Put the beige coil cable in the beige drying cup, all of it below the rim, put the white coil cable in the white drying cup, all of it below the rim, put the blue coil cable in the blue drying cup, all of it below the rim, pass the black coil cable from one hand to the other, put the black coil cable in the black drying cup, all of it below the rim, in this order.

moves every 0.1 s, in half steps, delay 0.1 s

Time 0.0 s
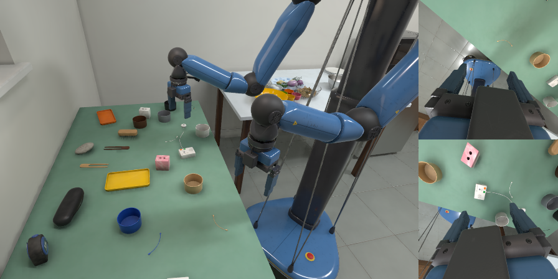C534 R473628476500600500430500572094e548594482 L536625371500600500430500572094e610586393

hold
B501500497
B504500489
R500500500 L500500500 B508500478
B513499467
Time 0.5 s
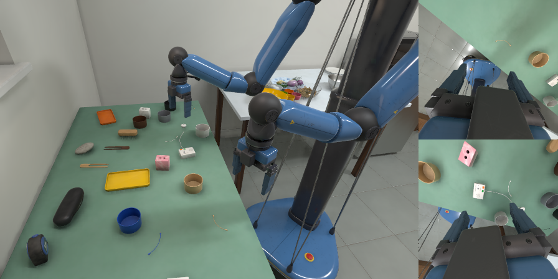C534 R472628481500600500433500574094e548594483 L532625373500600500433500574094e607586392

B517499457
B520499448
B522498440
B525498433
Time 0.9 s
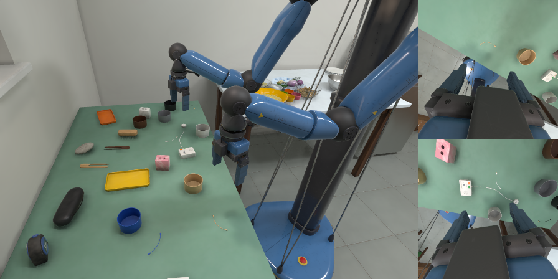C534 R471628500500600500445500584094e546594491 L513625384500600500445500584094e590586392

B527498428
B528498425
B529497423
B529497422
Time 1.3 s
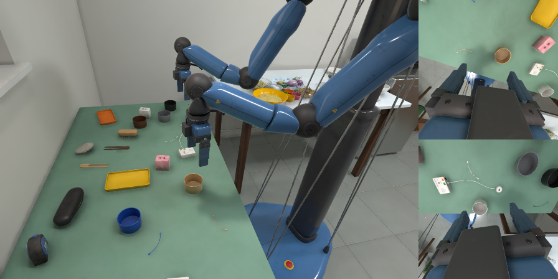C534 R474628529500600500466500594094e546594503 L489625407500600500466500594094e566586397

B528497424
B527498427
B526498431
B523498438
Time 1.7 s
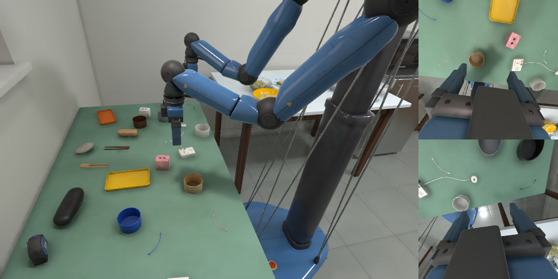C534 R484628556500600500488500599094e548594515 L471625434500600500488500599094e544586407

B520498446
B517499454
B514500463
B510500474
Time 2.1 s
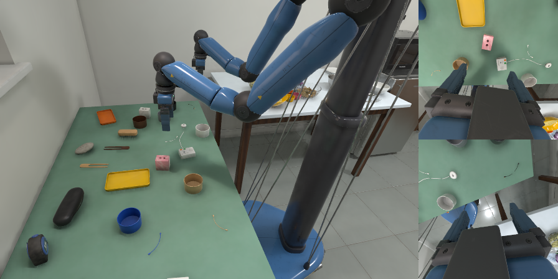C534 R494628572500600500502500600094e551594522 L463626453500600500502500600094e531586415

B505500485
hold
hold
hold
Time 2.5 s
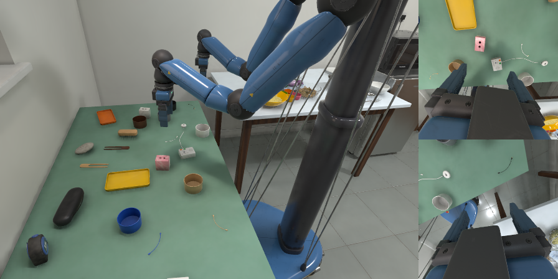C534 R496628575500600500505500600094e552594523 L462625456500600500505500600094e529586417

hold
hold
hold
R500508500e500508500 L500508500e500508500
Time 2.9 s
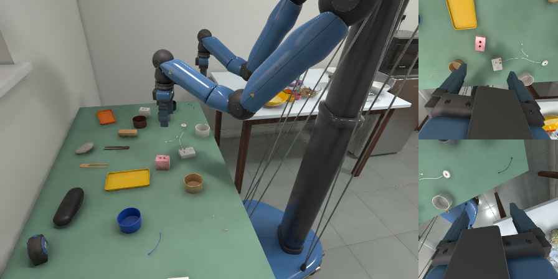C534 R496628575500600500505500600094e552594523 L462625456500600500505500600094e529586417

R500520500e500522500 L503520499e500522500
R503536499e500536500 L503536499e500536500
R500548500e503542499 L500548500e500542500
R500550500e503542499 L498550499e501542498
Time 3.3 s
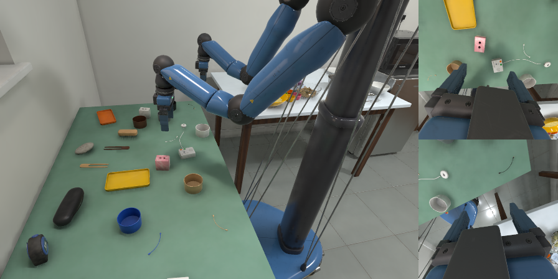C534 R496634575500600500505500600094e552599523 L462632456500600500505500600094e529591417

R500544500e501540498 L498544499e500540500
R500538500e500540500 L500538500e500540500
R500532500e499540502 L502532501e499540502
R500520500e497534503 L502520501e497534501
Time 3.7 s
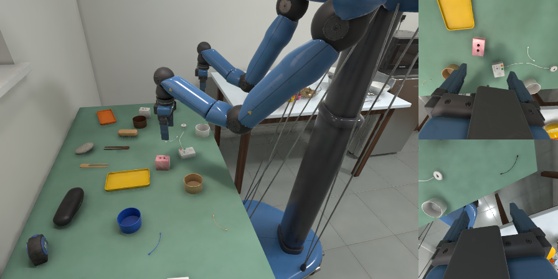C534 R496645575500600500505500600094e552610523 L462642456500600500505500600094e529602417

hold
L500500500
hold
hold
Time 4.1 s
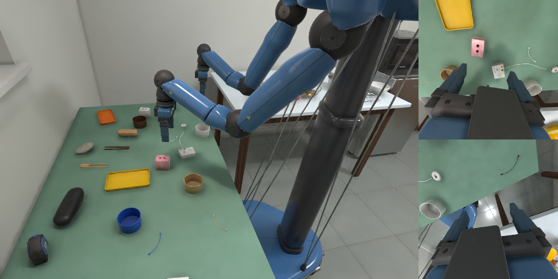C534 R496646575500600500505500600094e552612523 L462643456500600500505500600094e529604417

hold
L517504477502512505460
L532510451503526508460
L550516426502538510460
L562518409502548510500
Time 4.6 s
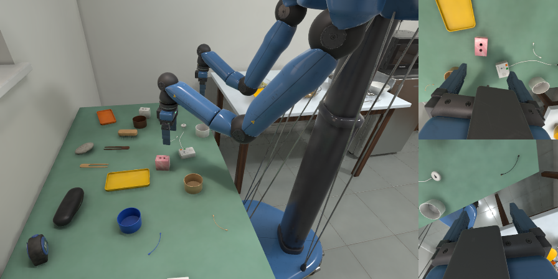C534 R496646575500600500505500600094e552612523 L467644449496600502518499598094e539611410

L567518403499552508460
L567518403495552507460
L566520404494552504464
L567522403494554499500
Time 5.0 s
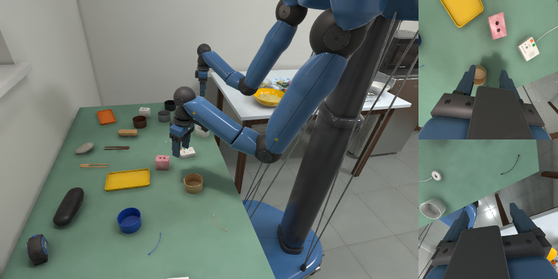C534 R496646574500600500505500600094e552612523 L481648428491599504554502584047e559618397

L567522403493554497500
L567520403491552496500
L567520403492552494500
L567522403492552492500
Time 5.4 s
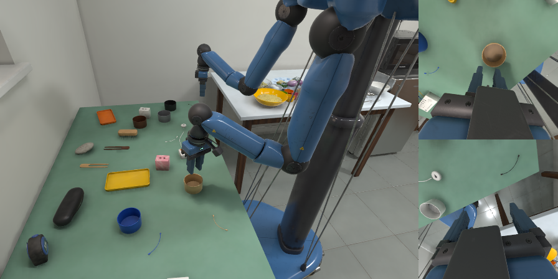C534 R496646575500600500505500600094e552612523 L495653407494600502583504555026e576619391

L565532406495552491500
L559544415495552491500
L541564437496550494500
L523578462499542497500
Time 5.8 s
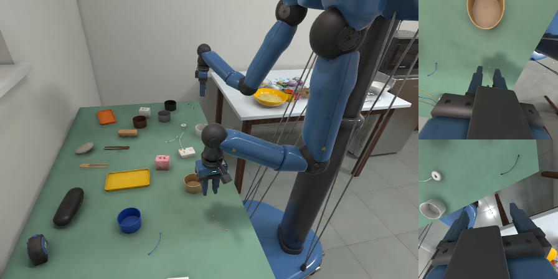C534 R496646575500600500505500600094e552612523 L507659389499600501597501524026e586618392

L512570483498524499500
L504554495497510501500
L500530500
hold
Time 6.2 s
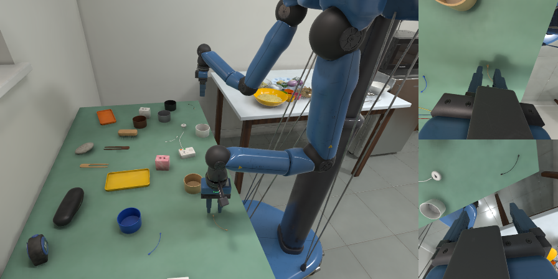C534 R496646575500600500505500600094e552612523 L511675384500600500600500503026e590617394

hold
hold
L498502499500498500495
L498506499
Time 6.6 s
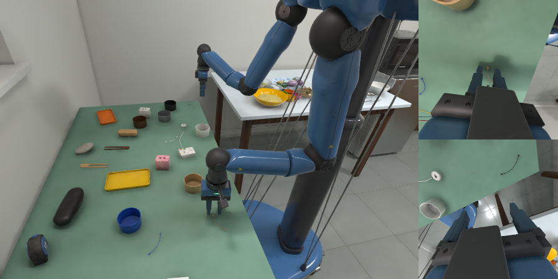C534 R496646575500600500505500600094e552612523 L511675384500600500600500503026e590617394

L500510500
L500510500
L501510498
L501512498
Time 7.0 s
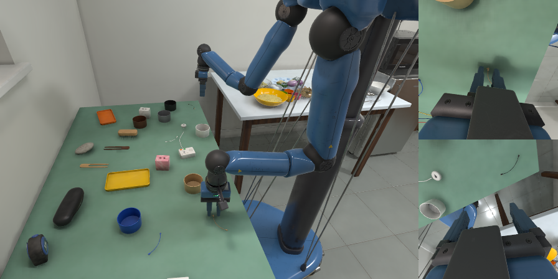C534 R496646575500600500505500600094e552612523 L511677384500600500600500504021e590617394

L501512498
L500508500
L500508500
L500508500
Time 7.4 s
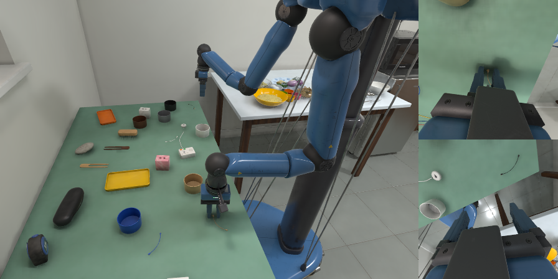C534 R496646575500600500505500600094e552612523 L511679384500600500600500504021e590617394

L500506500
L500504500
L500504500
L500504500
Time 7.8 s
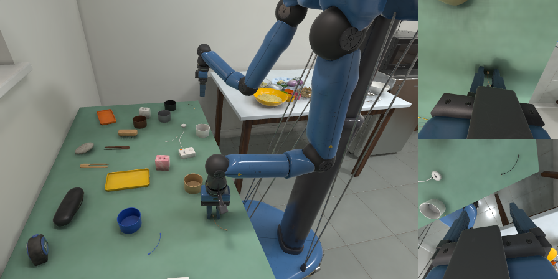C534 R496646575500600500505500600094e552612523 L511681384500600500600500504021e590617394

L500506500
L500508500
L500500500
hold
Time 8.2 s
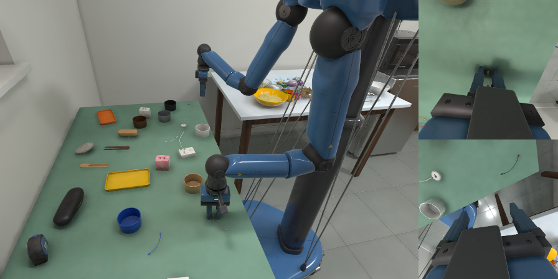C534 R496646575500600500505500600094e552612523 L511681384500600500600500504021e590617394

hold
hold
hold
hold
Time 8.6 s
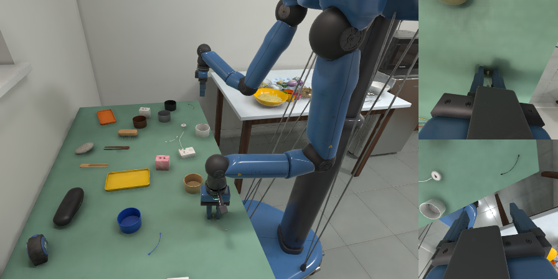C534 R496646575500600500505500600094e552612523 L511681384500600500600500504021e590617394

hold
L500502500500500500478
hold
hold
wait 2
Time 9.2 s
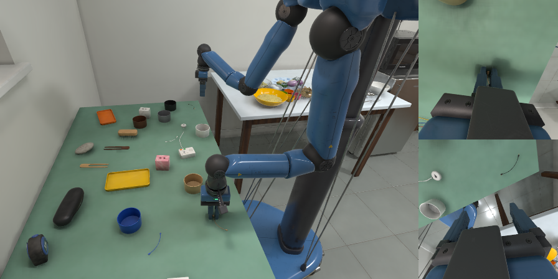C534 R496646575500600500505500600094e552612523 L511681384500600500600500504005e590617394

hold
L500498500
L500482500
L500460500
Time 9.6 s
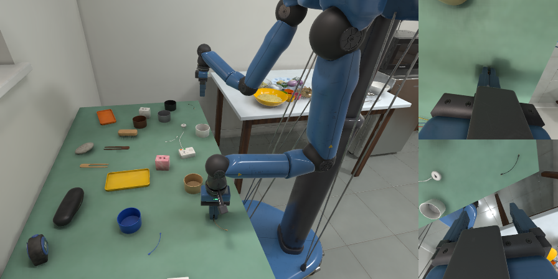C534 R496646575500600500505500600094e552612523 L511681384500600500600500504005e590617394

L500444500
L500438500
L500448500
L500462500
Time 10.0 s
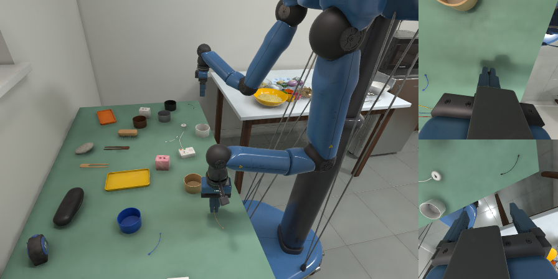C534 R496646575500600500505500600094e552612523 L511668384500600500600501504005e590617394

L500480500
hold
hold
hold
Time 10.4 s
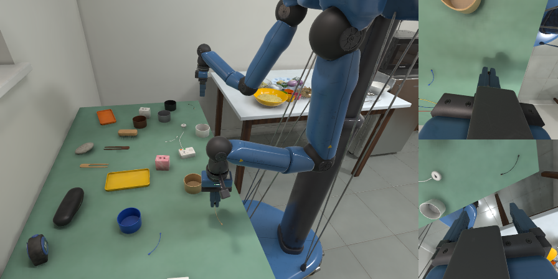C534 R496646575500600500505500600094e552612523 L511665384500600500600500504005e589617394

hold
hold
hold
hold
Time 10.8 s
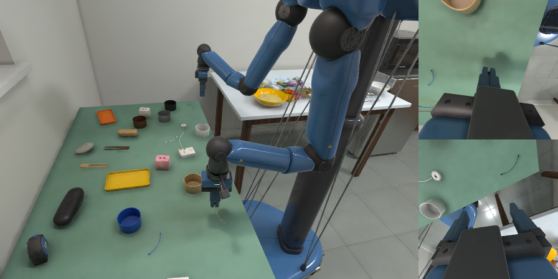C534 R496646575500600500505500600094e552612523 L511665384500600500600500504005e589617394

hold
hold
hold
hold
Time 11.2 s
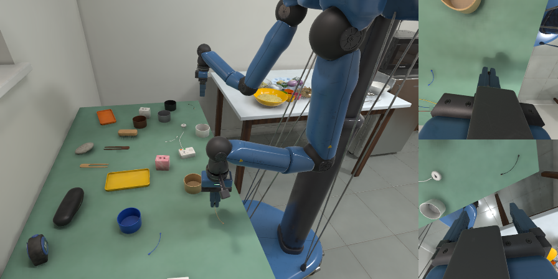C534 R496646575500600500505500600094e552612523 L511665384500600500600500504005e589617394

hold
L496472505
L489444515
L469444545501500507500
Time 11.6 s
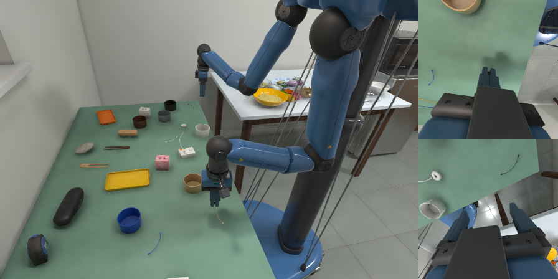C534 R496646575500600500505500600094e552612523 L510661385500600500600500504005e587618393

L447456575501500512500
L435474594
L432492601503500503500
L429500602504500502500
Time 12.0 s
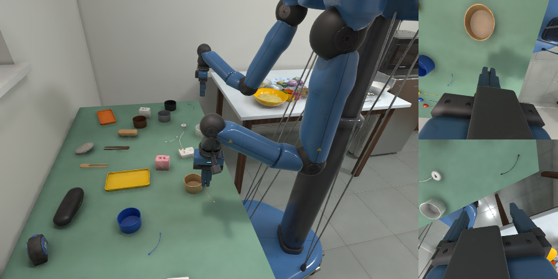C534 R496646575500600500505500600094e552612523 L501653399494600500600506504005e579619391

L430502600504500500500
L435506594502500495500
L445512581500500491500
L462522558499500493500
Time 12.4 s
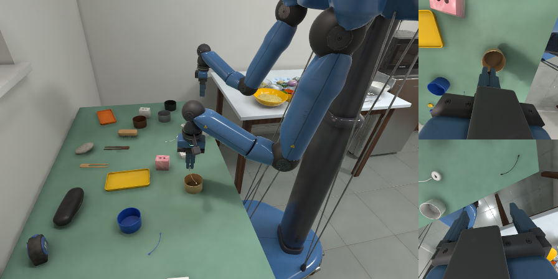C534 R496646575500600500505500600094e552612523 L484654423497600501600503504005e556617398

L477528533500500496500
L490520513
hold
L503500499500500500500
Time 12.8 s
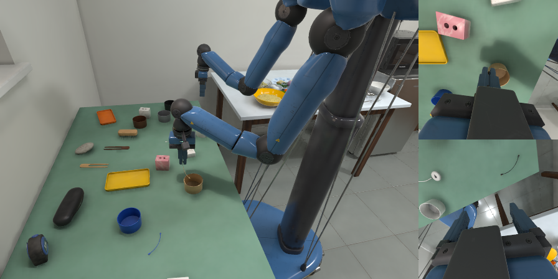C534 R496646575500600500505500600094e552612523 L480658429500600500600500504005e553616400

hold
L500500500
hold
hold
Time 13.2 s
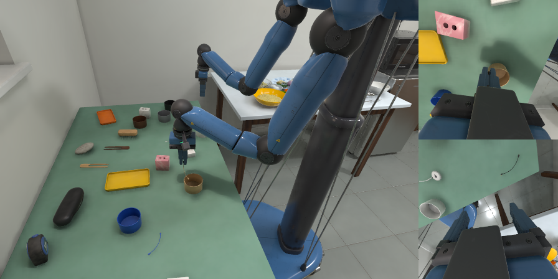C534 R496646575500600500505500600094e552612523 L480658429500600500600500504005e553616400

hold
hold
hold
hold
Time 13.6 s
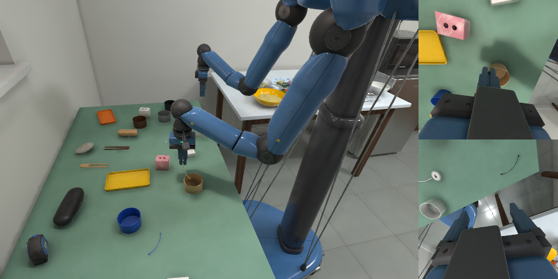C534 R496646575500600500505500600094e552612523 L480658429500600500600500504005e552616400

hold
hold
hold
hold
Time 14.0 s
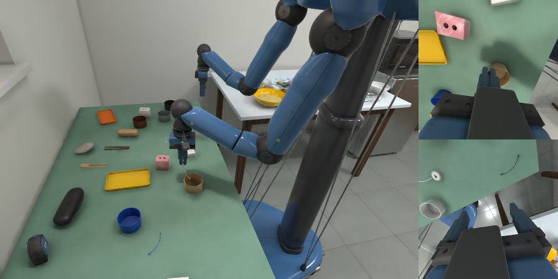C534 R496646575500600500505500600094e552612523 L480658429500600500600500504005e552616400

hold
hold
L506514492
L509528484
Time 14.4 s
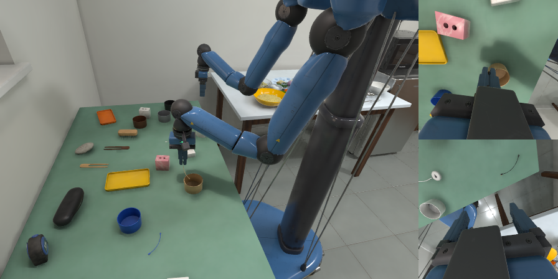C534 R496646575500600500505500600094e552612523 L480658429500600500600500504005e553617399

L509536480
L510536478
L525530474
L541520472
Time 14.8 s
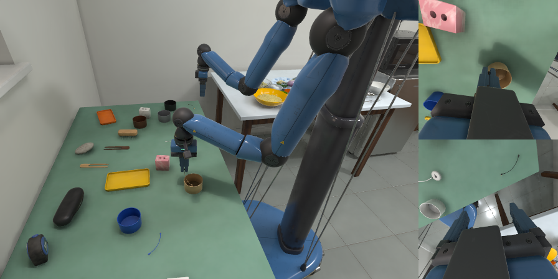C534 R496646575500600500505500600094e552612523 L483666424500600500600500504005e558618397

L542512473
L534512478
L519524486
L506536496
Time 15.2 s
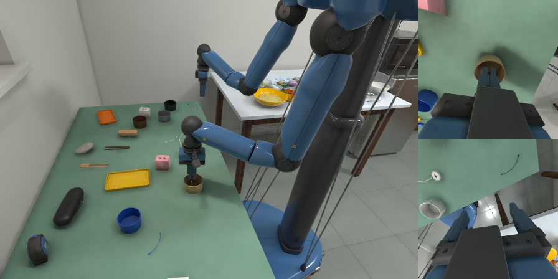C534 R496646575500600500505500600094e552612523 L491670419500600500600500504005e566619394

L500538500
L499532502
L500524500
L502514501500500500510
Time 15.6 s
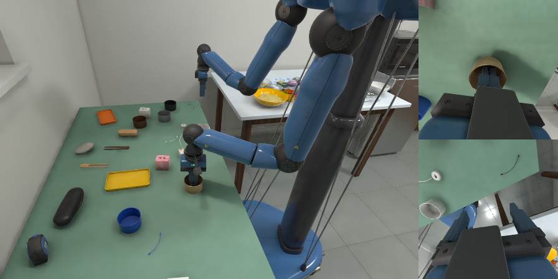C534 R496646575500600500505500600094e552612523 L491678419500600500600500504005e567619394

L502506501500500500508
L500502500
hold
hold
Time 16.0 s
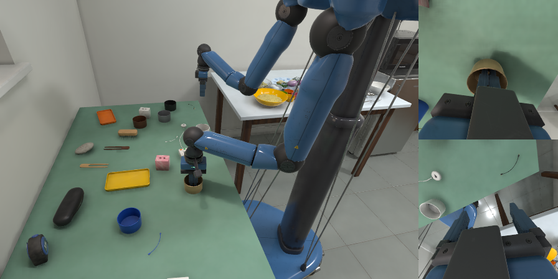C534 R496646575500600500505500600094e552612523 L491679419500600500600500504015e567619394

hold
hold
hold
R487502475506498507460 L500480500
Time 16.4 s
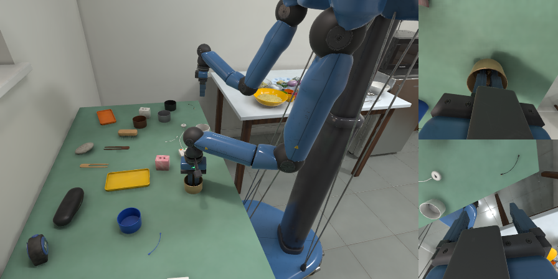C534 R496646575500600500505500600094e552612523 L491679419500600500600500504013e567619394

R471506446510494513460 L500460500
R456510420507490510460 L500442500
R447514402501490503500 L501430498
R443516395497488497460 L500430500
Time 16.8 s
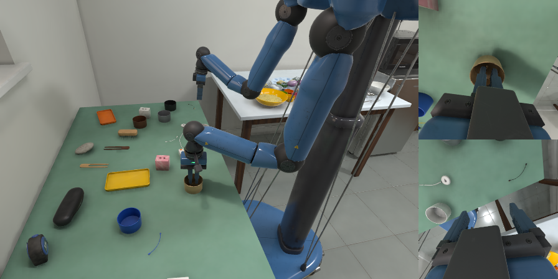C534 R489648561494600505500495600080e554615514 L491669419500600500600500504013e566619394

R443516395493488495460 L500442500
R442514394494488493468 L500462500
R442514394494488493500 L500478500
R442514394496488494500 L500488500
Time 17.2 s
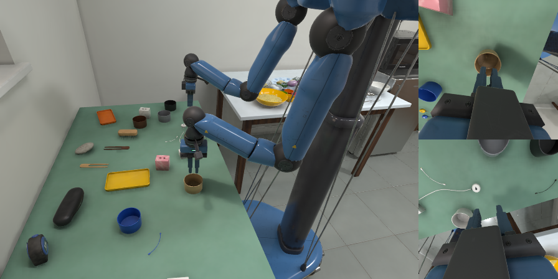C534 R476651538499600501491499600026e548614509 L491658419500600500600500504013e565619394

R442514394499490497500
R442514392500488500500
R443516395499488502500
R442524398497488501500
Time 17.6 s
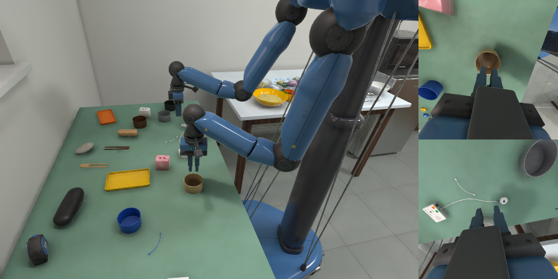C534 R463655514501600501482499598026e539611503 L491657419500600500600500504013e564619394

R448536405497488501500
R462558431499490502500
R477576462499492502500
R491570485
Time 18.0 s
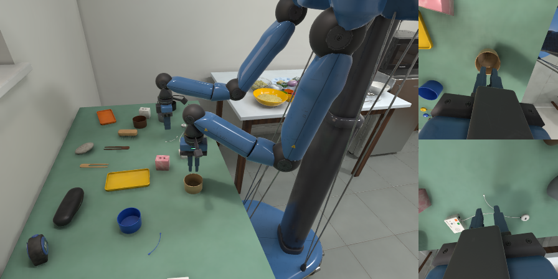C534 R453665497501600501474499597026e532607498 L491657419500600500600500504013e564619394

R499552497499498502500
R499528502
L500500500
hold
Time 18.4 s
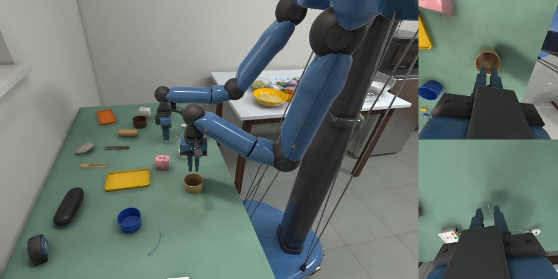C534 R452675496500600500472500596026e532607498 L491657419500600500600500504013e564619394

hold
hold
hold
hold
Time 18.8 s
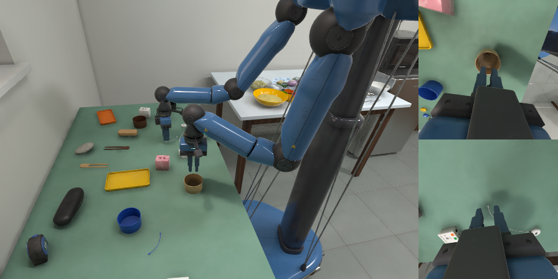C534 R452675496500600500472500596026e532607498 L491657419500600500600500504013e564619394

hold
hold
hold
R498514499500504500496
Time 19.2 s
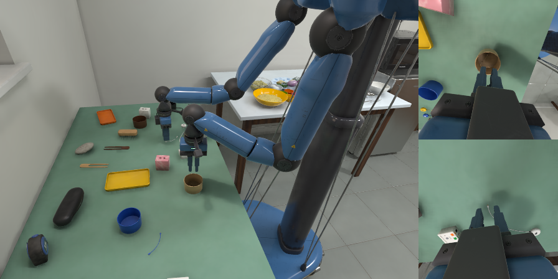C534 R452675496500600500473500596026e532607498 L491657419500600500600500504013e564619394

R496528498500510500500
R498528499
R498520499
R500514500
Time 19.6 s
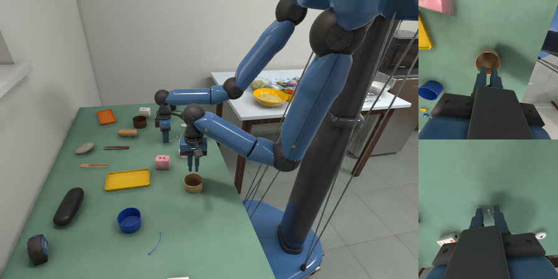C534 R452680496500600500477500597022e530606498 L491657419500600500600500504013e564619394

R500508500
hold
hold
hold
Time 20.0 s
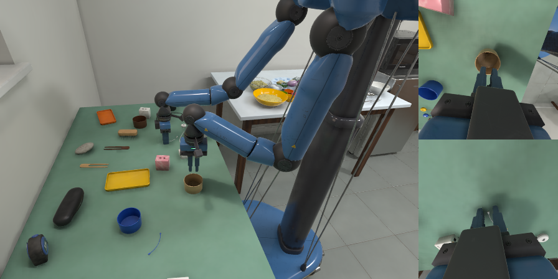C534 R452681496500600500477500597022e530606498 L491657419500600500600500504013e564619394

R500504500500500500478
hold
hold
hold
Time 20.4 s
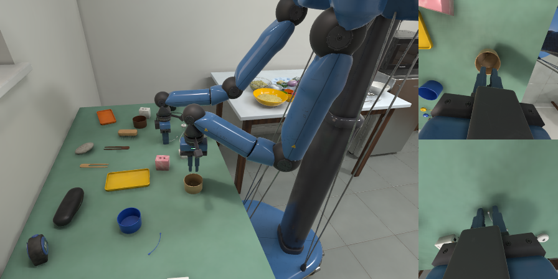C534 R452681495500600500477500597006e530606498 L491657419500600500600500504013e564619394

hold
hold
R501492503
R501472503
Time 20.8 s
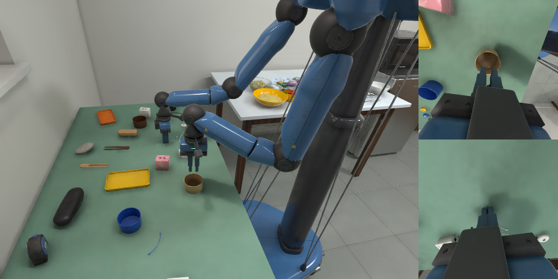C534 R452681495500600500477500597003e530606498 L491657419500600500600500504013e564619394

R500452500
R500438500
R501438498
R501452498
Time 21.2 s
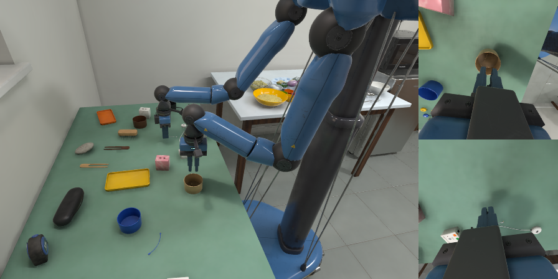C534 R452670496499600500477500597002e532607498 L491657419500600500600500504013e564619394

R500472500
R499488502
hold
hold
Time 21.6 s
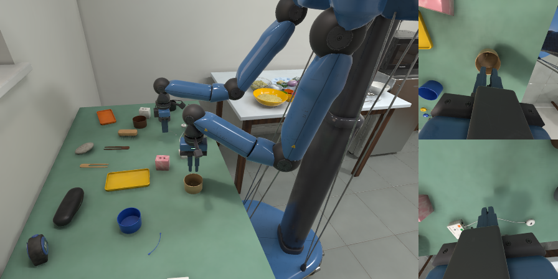C534 R452665496500600500477500597002e532607498 L491657419500600500600500504013e564619394

hold
hold
hold
hold
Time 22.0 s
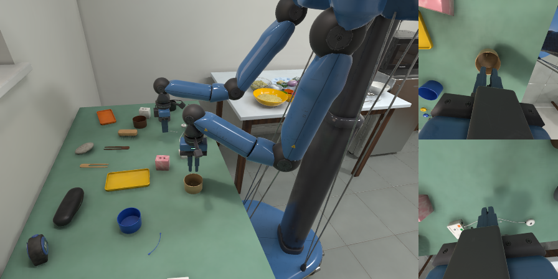C534 R452665496500600500477500597002e532607498 L491657419500600500600500504013e564619394

hold
hold
hold
hold
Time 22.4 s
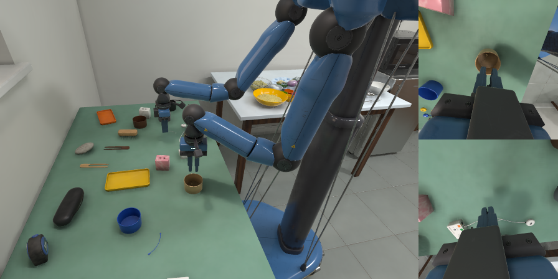C534 R452665496500600500477500597002e532607498 L491657419500600500600500504013e564619394

hold
hold
R506474501
R516448503
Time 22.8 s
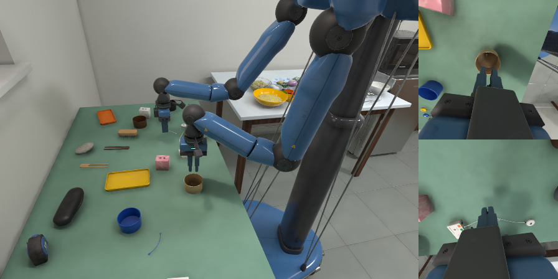C534 R452664496500600500477500597002e532607498 L491657419500600500600500504013e564619394

R549444513
R582454523
R604472528499500502500
R610492528500500504500
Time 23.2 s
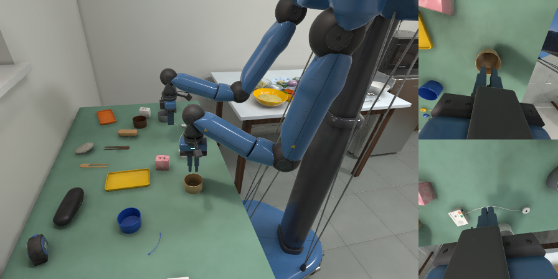C534 R464653499499600500477500597002e546614500 L491657419500600500600500504013e564619394

R604506528
R590512524
R563522516500500496500
R535528509501500494500
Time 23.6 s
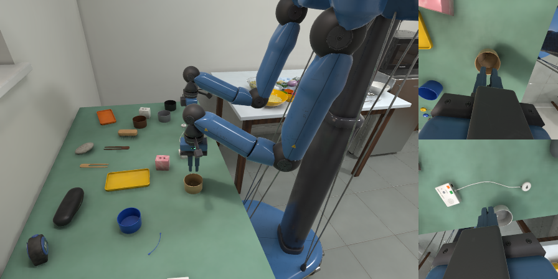C534 R485655504497600500477499597002e565618500 L491657419500600500600500504013e564619394

R515520505501500494500
hold
R500500500
hold
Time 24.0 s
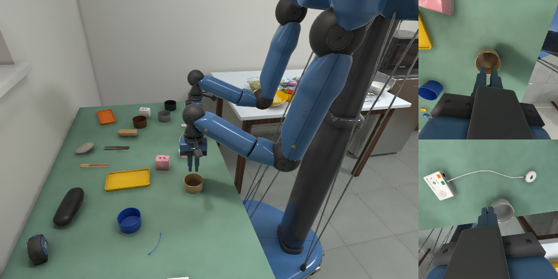C534 R488658505500600500477500597002e566618500 L491657419500600500600500504013e564619394

hold
hold
hold
hold
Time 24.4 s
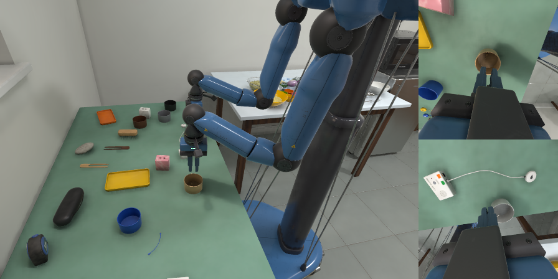C534 R488658505500600500477500597002e566618500 L491657419500600500600500504013e564619394

hold
hold
hold
hold
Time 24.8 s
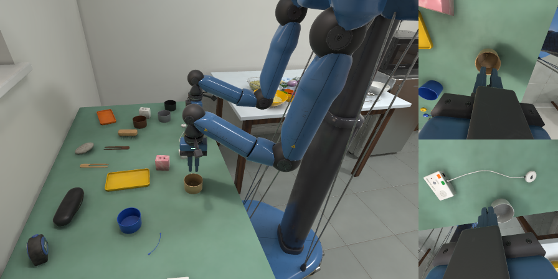C534 R488658505500600500477500597002e566618500 L491657419500600500600500504013e564619394

hold
R502514505
R507530510
R513538510
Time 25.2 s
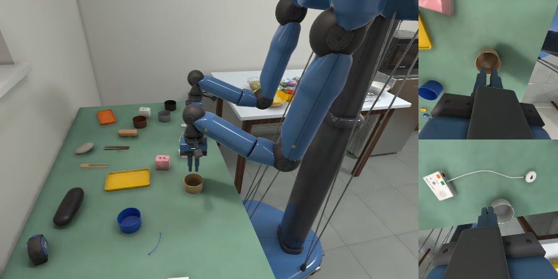C534 R489660506500600500477500597002e567618500 L491657419500600500600500504013e564619394

R516536514
R523528527
R526518540
R526514540
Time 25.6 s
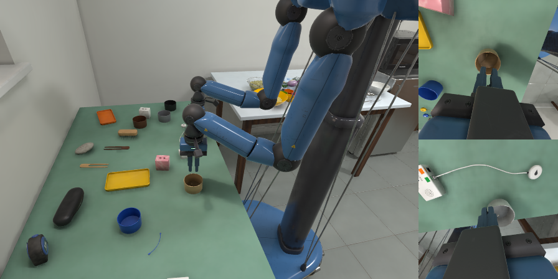C534 R492667509500600500477500597002e571619500 L491657419500600500600500504013e564619394

R521514533
R511524520
R504534506
R500536500
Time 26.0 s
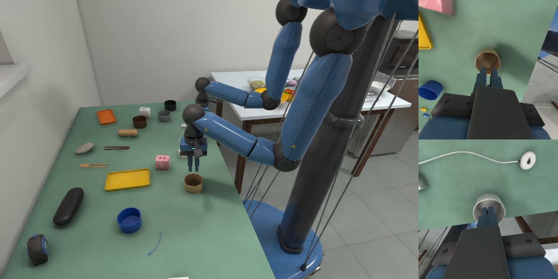C534 R497672517500600500477500597002e575619500 L491657419500600500600500504013e564619394

R500534500
R500524500
R500514500500500500510
R500506500
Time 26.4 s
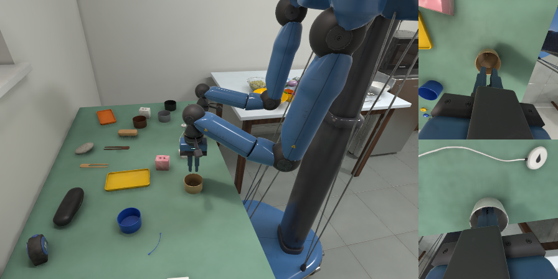C534 R496679516500600500477500597002e575619500 L491657419500600500600500504013e564619394

R500502500
hold
hold
hold
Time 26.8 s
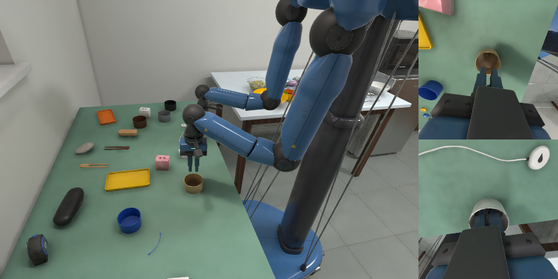C534 R496679516500600500477500597012e575619500 L491657419500600500600500504013e564619394

hold
hold
R500482500 L490500474500478500513
R500460500 L476500444500452500500
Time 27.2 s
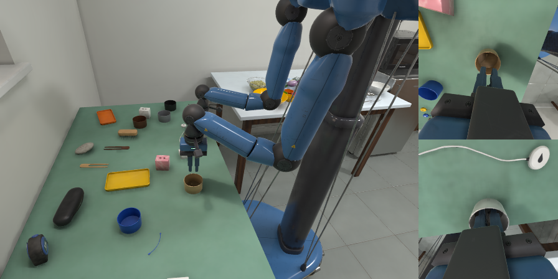C534 R497679517500600500477500597012e575619500 L491657418500600500600500506013e564619394

R501440498 L464498417500430500500
R501430498 L457500398500414500500
R500432500 L455500389500406500500
R500442500 L453500388498404499500
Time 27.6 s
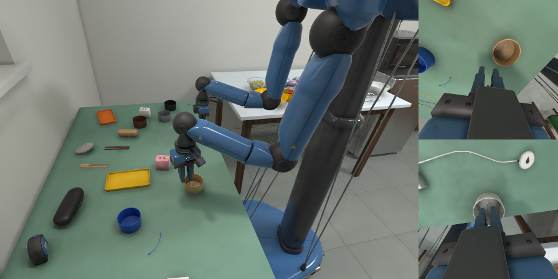C534 R497665516500600500477500597012e574619500 L482657399500600501581499559026e558618392

R500460500500502500500 L453500388497404501500
R500476500 L453500388497404501500
L453498388498404499500
R500496500 L453500388500404500500
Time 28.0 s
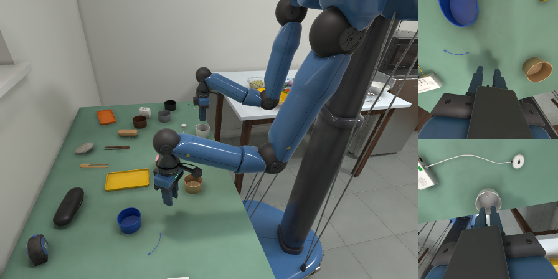C534 R497657516500600500478500597012e573619500 L472658375500600500521500598026e547615387

L452508390499404502500
L456522396497406501500
L467548425498414499500
L481570454498424499500
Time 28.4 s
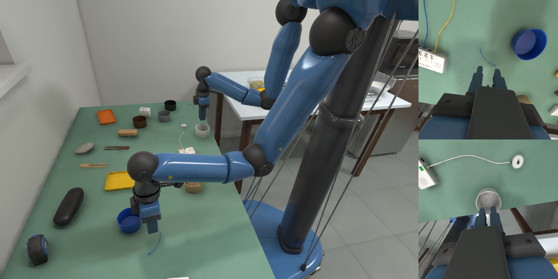C534 R497657516500600500477500597012e572619500 L462661352500600500452500587026e536610378

L491568481497454501500
L497554497499482502500
L499528502
L502508501
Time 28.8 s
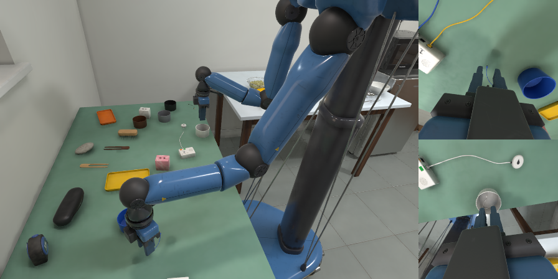C534 R496657516500600500477500597012e572619500 L460675348501600501428500570026e534609377

hold
L500500500
hold
hold
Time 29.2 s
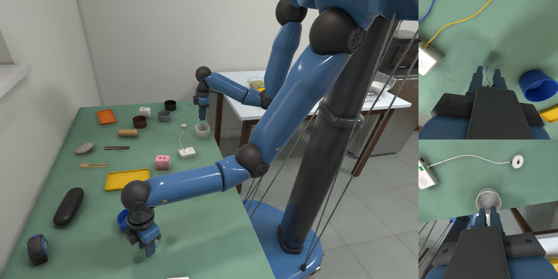C534 R497657516500600500477500597012e572619500 L460675348500600500428500570026e534609377

hold
hold
hold
hold
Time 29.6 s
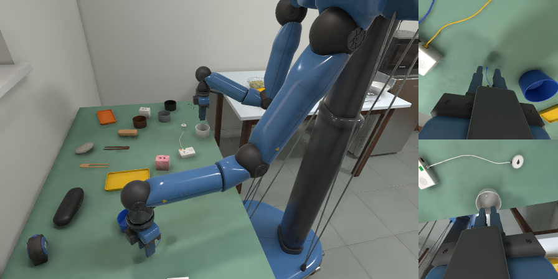C534 R497657516500600500477500597012e572619500 L460675348500600500428500570026e534609377

hold
hold
hold
hold
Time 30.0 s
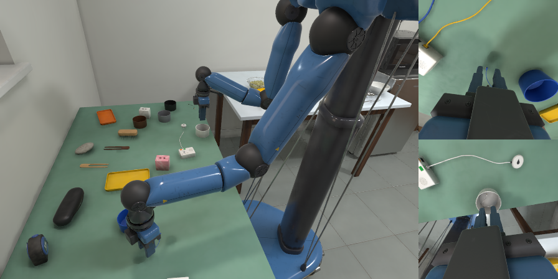C534 R497657516500600500477500597012e572619500 L460675348500600500428500570026e534609377

hold
hold
hold
hold
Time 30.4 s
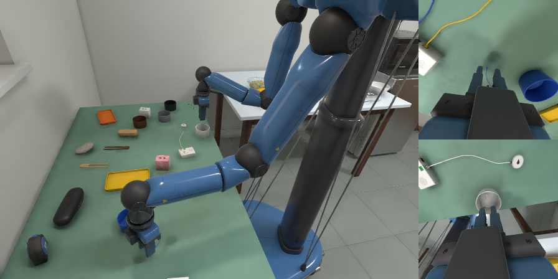C534 R497657516500600500477500597012e572619500 L460675348500600500428500570026e534609377

hold
hold
hold
hold
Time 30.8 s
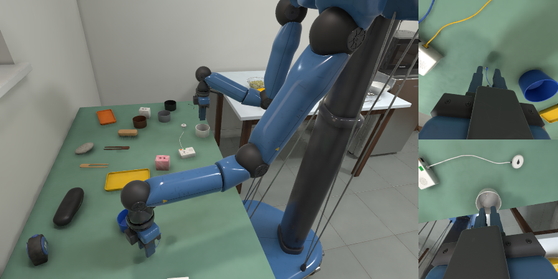C534 R497657516500600500477500597012e572619500 L460675348500600500428500570026e534609377

L502514501500502500496
L504528500500504500500
L504526500
L503520499
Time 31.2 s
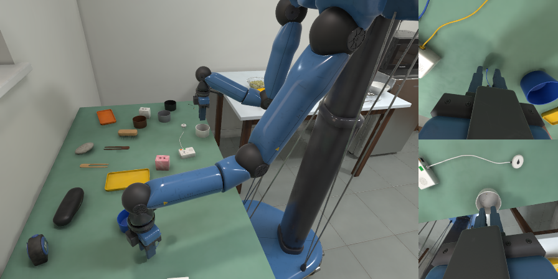C534 R497657516500600500477500597012e572619500 L461678348500600500430500571025e534609377

L500514500
L500508500
L500504500
hold
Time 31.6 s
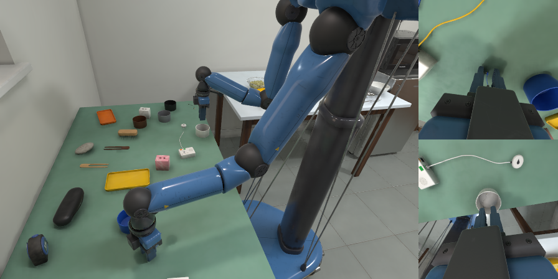C534 R497657517500600500477500597012e572619500 L461681348500600500430500571022e534609377

hold
L500504500500500500478
hold
hold
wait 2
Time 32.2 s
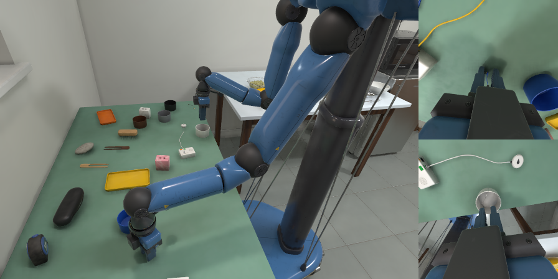C534 R497657517500600500477500597012e572619500 L461681348500600500430500571005e534609377

hold
L500500500
L500484500
L500462500
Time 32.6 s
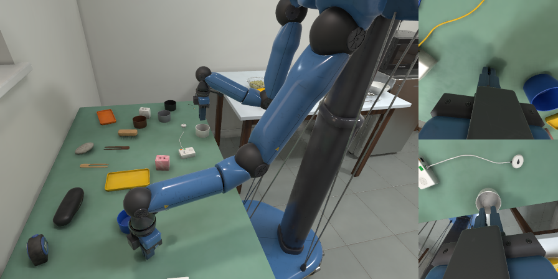C534 R497657516500600500477500597012e572619500 L461680348500600500430500571004e535610377

L500444500
L502436501
L502446501
L500462500
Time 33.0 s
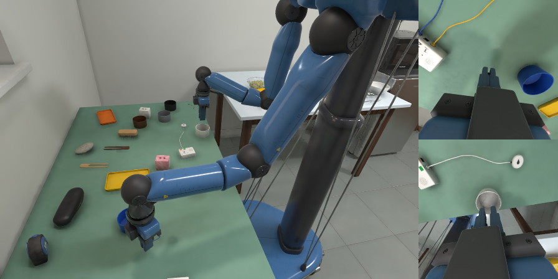C534 R497657516500600500477500597012e572619500 L461667348500600500430500571004e535610377

L498480499
hold
hold
hold
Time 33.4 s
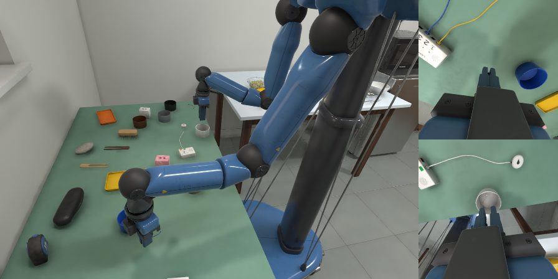C534 R496657516500600500477500597012e572619500 L461665348500600500430500571004e535610377

hold
hold
hold
hold
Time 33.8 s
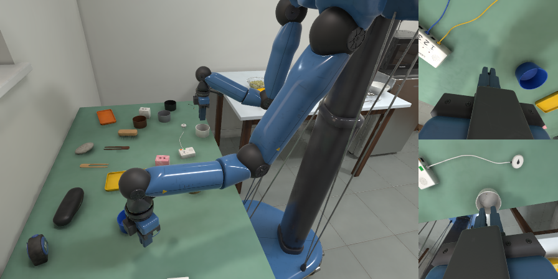C534 R497657516500600500477500597012e572619500 L461665348500600500430500571004e535610377

hold
hold
hold
hold
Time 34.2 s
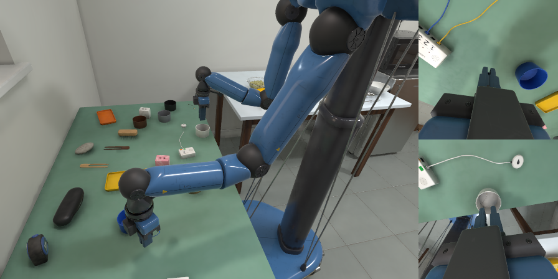C534 R497657516500600500477500597012e572619500 L461665348500600500430500571004e535610377

hold
L495472502
L483446508
L452442520
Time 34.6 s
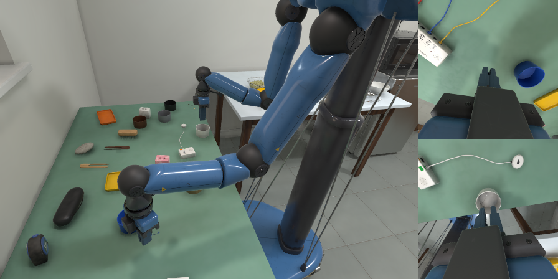C534 R497657516500600500477500597012e572619500 L459659348500600500430500571004e534609377

L420454533
L409478539
L414502537500498500500
L439520526
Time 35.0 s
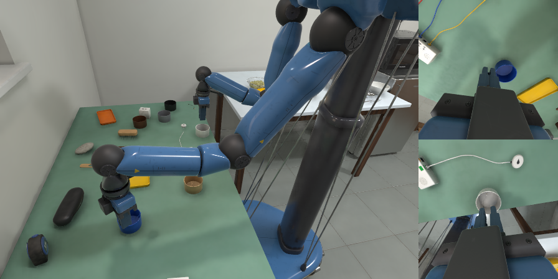C534 R496657516500600500477500597012e572619500 L441654356501600500429501571004e518600377

L465526515
L486518507
hold
hold
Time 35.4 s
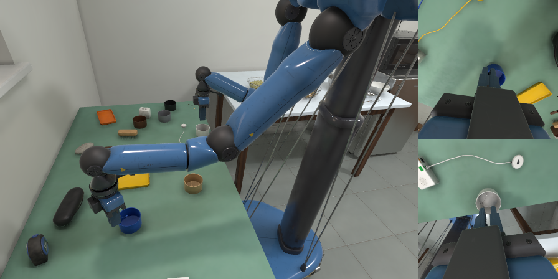C534 R497657516500600500477500597012e572619500 L436658358500600500429500570004e514596377

hold
hold
hold
hold
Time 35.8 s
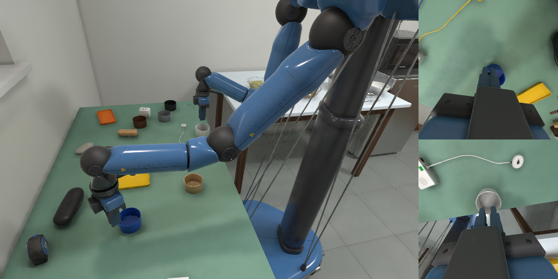C534 R496657516500600500477500597012e572619500 L436658358500600500429500571004e514596377

hold
L500500500
hold
hold
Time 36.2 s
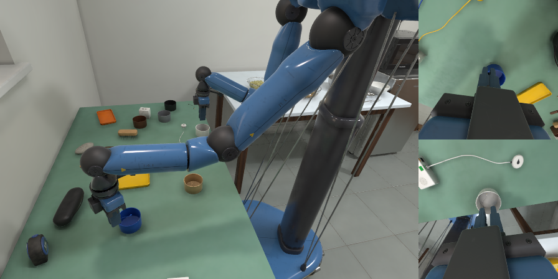C534 R497657516500600500477500597012e572619500 L436658358500600500429500571004e514596377

hold
hold
hold
hold
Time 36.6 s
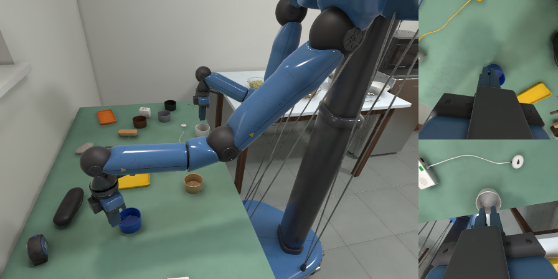C534 R497657516500600500477500597012e572619500 L436658358500600500429500571004e514596377

L507514503
L514530508
L514538513
L512538518
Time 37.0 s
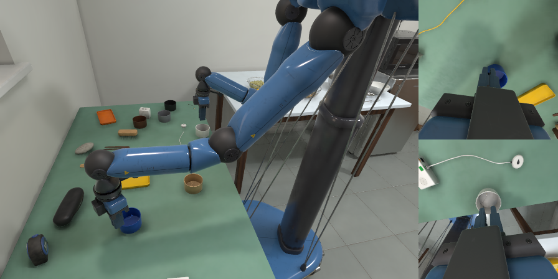C534 R497657516500600500477500597012e572619500 L438662359500600500429500571004e515598378

L507530534
R500500500 L505520548
L504512550
L503512538
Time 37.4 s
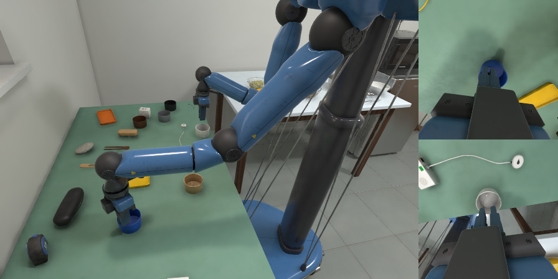C534 R496657516500600500477500597012e572619500 L440669369500600500429500571004e518601382

L501524522
L501536507
L500536500
L501532498
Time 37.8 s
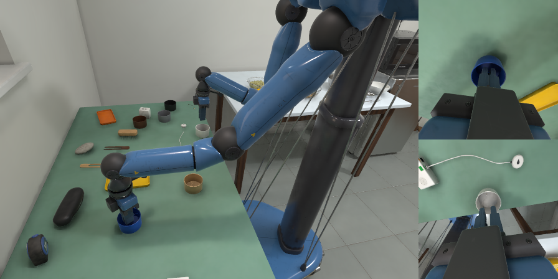C534 R497657516500600500477500597012e572619500 L440674372500600500429500570004e518600384

L500524500
L500514500500500500510
L502506501500500500508
L502502501
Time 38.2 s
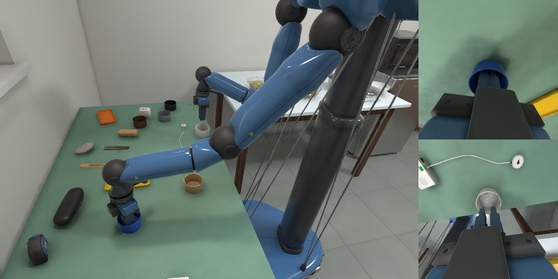C534 R496657516500600500477500597012e572619500 L440679372500600500429500570011e516599383

hold
hold
hold
hold
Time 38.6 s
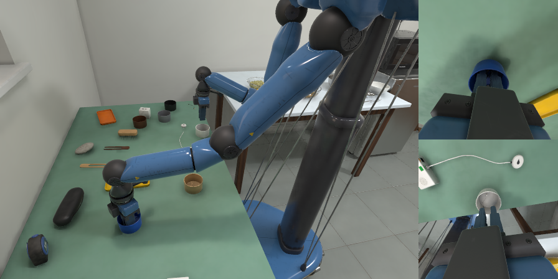C534 R496657516500600500477500597012e572619500 L440679372500600500429500570012e516599383

hold
hold
R495500526500488500513 L500482500
R490500557500474500500 L500460500
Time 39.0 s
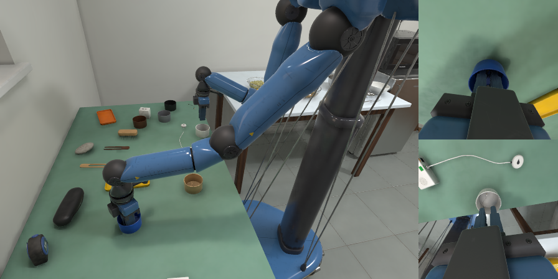C534 R496657519500600500474500597012e572619501 L440678372500600500429500570012e517600383

R484498587500462500500 L500440500
R480500607500452500500 L500428500
R479500613500450500500 L500432500
R480500616502450501500 L500444500
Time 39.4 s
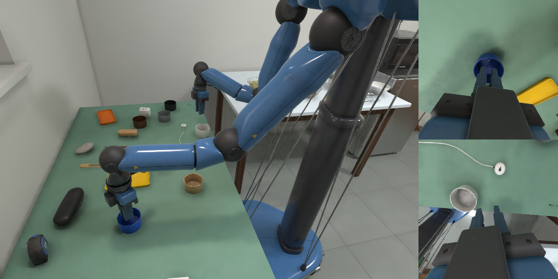C534 R493657537500600499448501585025e565618504 L440665372500600500429500570012e519601384

R480498616502448501500 L500460500
R478498615502448501500 L500476500
R478498615503448499500 L500488500
R478500615503450499500
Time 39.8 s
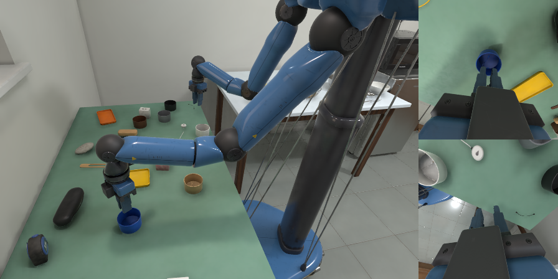C534 R488657566500600499416500554025e551613519 L440657372500600500429500570012e519601384

R479510613502450501500
R480524607502450501500
R486550577502452501500
R492570542502460501500
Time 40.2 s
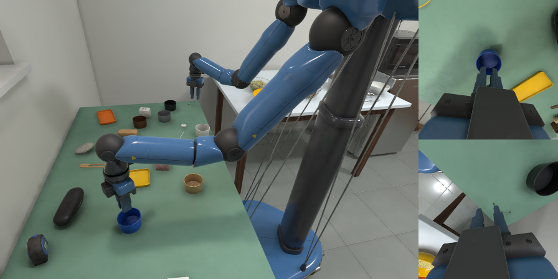C534 R484664587500600499402500520025e542605533 L440657372500600500429500570012e519601384

R497568516502476501500
R498550504
R498526499502498501500
hold
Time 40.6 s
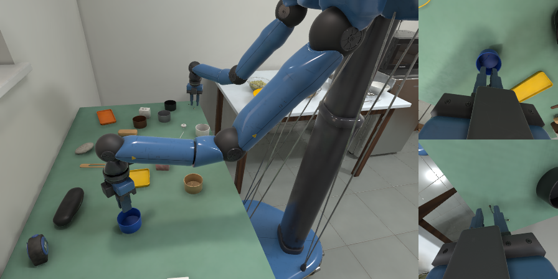C534 R483675590500600499400500509025e540603535 L440658372500600500429500570012e519601384

hold
hold
hold
hold
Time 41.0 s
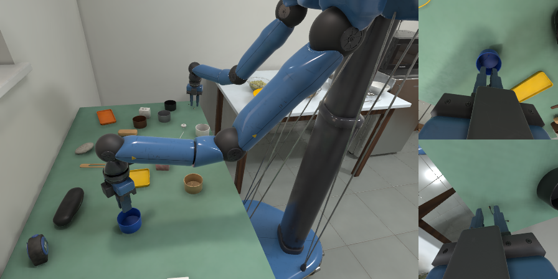C534 R483675590500600500400500509025e540603535 L440657372500600500429500570012e519601384

hold
hold
hold
hold
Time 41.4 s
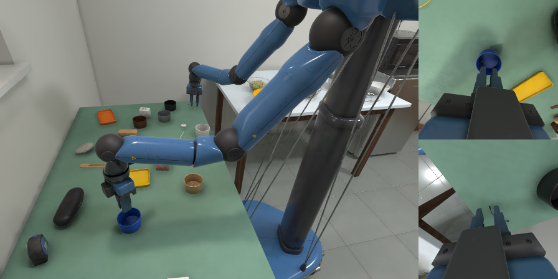C534 R483675589500600500400500509025e540603535 L440658372500600500429500570012e519601384

hold
hold
hold
hold
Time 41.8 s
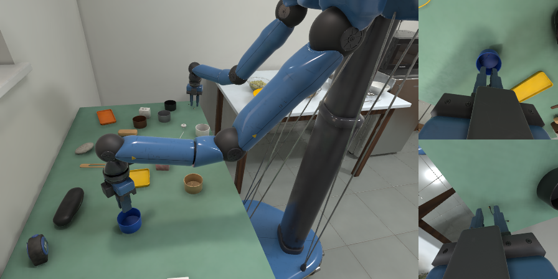C534 R483675589500600500400500509025e540603535 L440658372500600500429500570012e519601384

hold
R497514503500500500496
R493528506
R494528504
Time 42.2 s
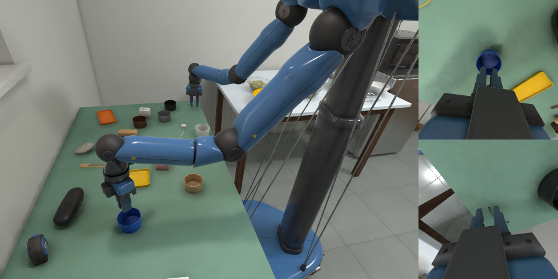C534 R483678590500600500400500509025e539602536 L440657372500600500429500570012e519601384

R497520501
R500512500
R500508500
hold
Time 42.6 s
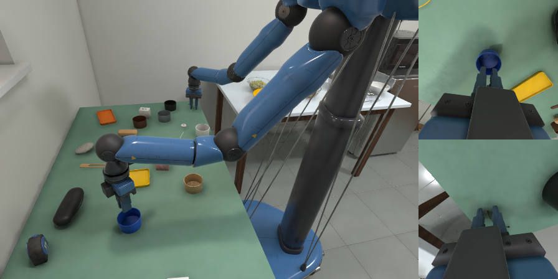C534 R482681590500600500400500509021e538601537 L440657372500600500429500570012e519601384

hold
hold
R500502500500500500478
hold
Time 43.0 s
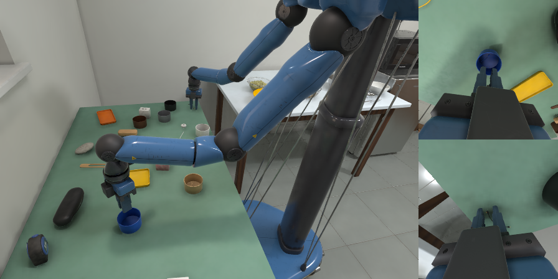C534 R482681590500600500400500509021e538601537 L440658372500600500429500570012e519601384

hold
hold
hold
hold
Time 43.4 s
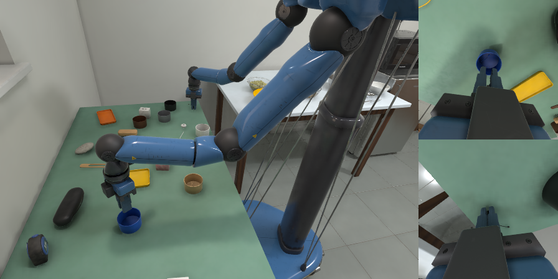C534 R482681590500600500400500509005e538601537 L440657372500600500429500570012e519601384

hold
hold
R500492500
R500472500
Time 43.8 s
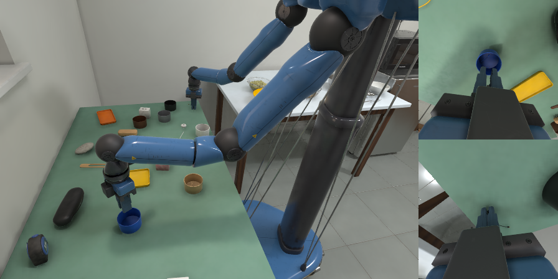C534 R482681590500600500400500509004e538601537 L440658372500600500429500570012e519601384

R500450500
R503438499
R503440499
R500452500
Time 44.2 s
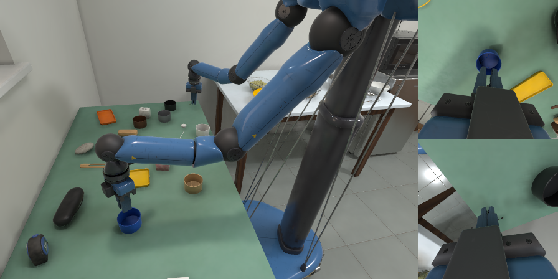C534 R482670590500600500400500509004e540603535 L440658372500600500429500570012e519601384

R500470500
hold
hold
hold
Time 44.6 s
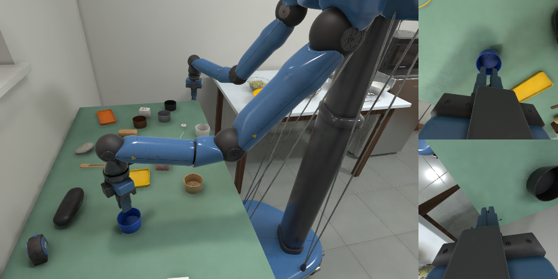C534 R482665590500600500400500509004e540603535 L440658372500600500429500570012e519601384

hold
hold
hold
hold
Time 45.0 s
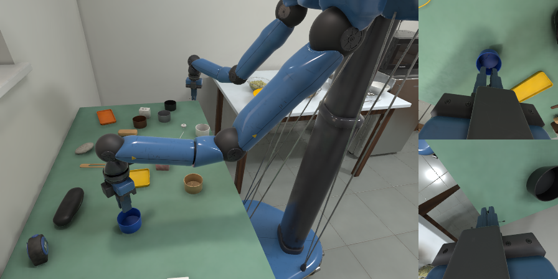C534 R482665590500600500400500509004e540603535 L440657372500600500429500570012e519601384

hold
hold
hold
hold
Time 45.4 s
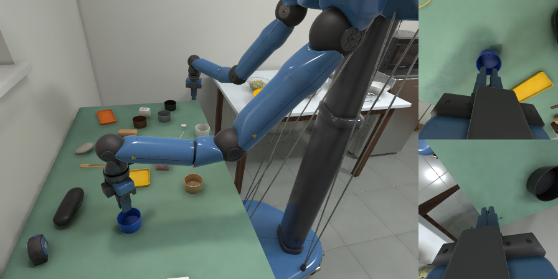C534 R482665590500600500400500509004e540603535 L440658372500600500429500570012e519601384

hold
hold
hold
hold
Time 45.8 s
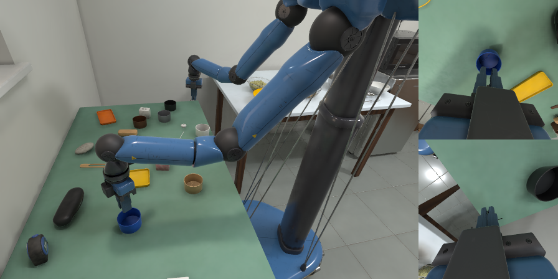C534 R482665590500600500400500509004e540603535 L440658372500600500429500570012e519601384

hold
hold
R499472497500508500500 L501486507505496498513
R498446490498522499500 L503474519510492493500
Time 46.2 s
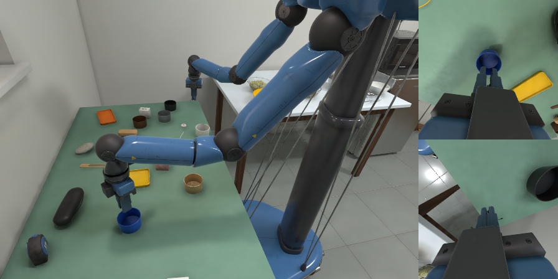C534 R482663590500600500401500511004e540603535 L440656372501600502428500570012e519601384

R494436469497552497500 L504470535515488491500
R491440446493580495500 L507476553518484488500
R486460426493592495500 L509482565521482487500
R485480415493594495500 L510488568521482487500
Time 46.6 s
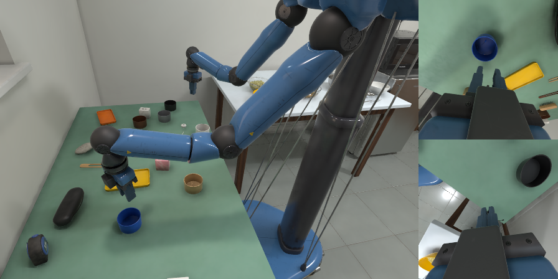C534 R480651579501600496420503560004e540605531 L442651383508599515421497561025e516599385

R484492408494594499500 L510492568521480487500
R484494408494594504500 L510492568521482487500
R484494408492596503500 L510490568521482487500
R483492410490596502500 L511490566521482487500
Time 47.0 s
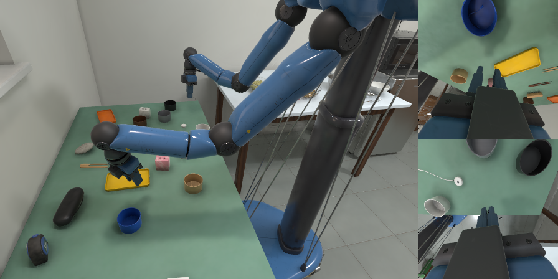C534 R476649559496600493480506598004e544610521 L444649398514594531413497548025e515599387

R483494410488594501500 L511492566521482487500
R484494408487594499500 L510492568521482487500
R485494410486596496500 L510492568521482487500
R485494410485594494500 L510492568521482487500
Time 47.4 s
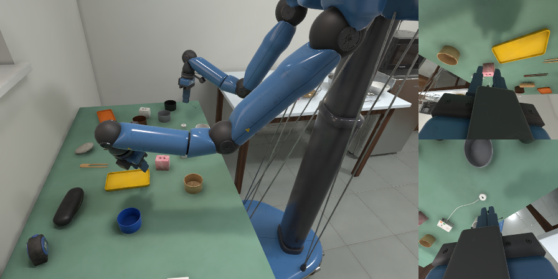C534 R472647539490599489549514586004e547613513 L446648413518586547407500536025e515599389

R483494410486594492500 L510490568521482487500
R483494410487594490500 L511490566521482487500
R483494410489594491500 L511492566521482487500
R485494410491594492500 L510492568521482487500
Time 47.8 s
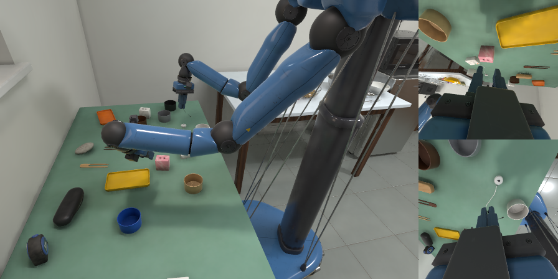C534 R468646519489599488594514531004e548614507 L448646428519576562403505523025e517601392

R485494410492594494500 L510492568521482487500
R482492411493596497500 L511492566521480487500
R482492411493596497500 L509492565520480489500
R485494410493594495500 L509494565520482489500
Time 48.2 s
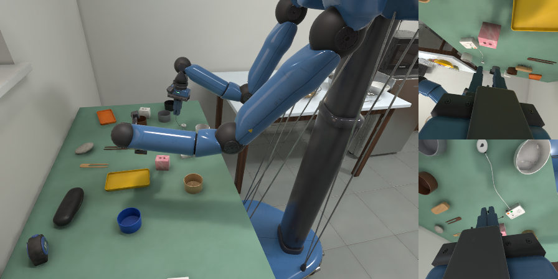C534 R464645499486599492591510460004e548614501 L450644443515564575401512510025e521603394

R486494417493586495500 L509500565520484489500
R486494428495578498500 L508504562520484489500
R489496445495562498500 L507510558518484488500
R493498460496544498500 L505512548516484489500
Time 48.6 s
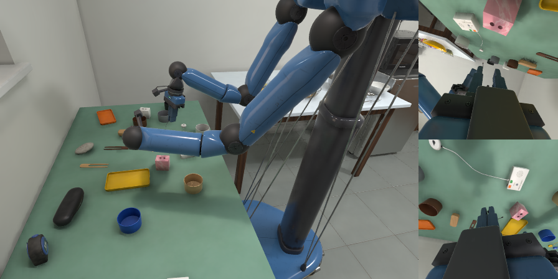C534 R462644484486599497555506417004e545613495 L452645456511551585402520500025e525605397

R498496480498522499500 L504512537512488492500
L504510526509492495500
R500500500 L503506514
hold
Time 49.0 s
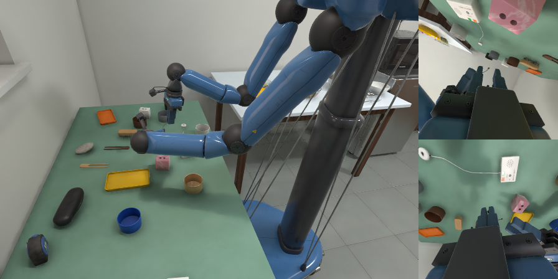C534 R461644481486599498546505412004e544613494 L453647463507545589403525495025e526606399

hold
hold
hold
hold
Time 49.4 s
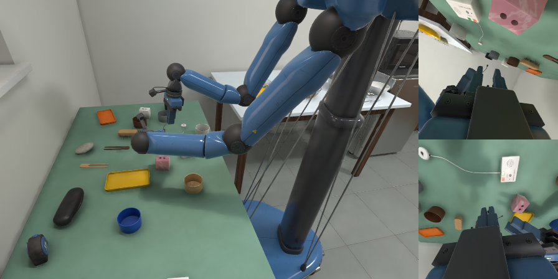C534 R461644481486599498547505412004e544613494 L453647462507545589403525495025e526606399

hold
hold
hold
hold
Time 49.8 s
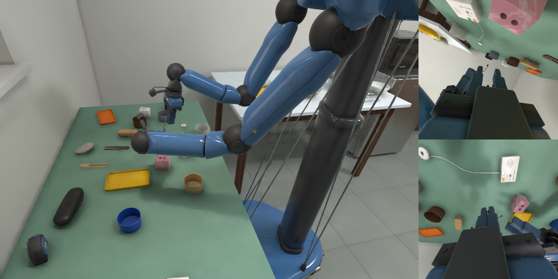C534 R461644481486599498547505412004e544613494 L453647462507545589403525495025e526606399

hold
L502504510
L505510519
L506516527
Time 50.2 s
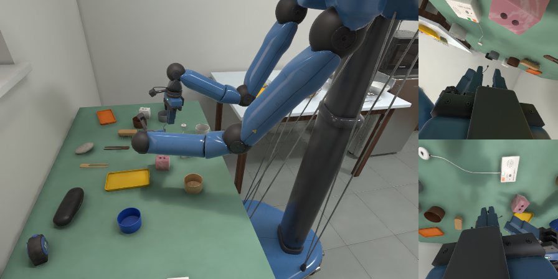C534 R461644481486599498547505412004e544613494 L453648464507545589403525495025e526606399

L505518528
L505514524
L504510517
L502506510
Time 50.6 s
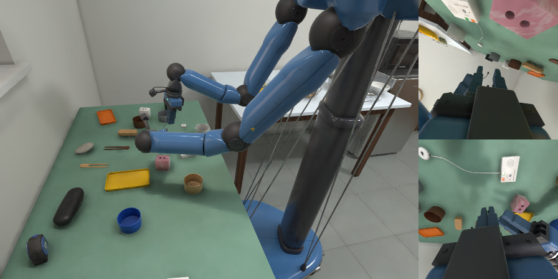C534 R461644481486599498547505412004e544613494 L454652469507545589403525495025e526606401

hold
hold
L501498498500500500474
hold
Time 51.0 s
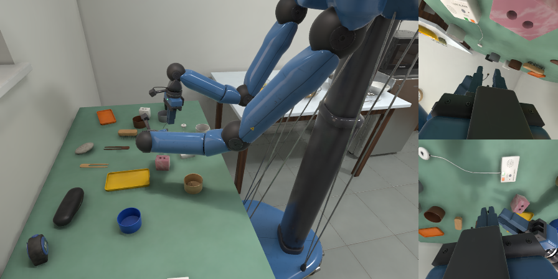C534 R461644481486599498547505412004e544613494 L454652470507545589403525495025e526606402

hold
hold
hold
hold
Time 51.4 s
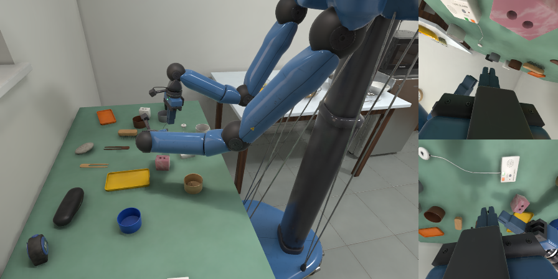C534 R461644481486599498547505412004e544613494 L454652470507545589403525495003e526606402

hold
hold
R500498500500500500515
hold
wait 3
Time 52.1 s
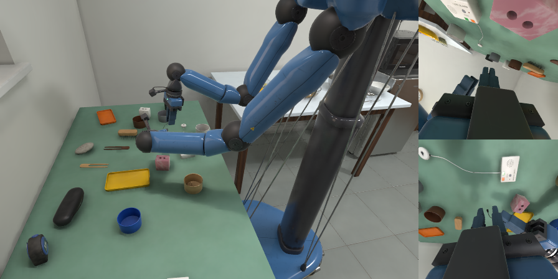C534 R461644481486599498547505412019e544612494 L454652470507545589403525495003e526606402

hold
R507498510
R517494525
R527492542 L498494490497504503500
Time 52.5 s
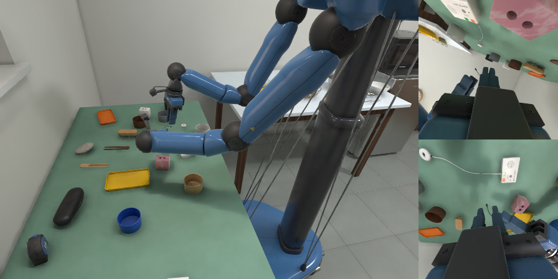C534 R462643482486599498547505412019e544613494 L454652470507545589403525495003e526606402

R535492555 L491484470488512508500
R535496555499500502500 L480480441478522516500
R527500542 L469486412469530521500
R517502527 L464494393464534523500
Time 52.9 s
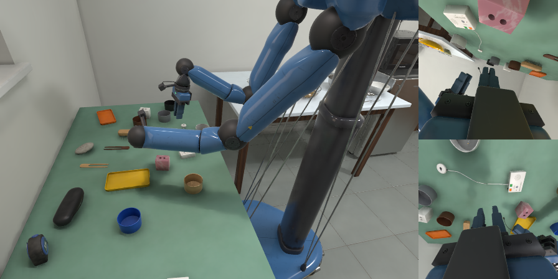C534 R470642494484599497547505412019e552616499 L450649458514559580401514507003e520602399

L463498386463538525500
L462500383461538524500
R500500500 L460500382460538526500
L462500383460540526500
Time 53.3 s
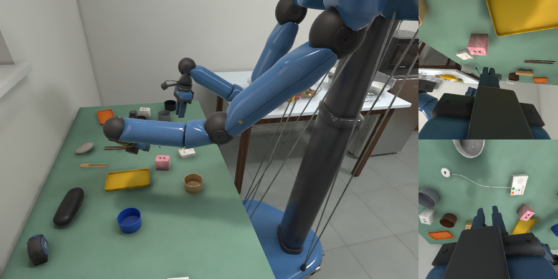C534 R470642496485599497547505412019e553616499 L441649432519581555405500532003e510594395

L462498383458540525500
L462498383458538527500
L460498382459540528500
L461498385462538527500
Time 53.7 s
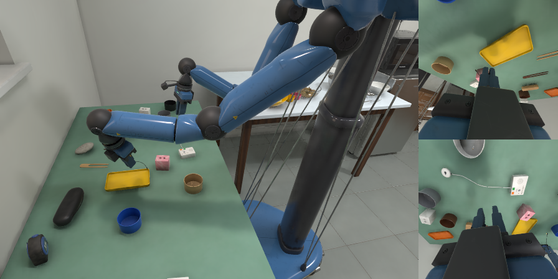C534 R470642496485599497547505412019e553616499 L432648407512597523420496559003e505590392

L465500395464534523500
L472502414470526518500
L480500437482518512500
L486500461490510507500
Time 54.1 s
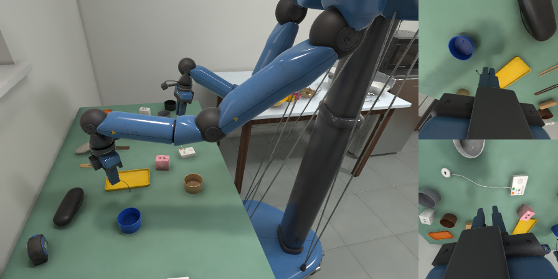C534 R470642496485599497547505412019e553616499 L426648388501600502433500575003e505590389

L494500484
hold
hold
hold
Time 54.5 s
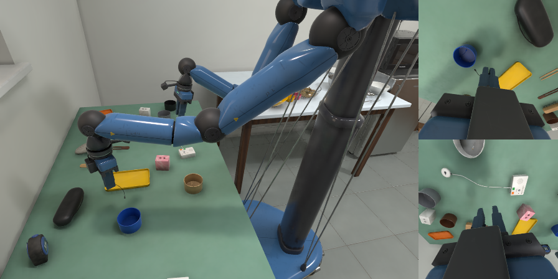C534 R470642496485599497547505412019e553616499 L425648386500600500435500576003e505589389

hold
hold
hold
hold
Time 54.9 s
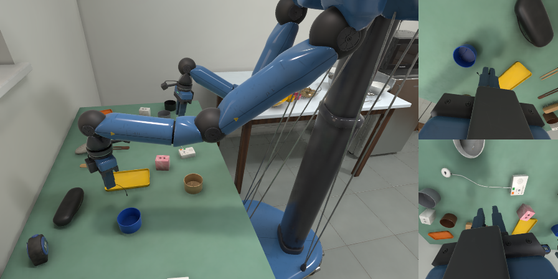C534 R470642496485599497547505412019e553616499 L425648386500600500435500576003e505589389

hold
hold
hold
hold
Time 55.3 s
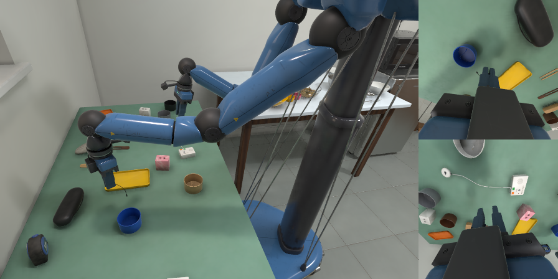C534 R470642496485599497547505412019e553616499 L425648386500600500435500576003e505589389

hold
hold
B501500498
B502498491
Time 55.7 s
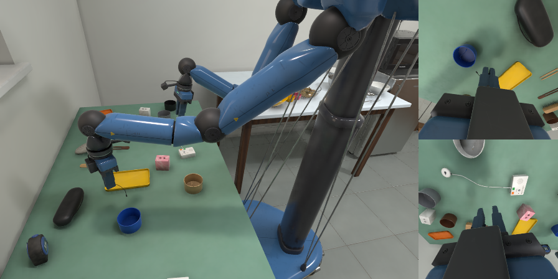C534 R470642496485599497547505412019e553616499 L425648386500600500435500576003e505589389

B504496482
B507494472
B510493463
B511491455
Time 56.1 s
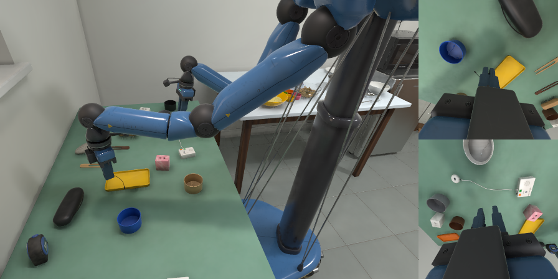C534 R472642508484599499539505408019e555616505 L418648402500600500441500581003e498589399

B513489447
B514487440
L502498501 B516486434
B517485429
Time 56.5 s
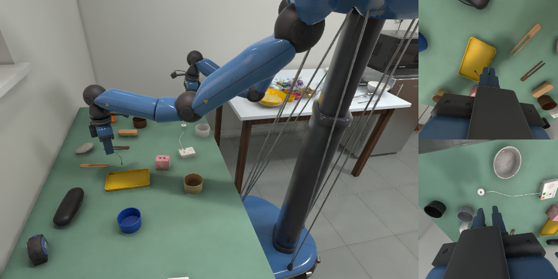C534 R478642531485599501525505403019e559616513 L409649435500600500454500589003e489589416

B518484425
B518483422
B519483420
B519483421
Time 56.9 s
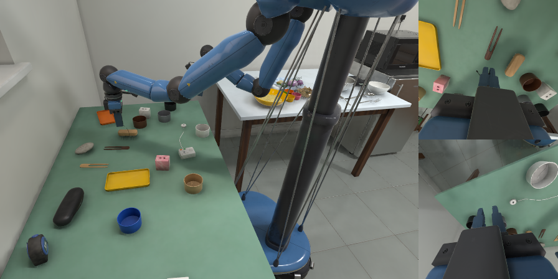C534 R497643568485599505498505400019e571616531 L404649493500600500479500598003e476589458

B518483422
B518484424
B517485426
B516485431
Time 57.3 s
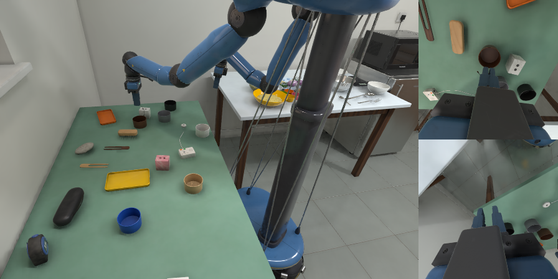C534 R521643595487599508475505403019e585616542 L414649544500600500502500600003e475589493

B515486437
B514488443
B512490451
B510492459
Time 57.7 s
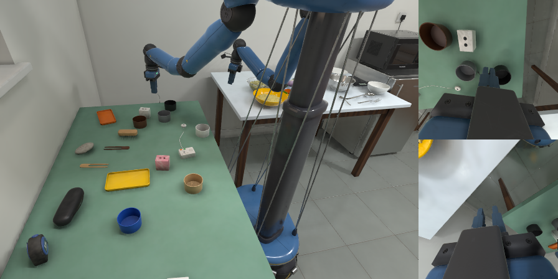C534 R544643612488599510458505409019e596616548 L429649581500600499520501598003e480589519

B508494467
B506496476
B504497486
hold
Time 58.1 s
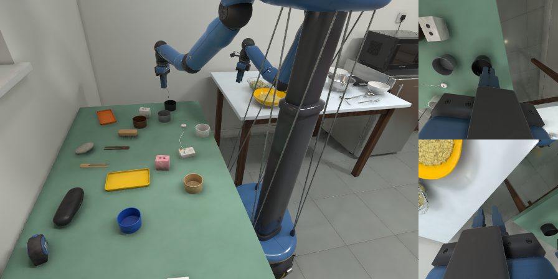C534 R553643617489599511452505413019e601616550 L437648595500600500527500596003e483589529

hold
hold
hold
hold
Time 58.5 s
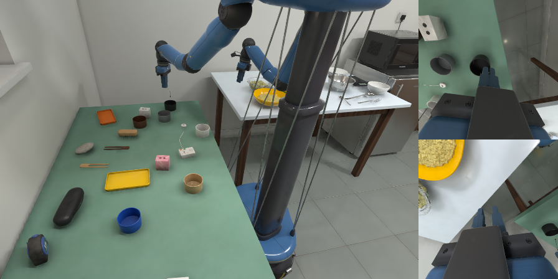C534 R554642617489599511451505413019e602616550 L437648595500600500528500596003e483590530

hold
hold
hold
hold
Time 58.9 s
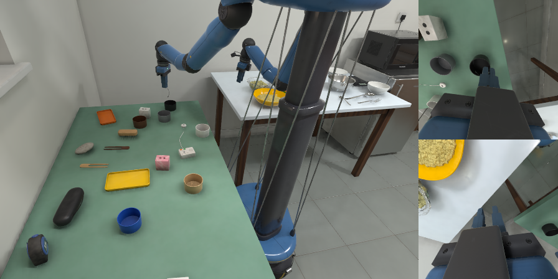C534 R554643617489599511451505413019e602616550 L437649595500600500528500596003e483590530

hold
hold
hold
hold
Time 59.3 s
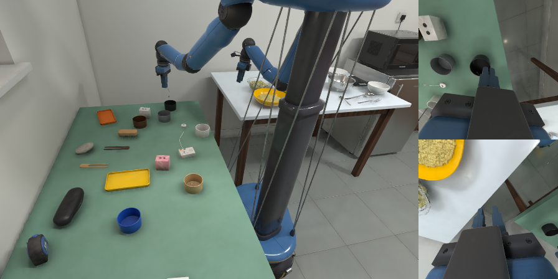C534 R554642617489599511451505413019e602616550 L437648595500600500528500596003e483590530

hold
L504508502
L508516506
L511522509
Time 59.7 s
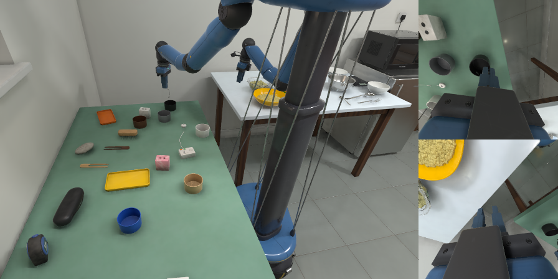C534 R554642617489599511451505413019e602616550 L438650596500600500528500596003e484589530

L512524512
L511520509
L508516506
L509524500
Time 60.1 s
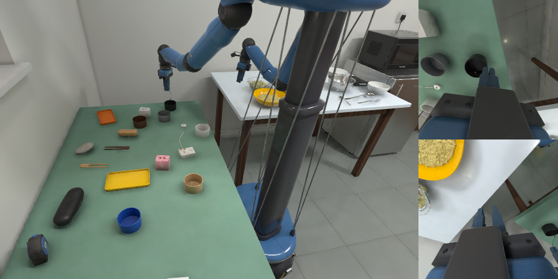C534 R554642617489599511451505413019e602616550 L440655597500600500527500596003e484589531

L514536493
L517546490
L517548486
L511536474
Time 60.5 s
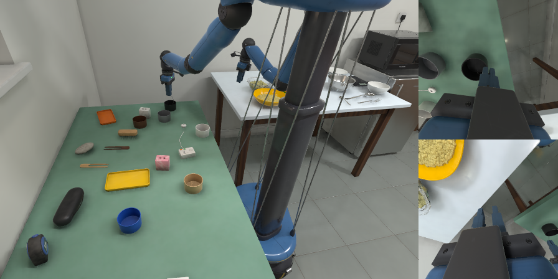C534 R554642617489599511451505413019e602616550 L443664596500600500528500596003e487591530

L506524461
L501516459
L502516466
L502524481
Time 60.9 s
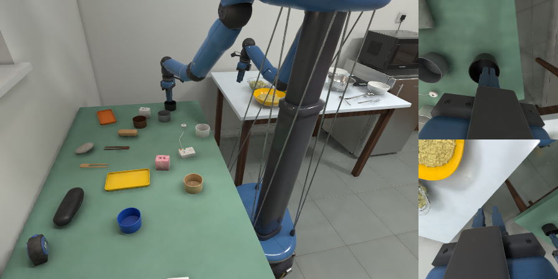C534 R554642617489599511451505413019e602616550 L444669588500600500528500596003e489598523

L501536494
L500538500
L500536500
L500526500
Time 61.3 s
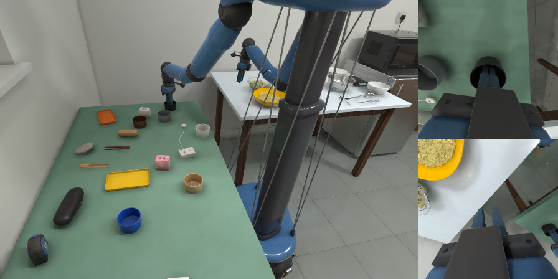C534 R554643617489599511451505413019e602616550 L444677587500600500528500596003e488597524

L501516498500500500510
hold
L500500500
hold
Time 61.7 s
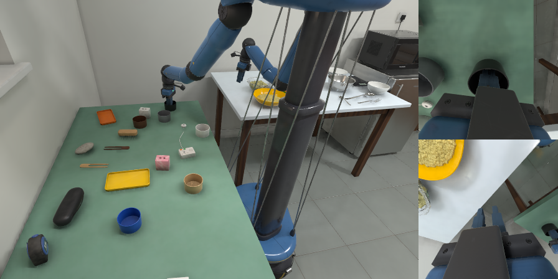C534 R554642617489599511451505413019e602616550 L444679587500600499528500596013e488596524

hold
hold
hold
hold
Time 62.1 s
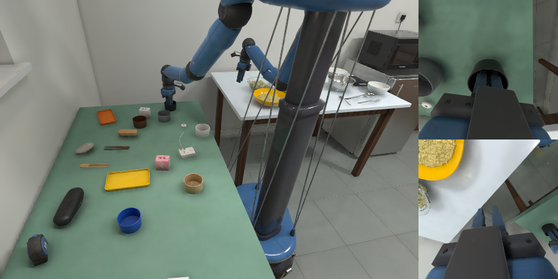C534 R554642617489599511451505413019e602616550 L444679587500600500528500596013e488596525

L500482500
L500460500
L501440498
L503426499500500500527
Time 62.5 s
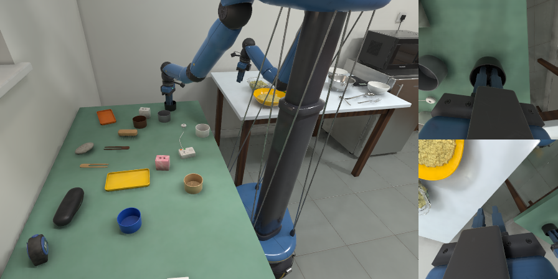C534 R554643617489599511451505413019e602616550 L444672587500600500528500596013e489599522

L500402500
L500388500
L500410500
L500446500
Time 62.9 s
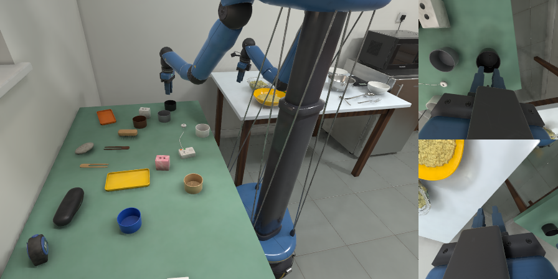C534 R554642617489599511451505413019e602616550 L444650587500600500528500596035e490600521

L500474500
hold
hold
hold
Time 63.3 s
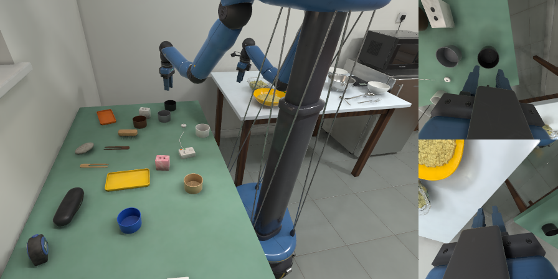C534 R554642617489599511451505413019e602616550 L444647587500600500528500596040e490599522

hold
hold
hold
hold
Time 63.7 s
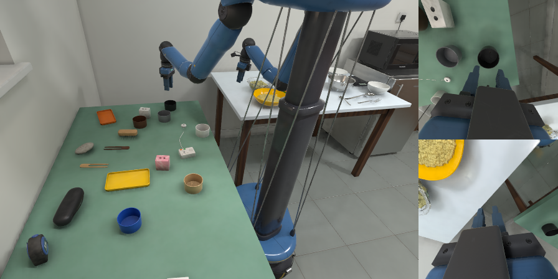C534 R554642617489599511451505413019e602616550 L444647587500600500528500596040e490599522

hold
hold
hold
hold
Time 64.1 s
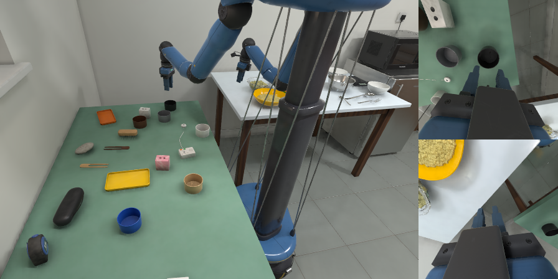C534 R554642617489599511451505413019e602616550 L444647587500600500528500596040e490599522

hold
hold
hold
hold
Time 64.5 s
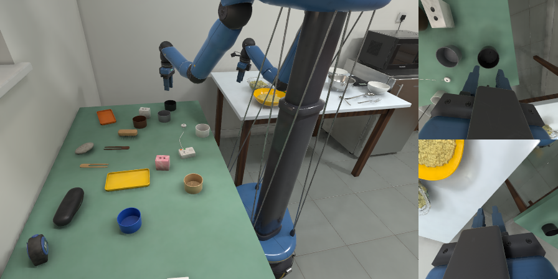C534 R554642617489599511451505413019e602616550 L444647587500600500528500596040e490599522

hold
hold
hold
hold
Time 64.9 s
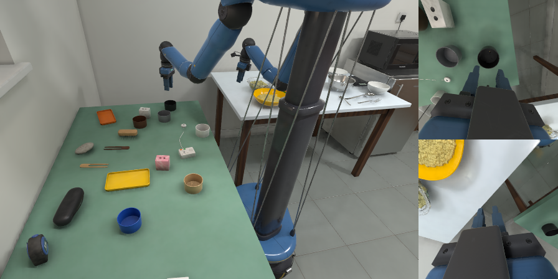C534 R554642617489599511451505413019e602616550 L444647587500600500528500596040e490599522

hold
hold
hold
hold
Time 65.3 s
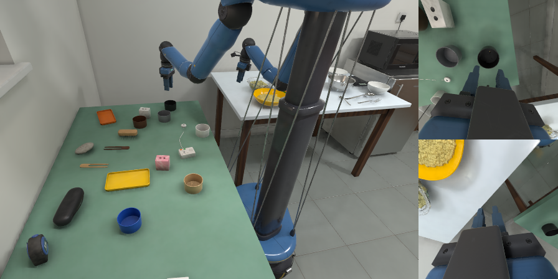C534 R554642617489599511451505413019e602616550 L444647587500600500528500596040e490599522

hold
hold
hold
hold
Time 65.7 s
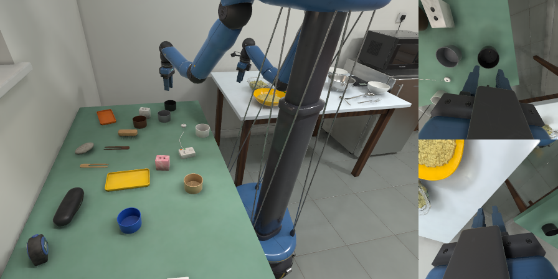C534 R554642617489599511451505413019e602616550 L444647587500600500528500596040e490599522

done
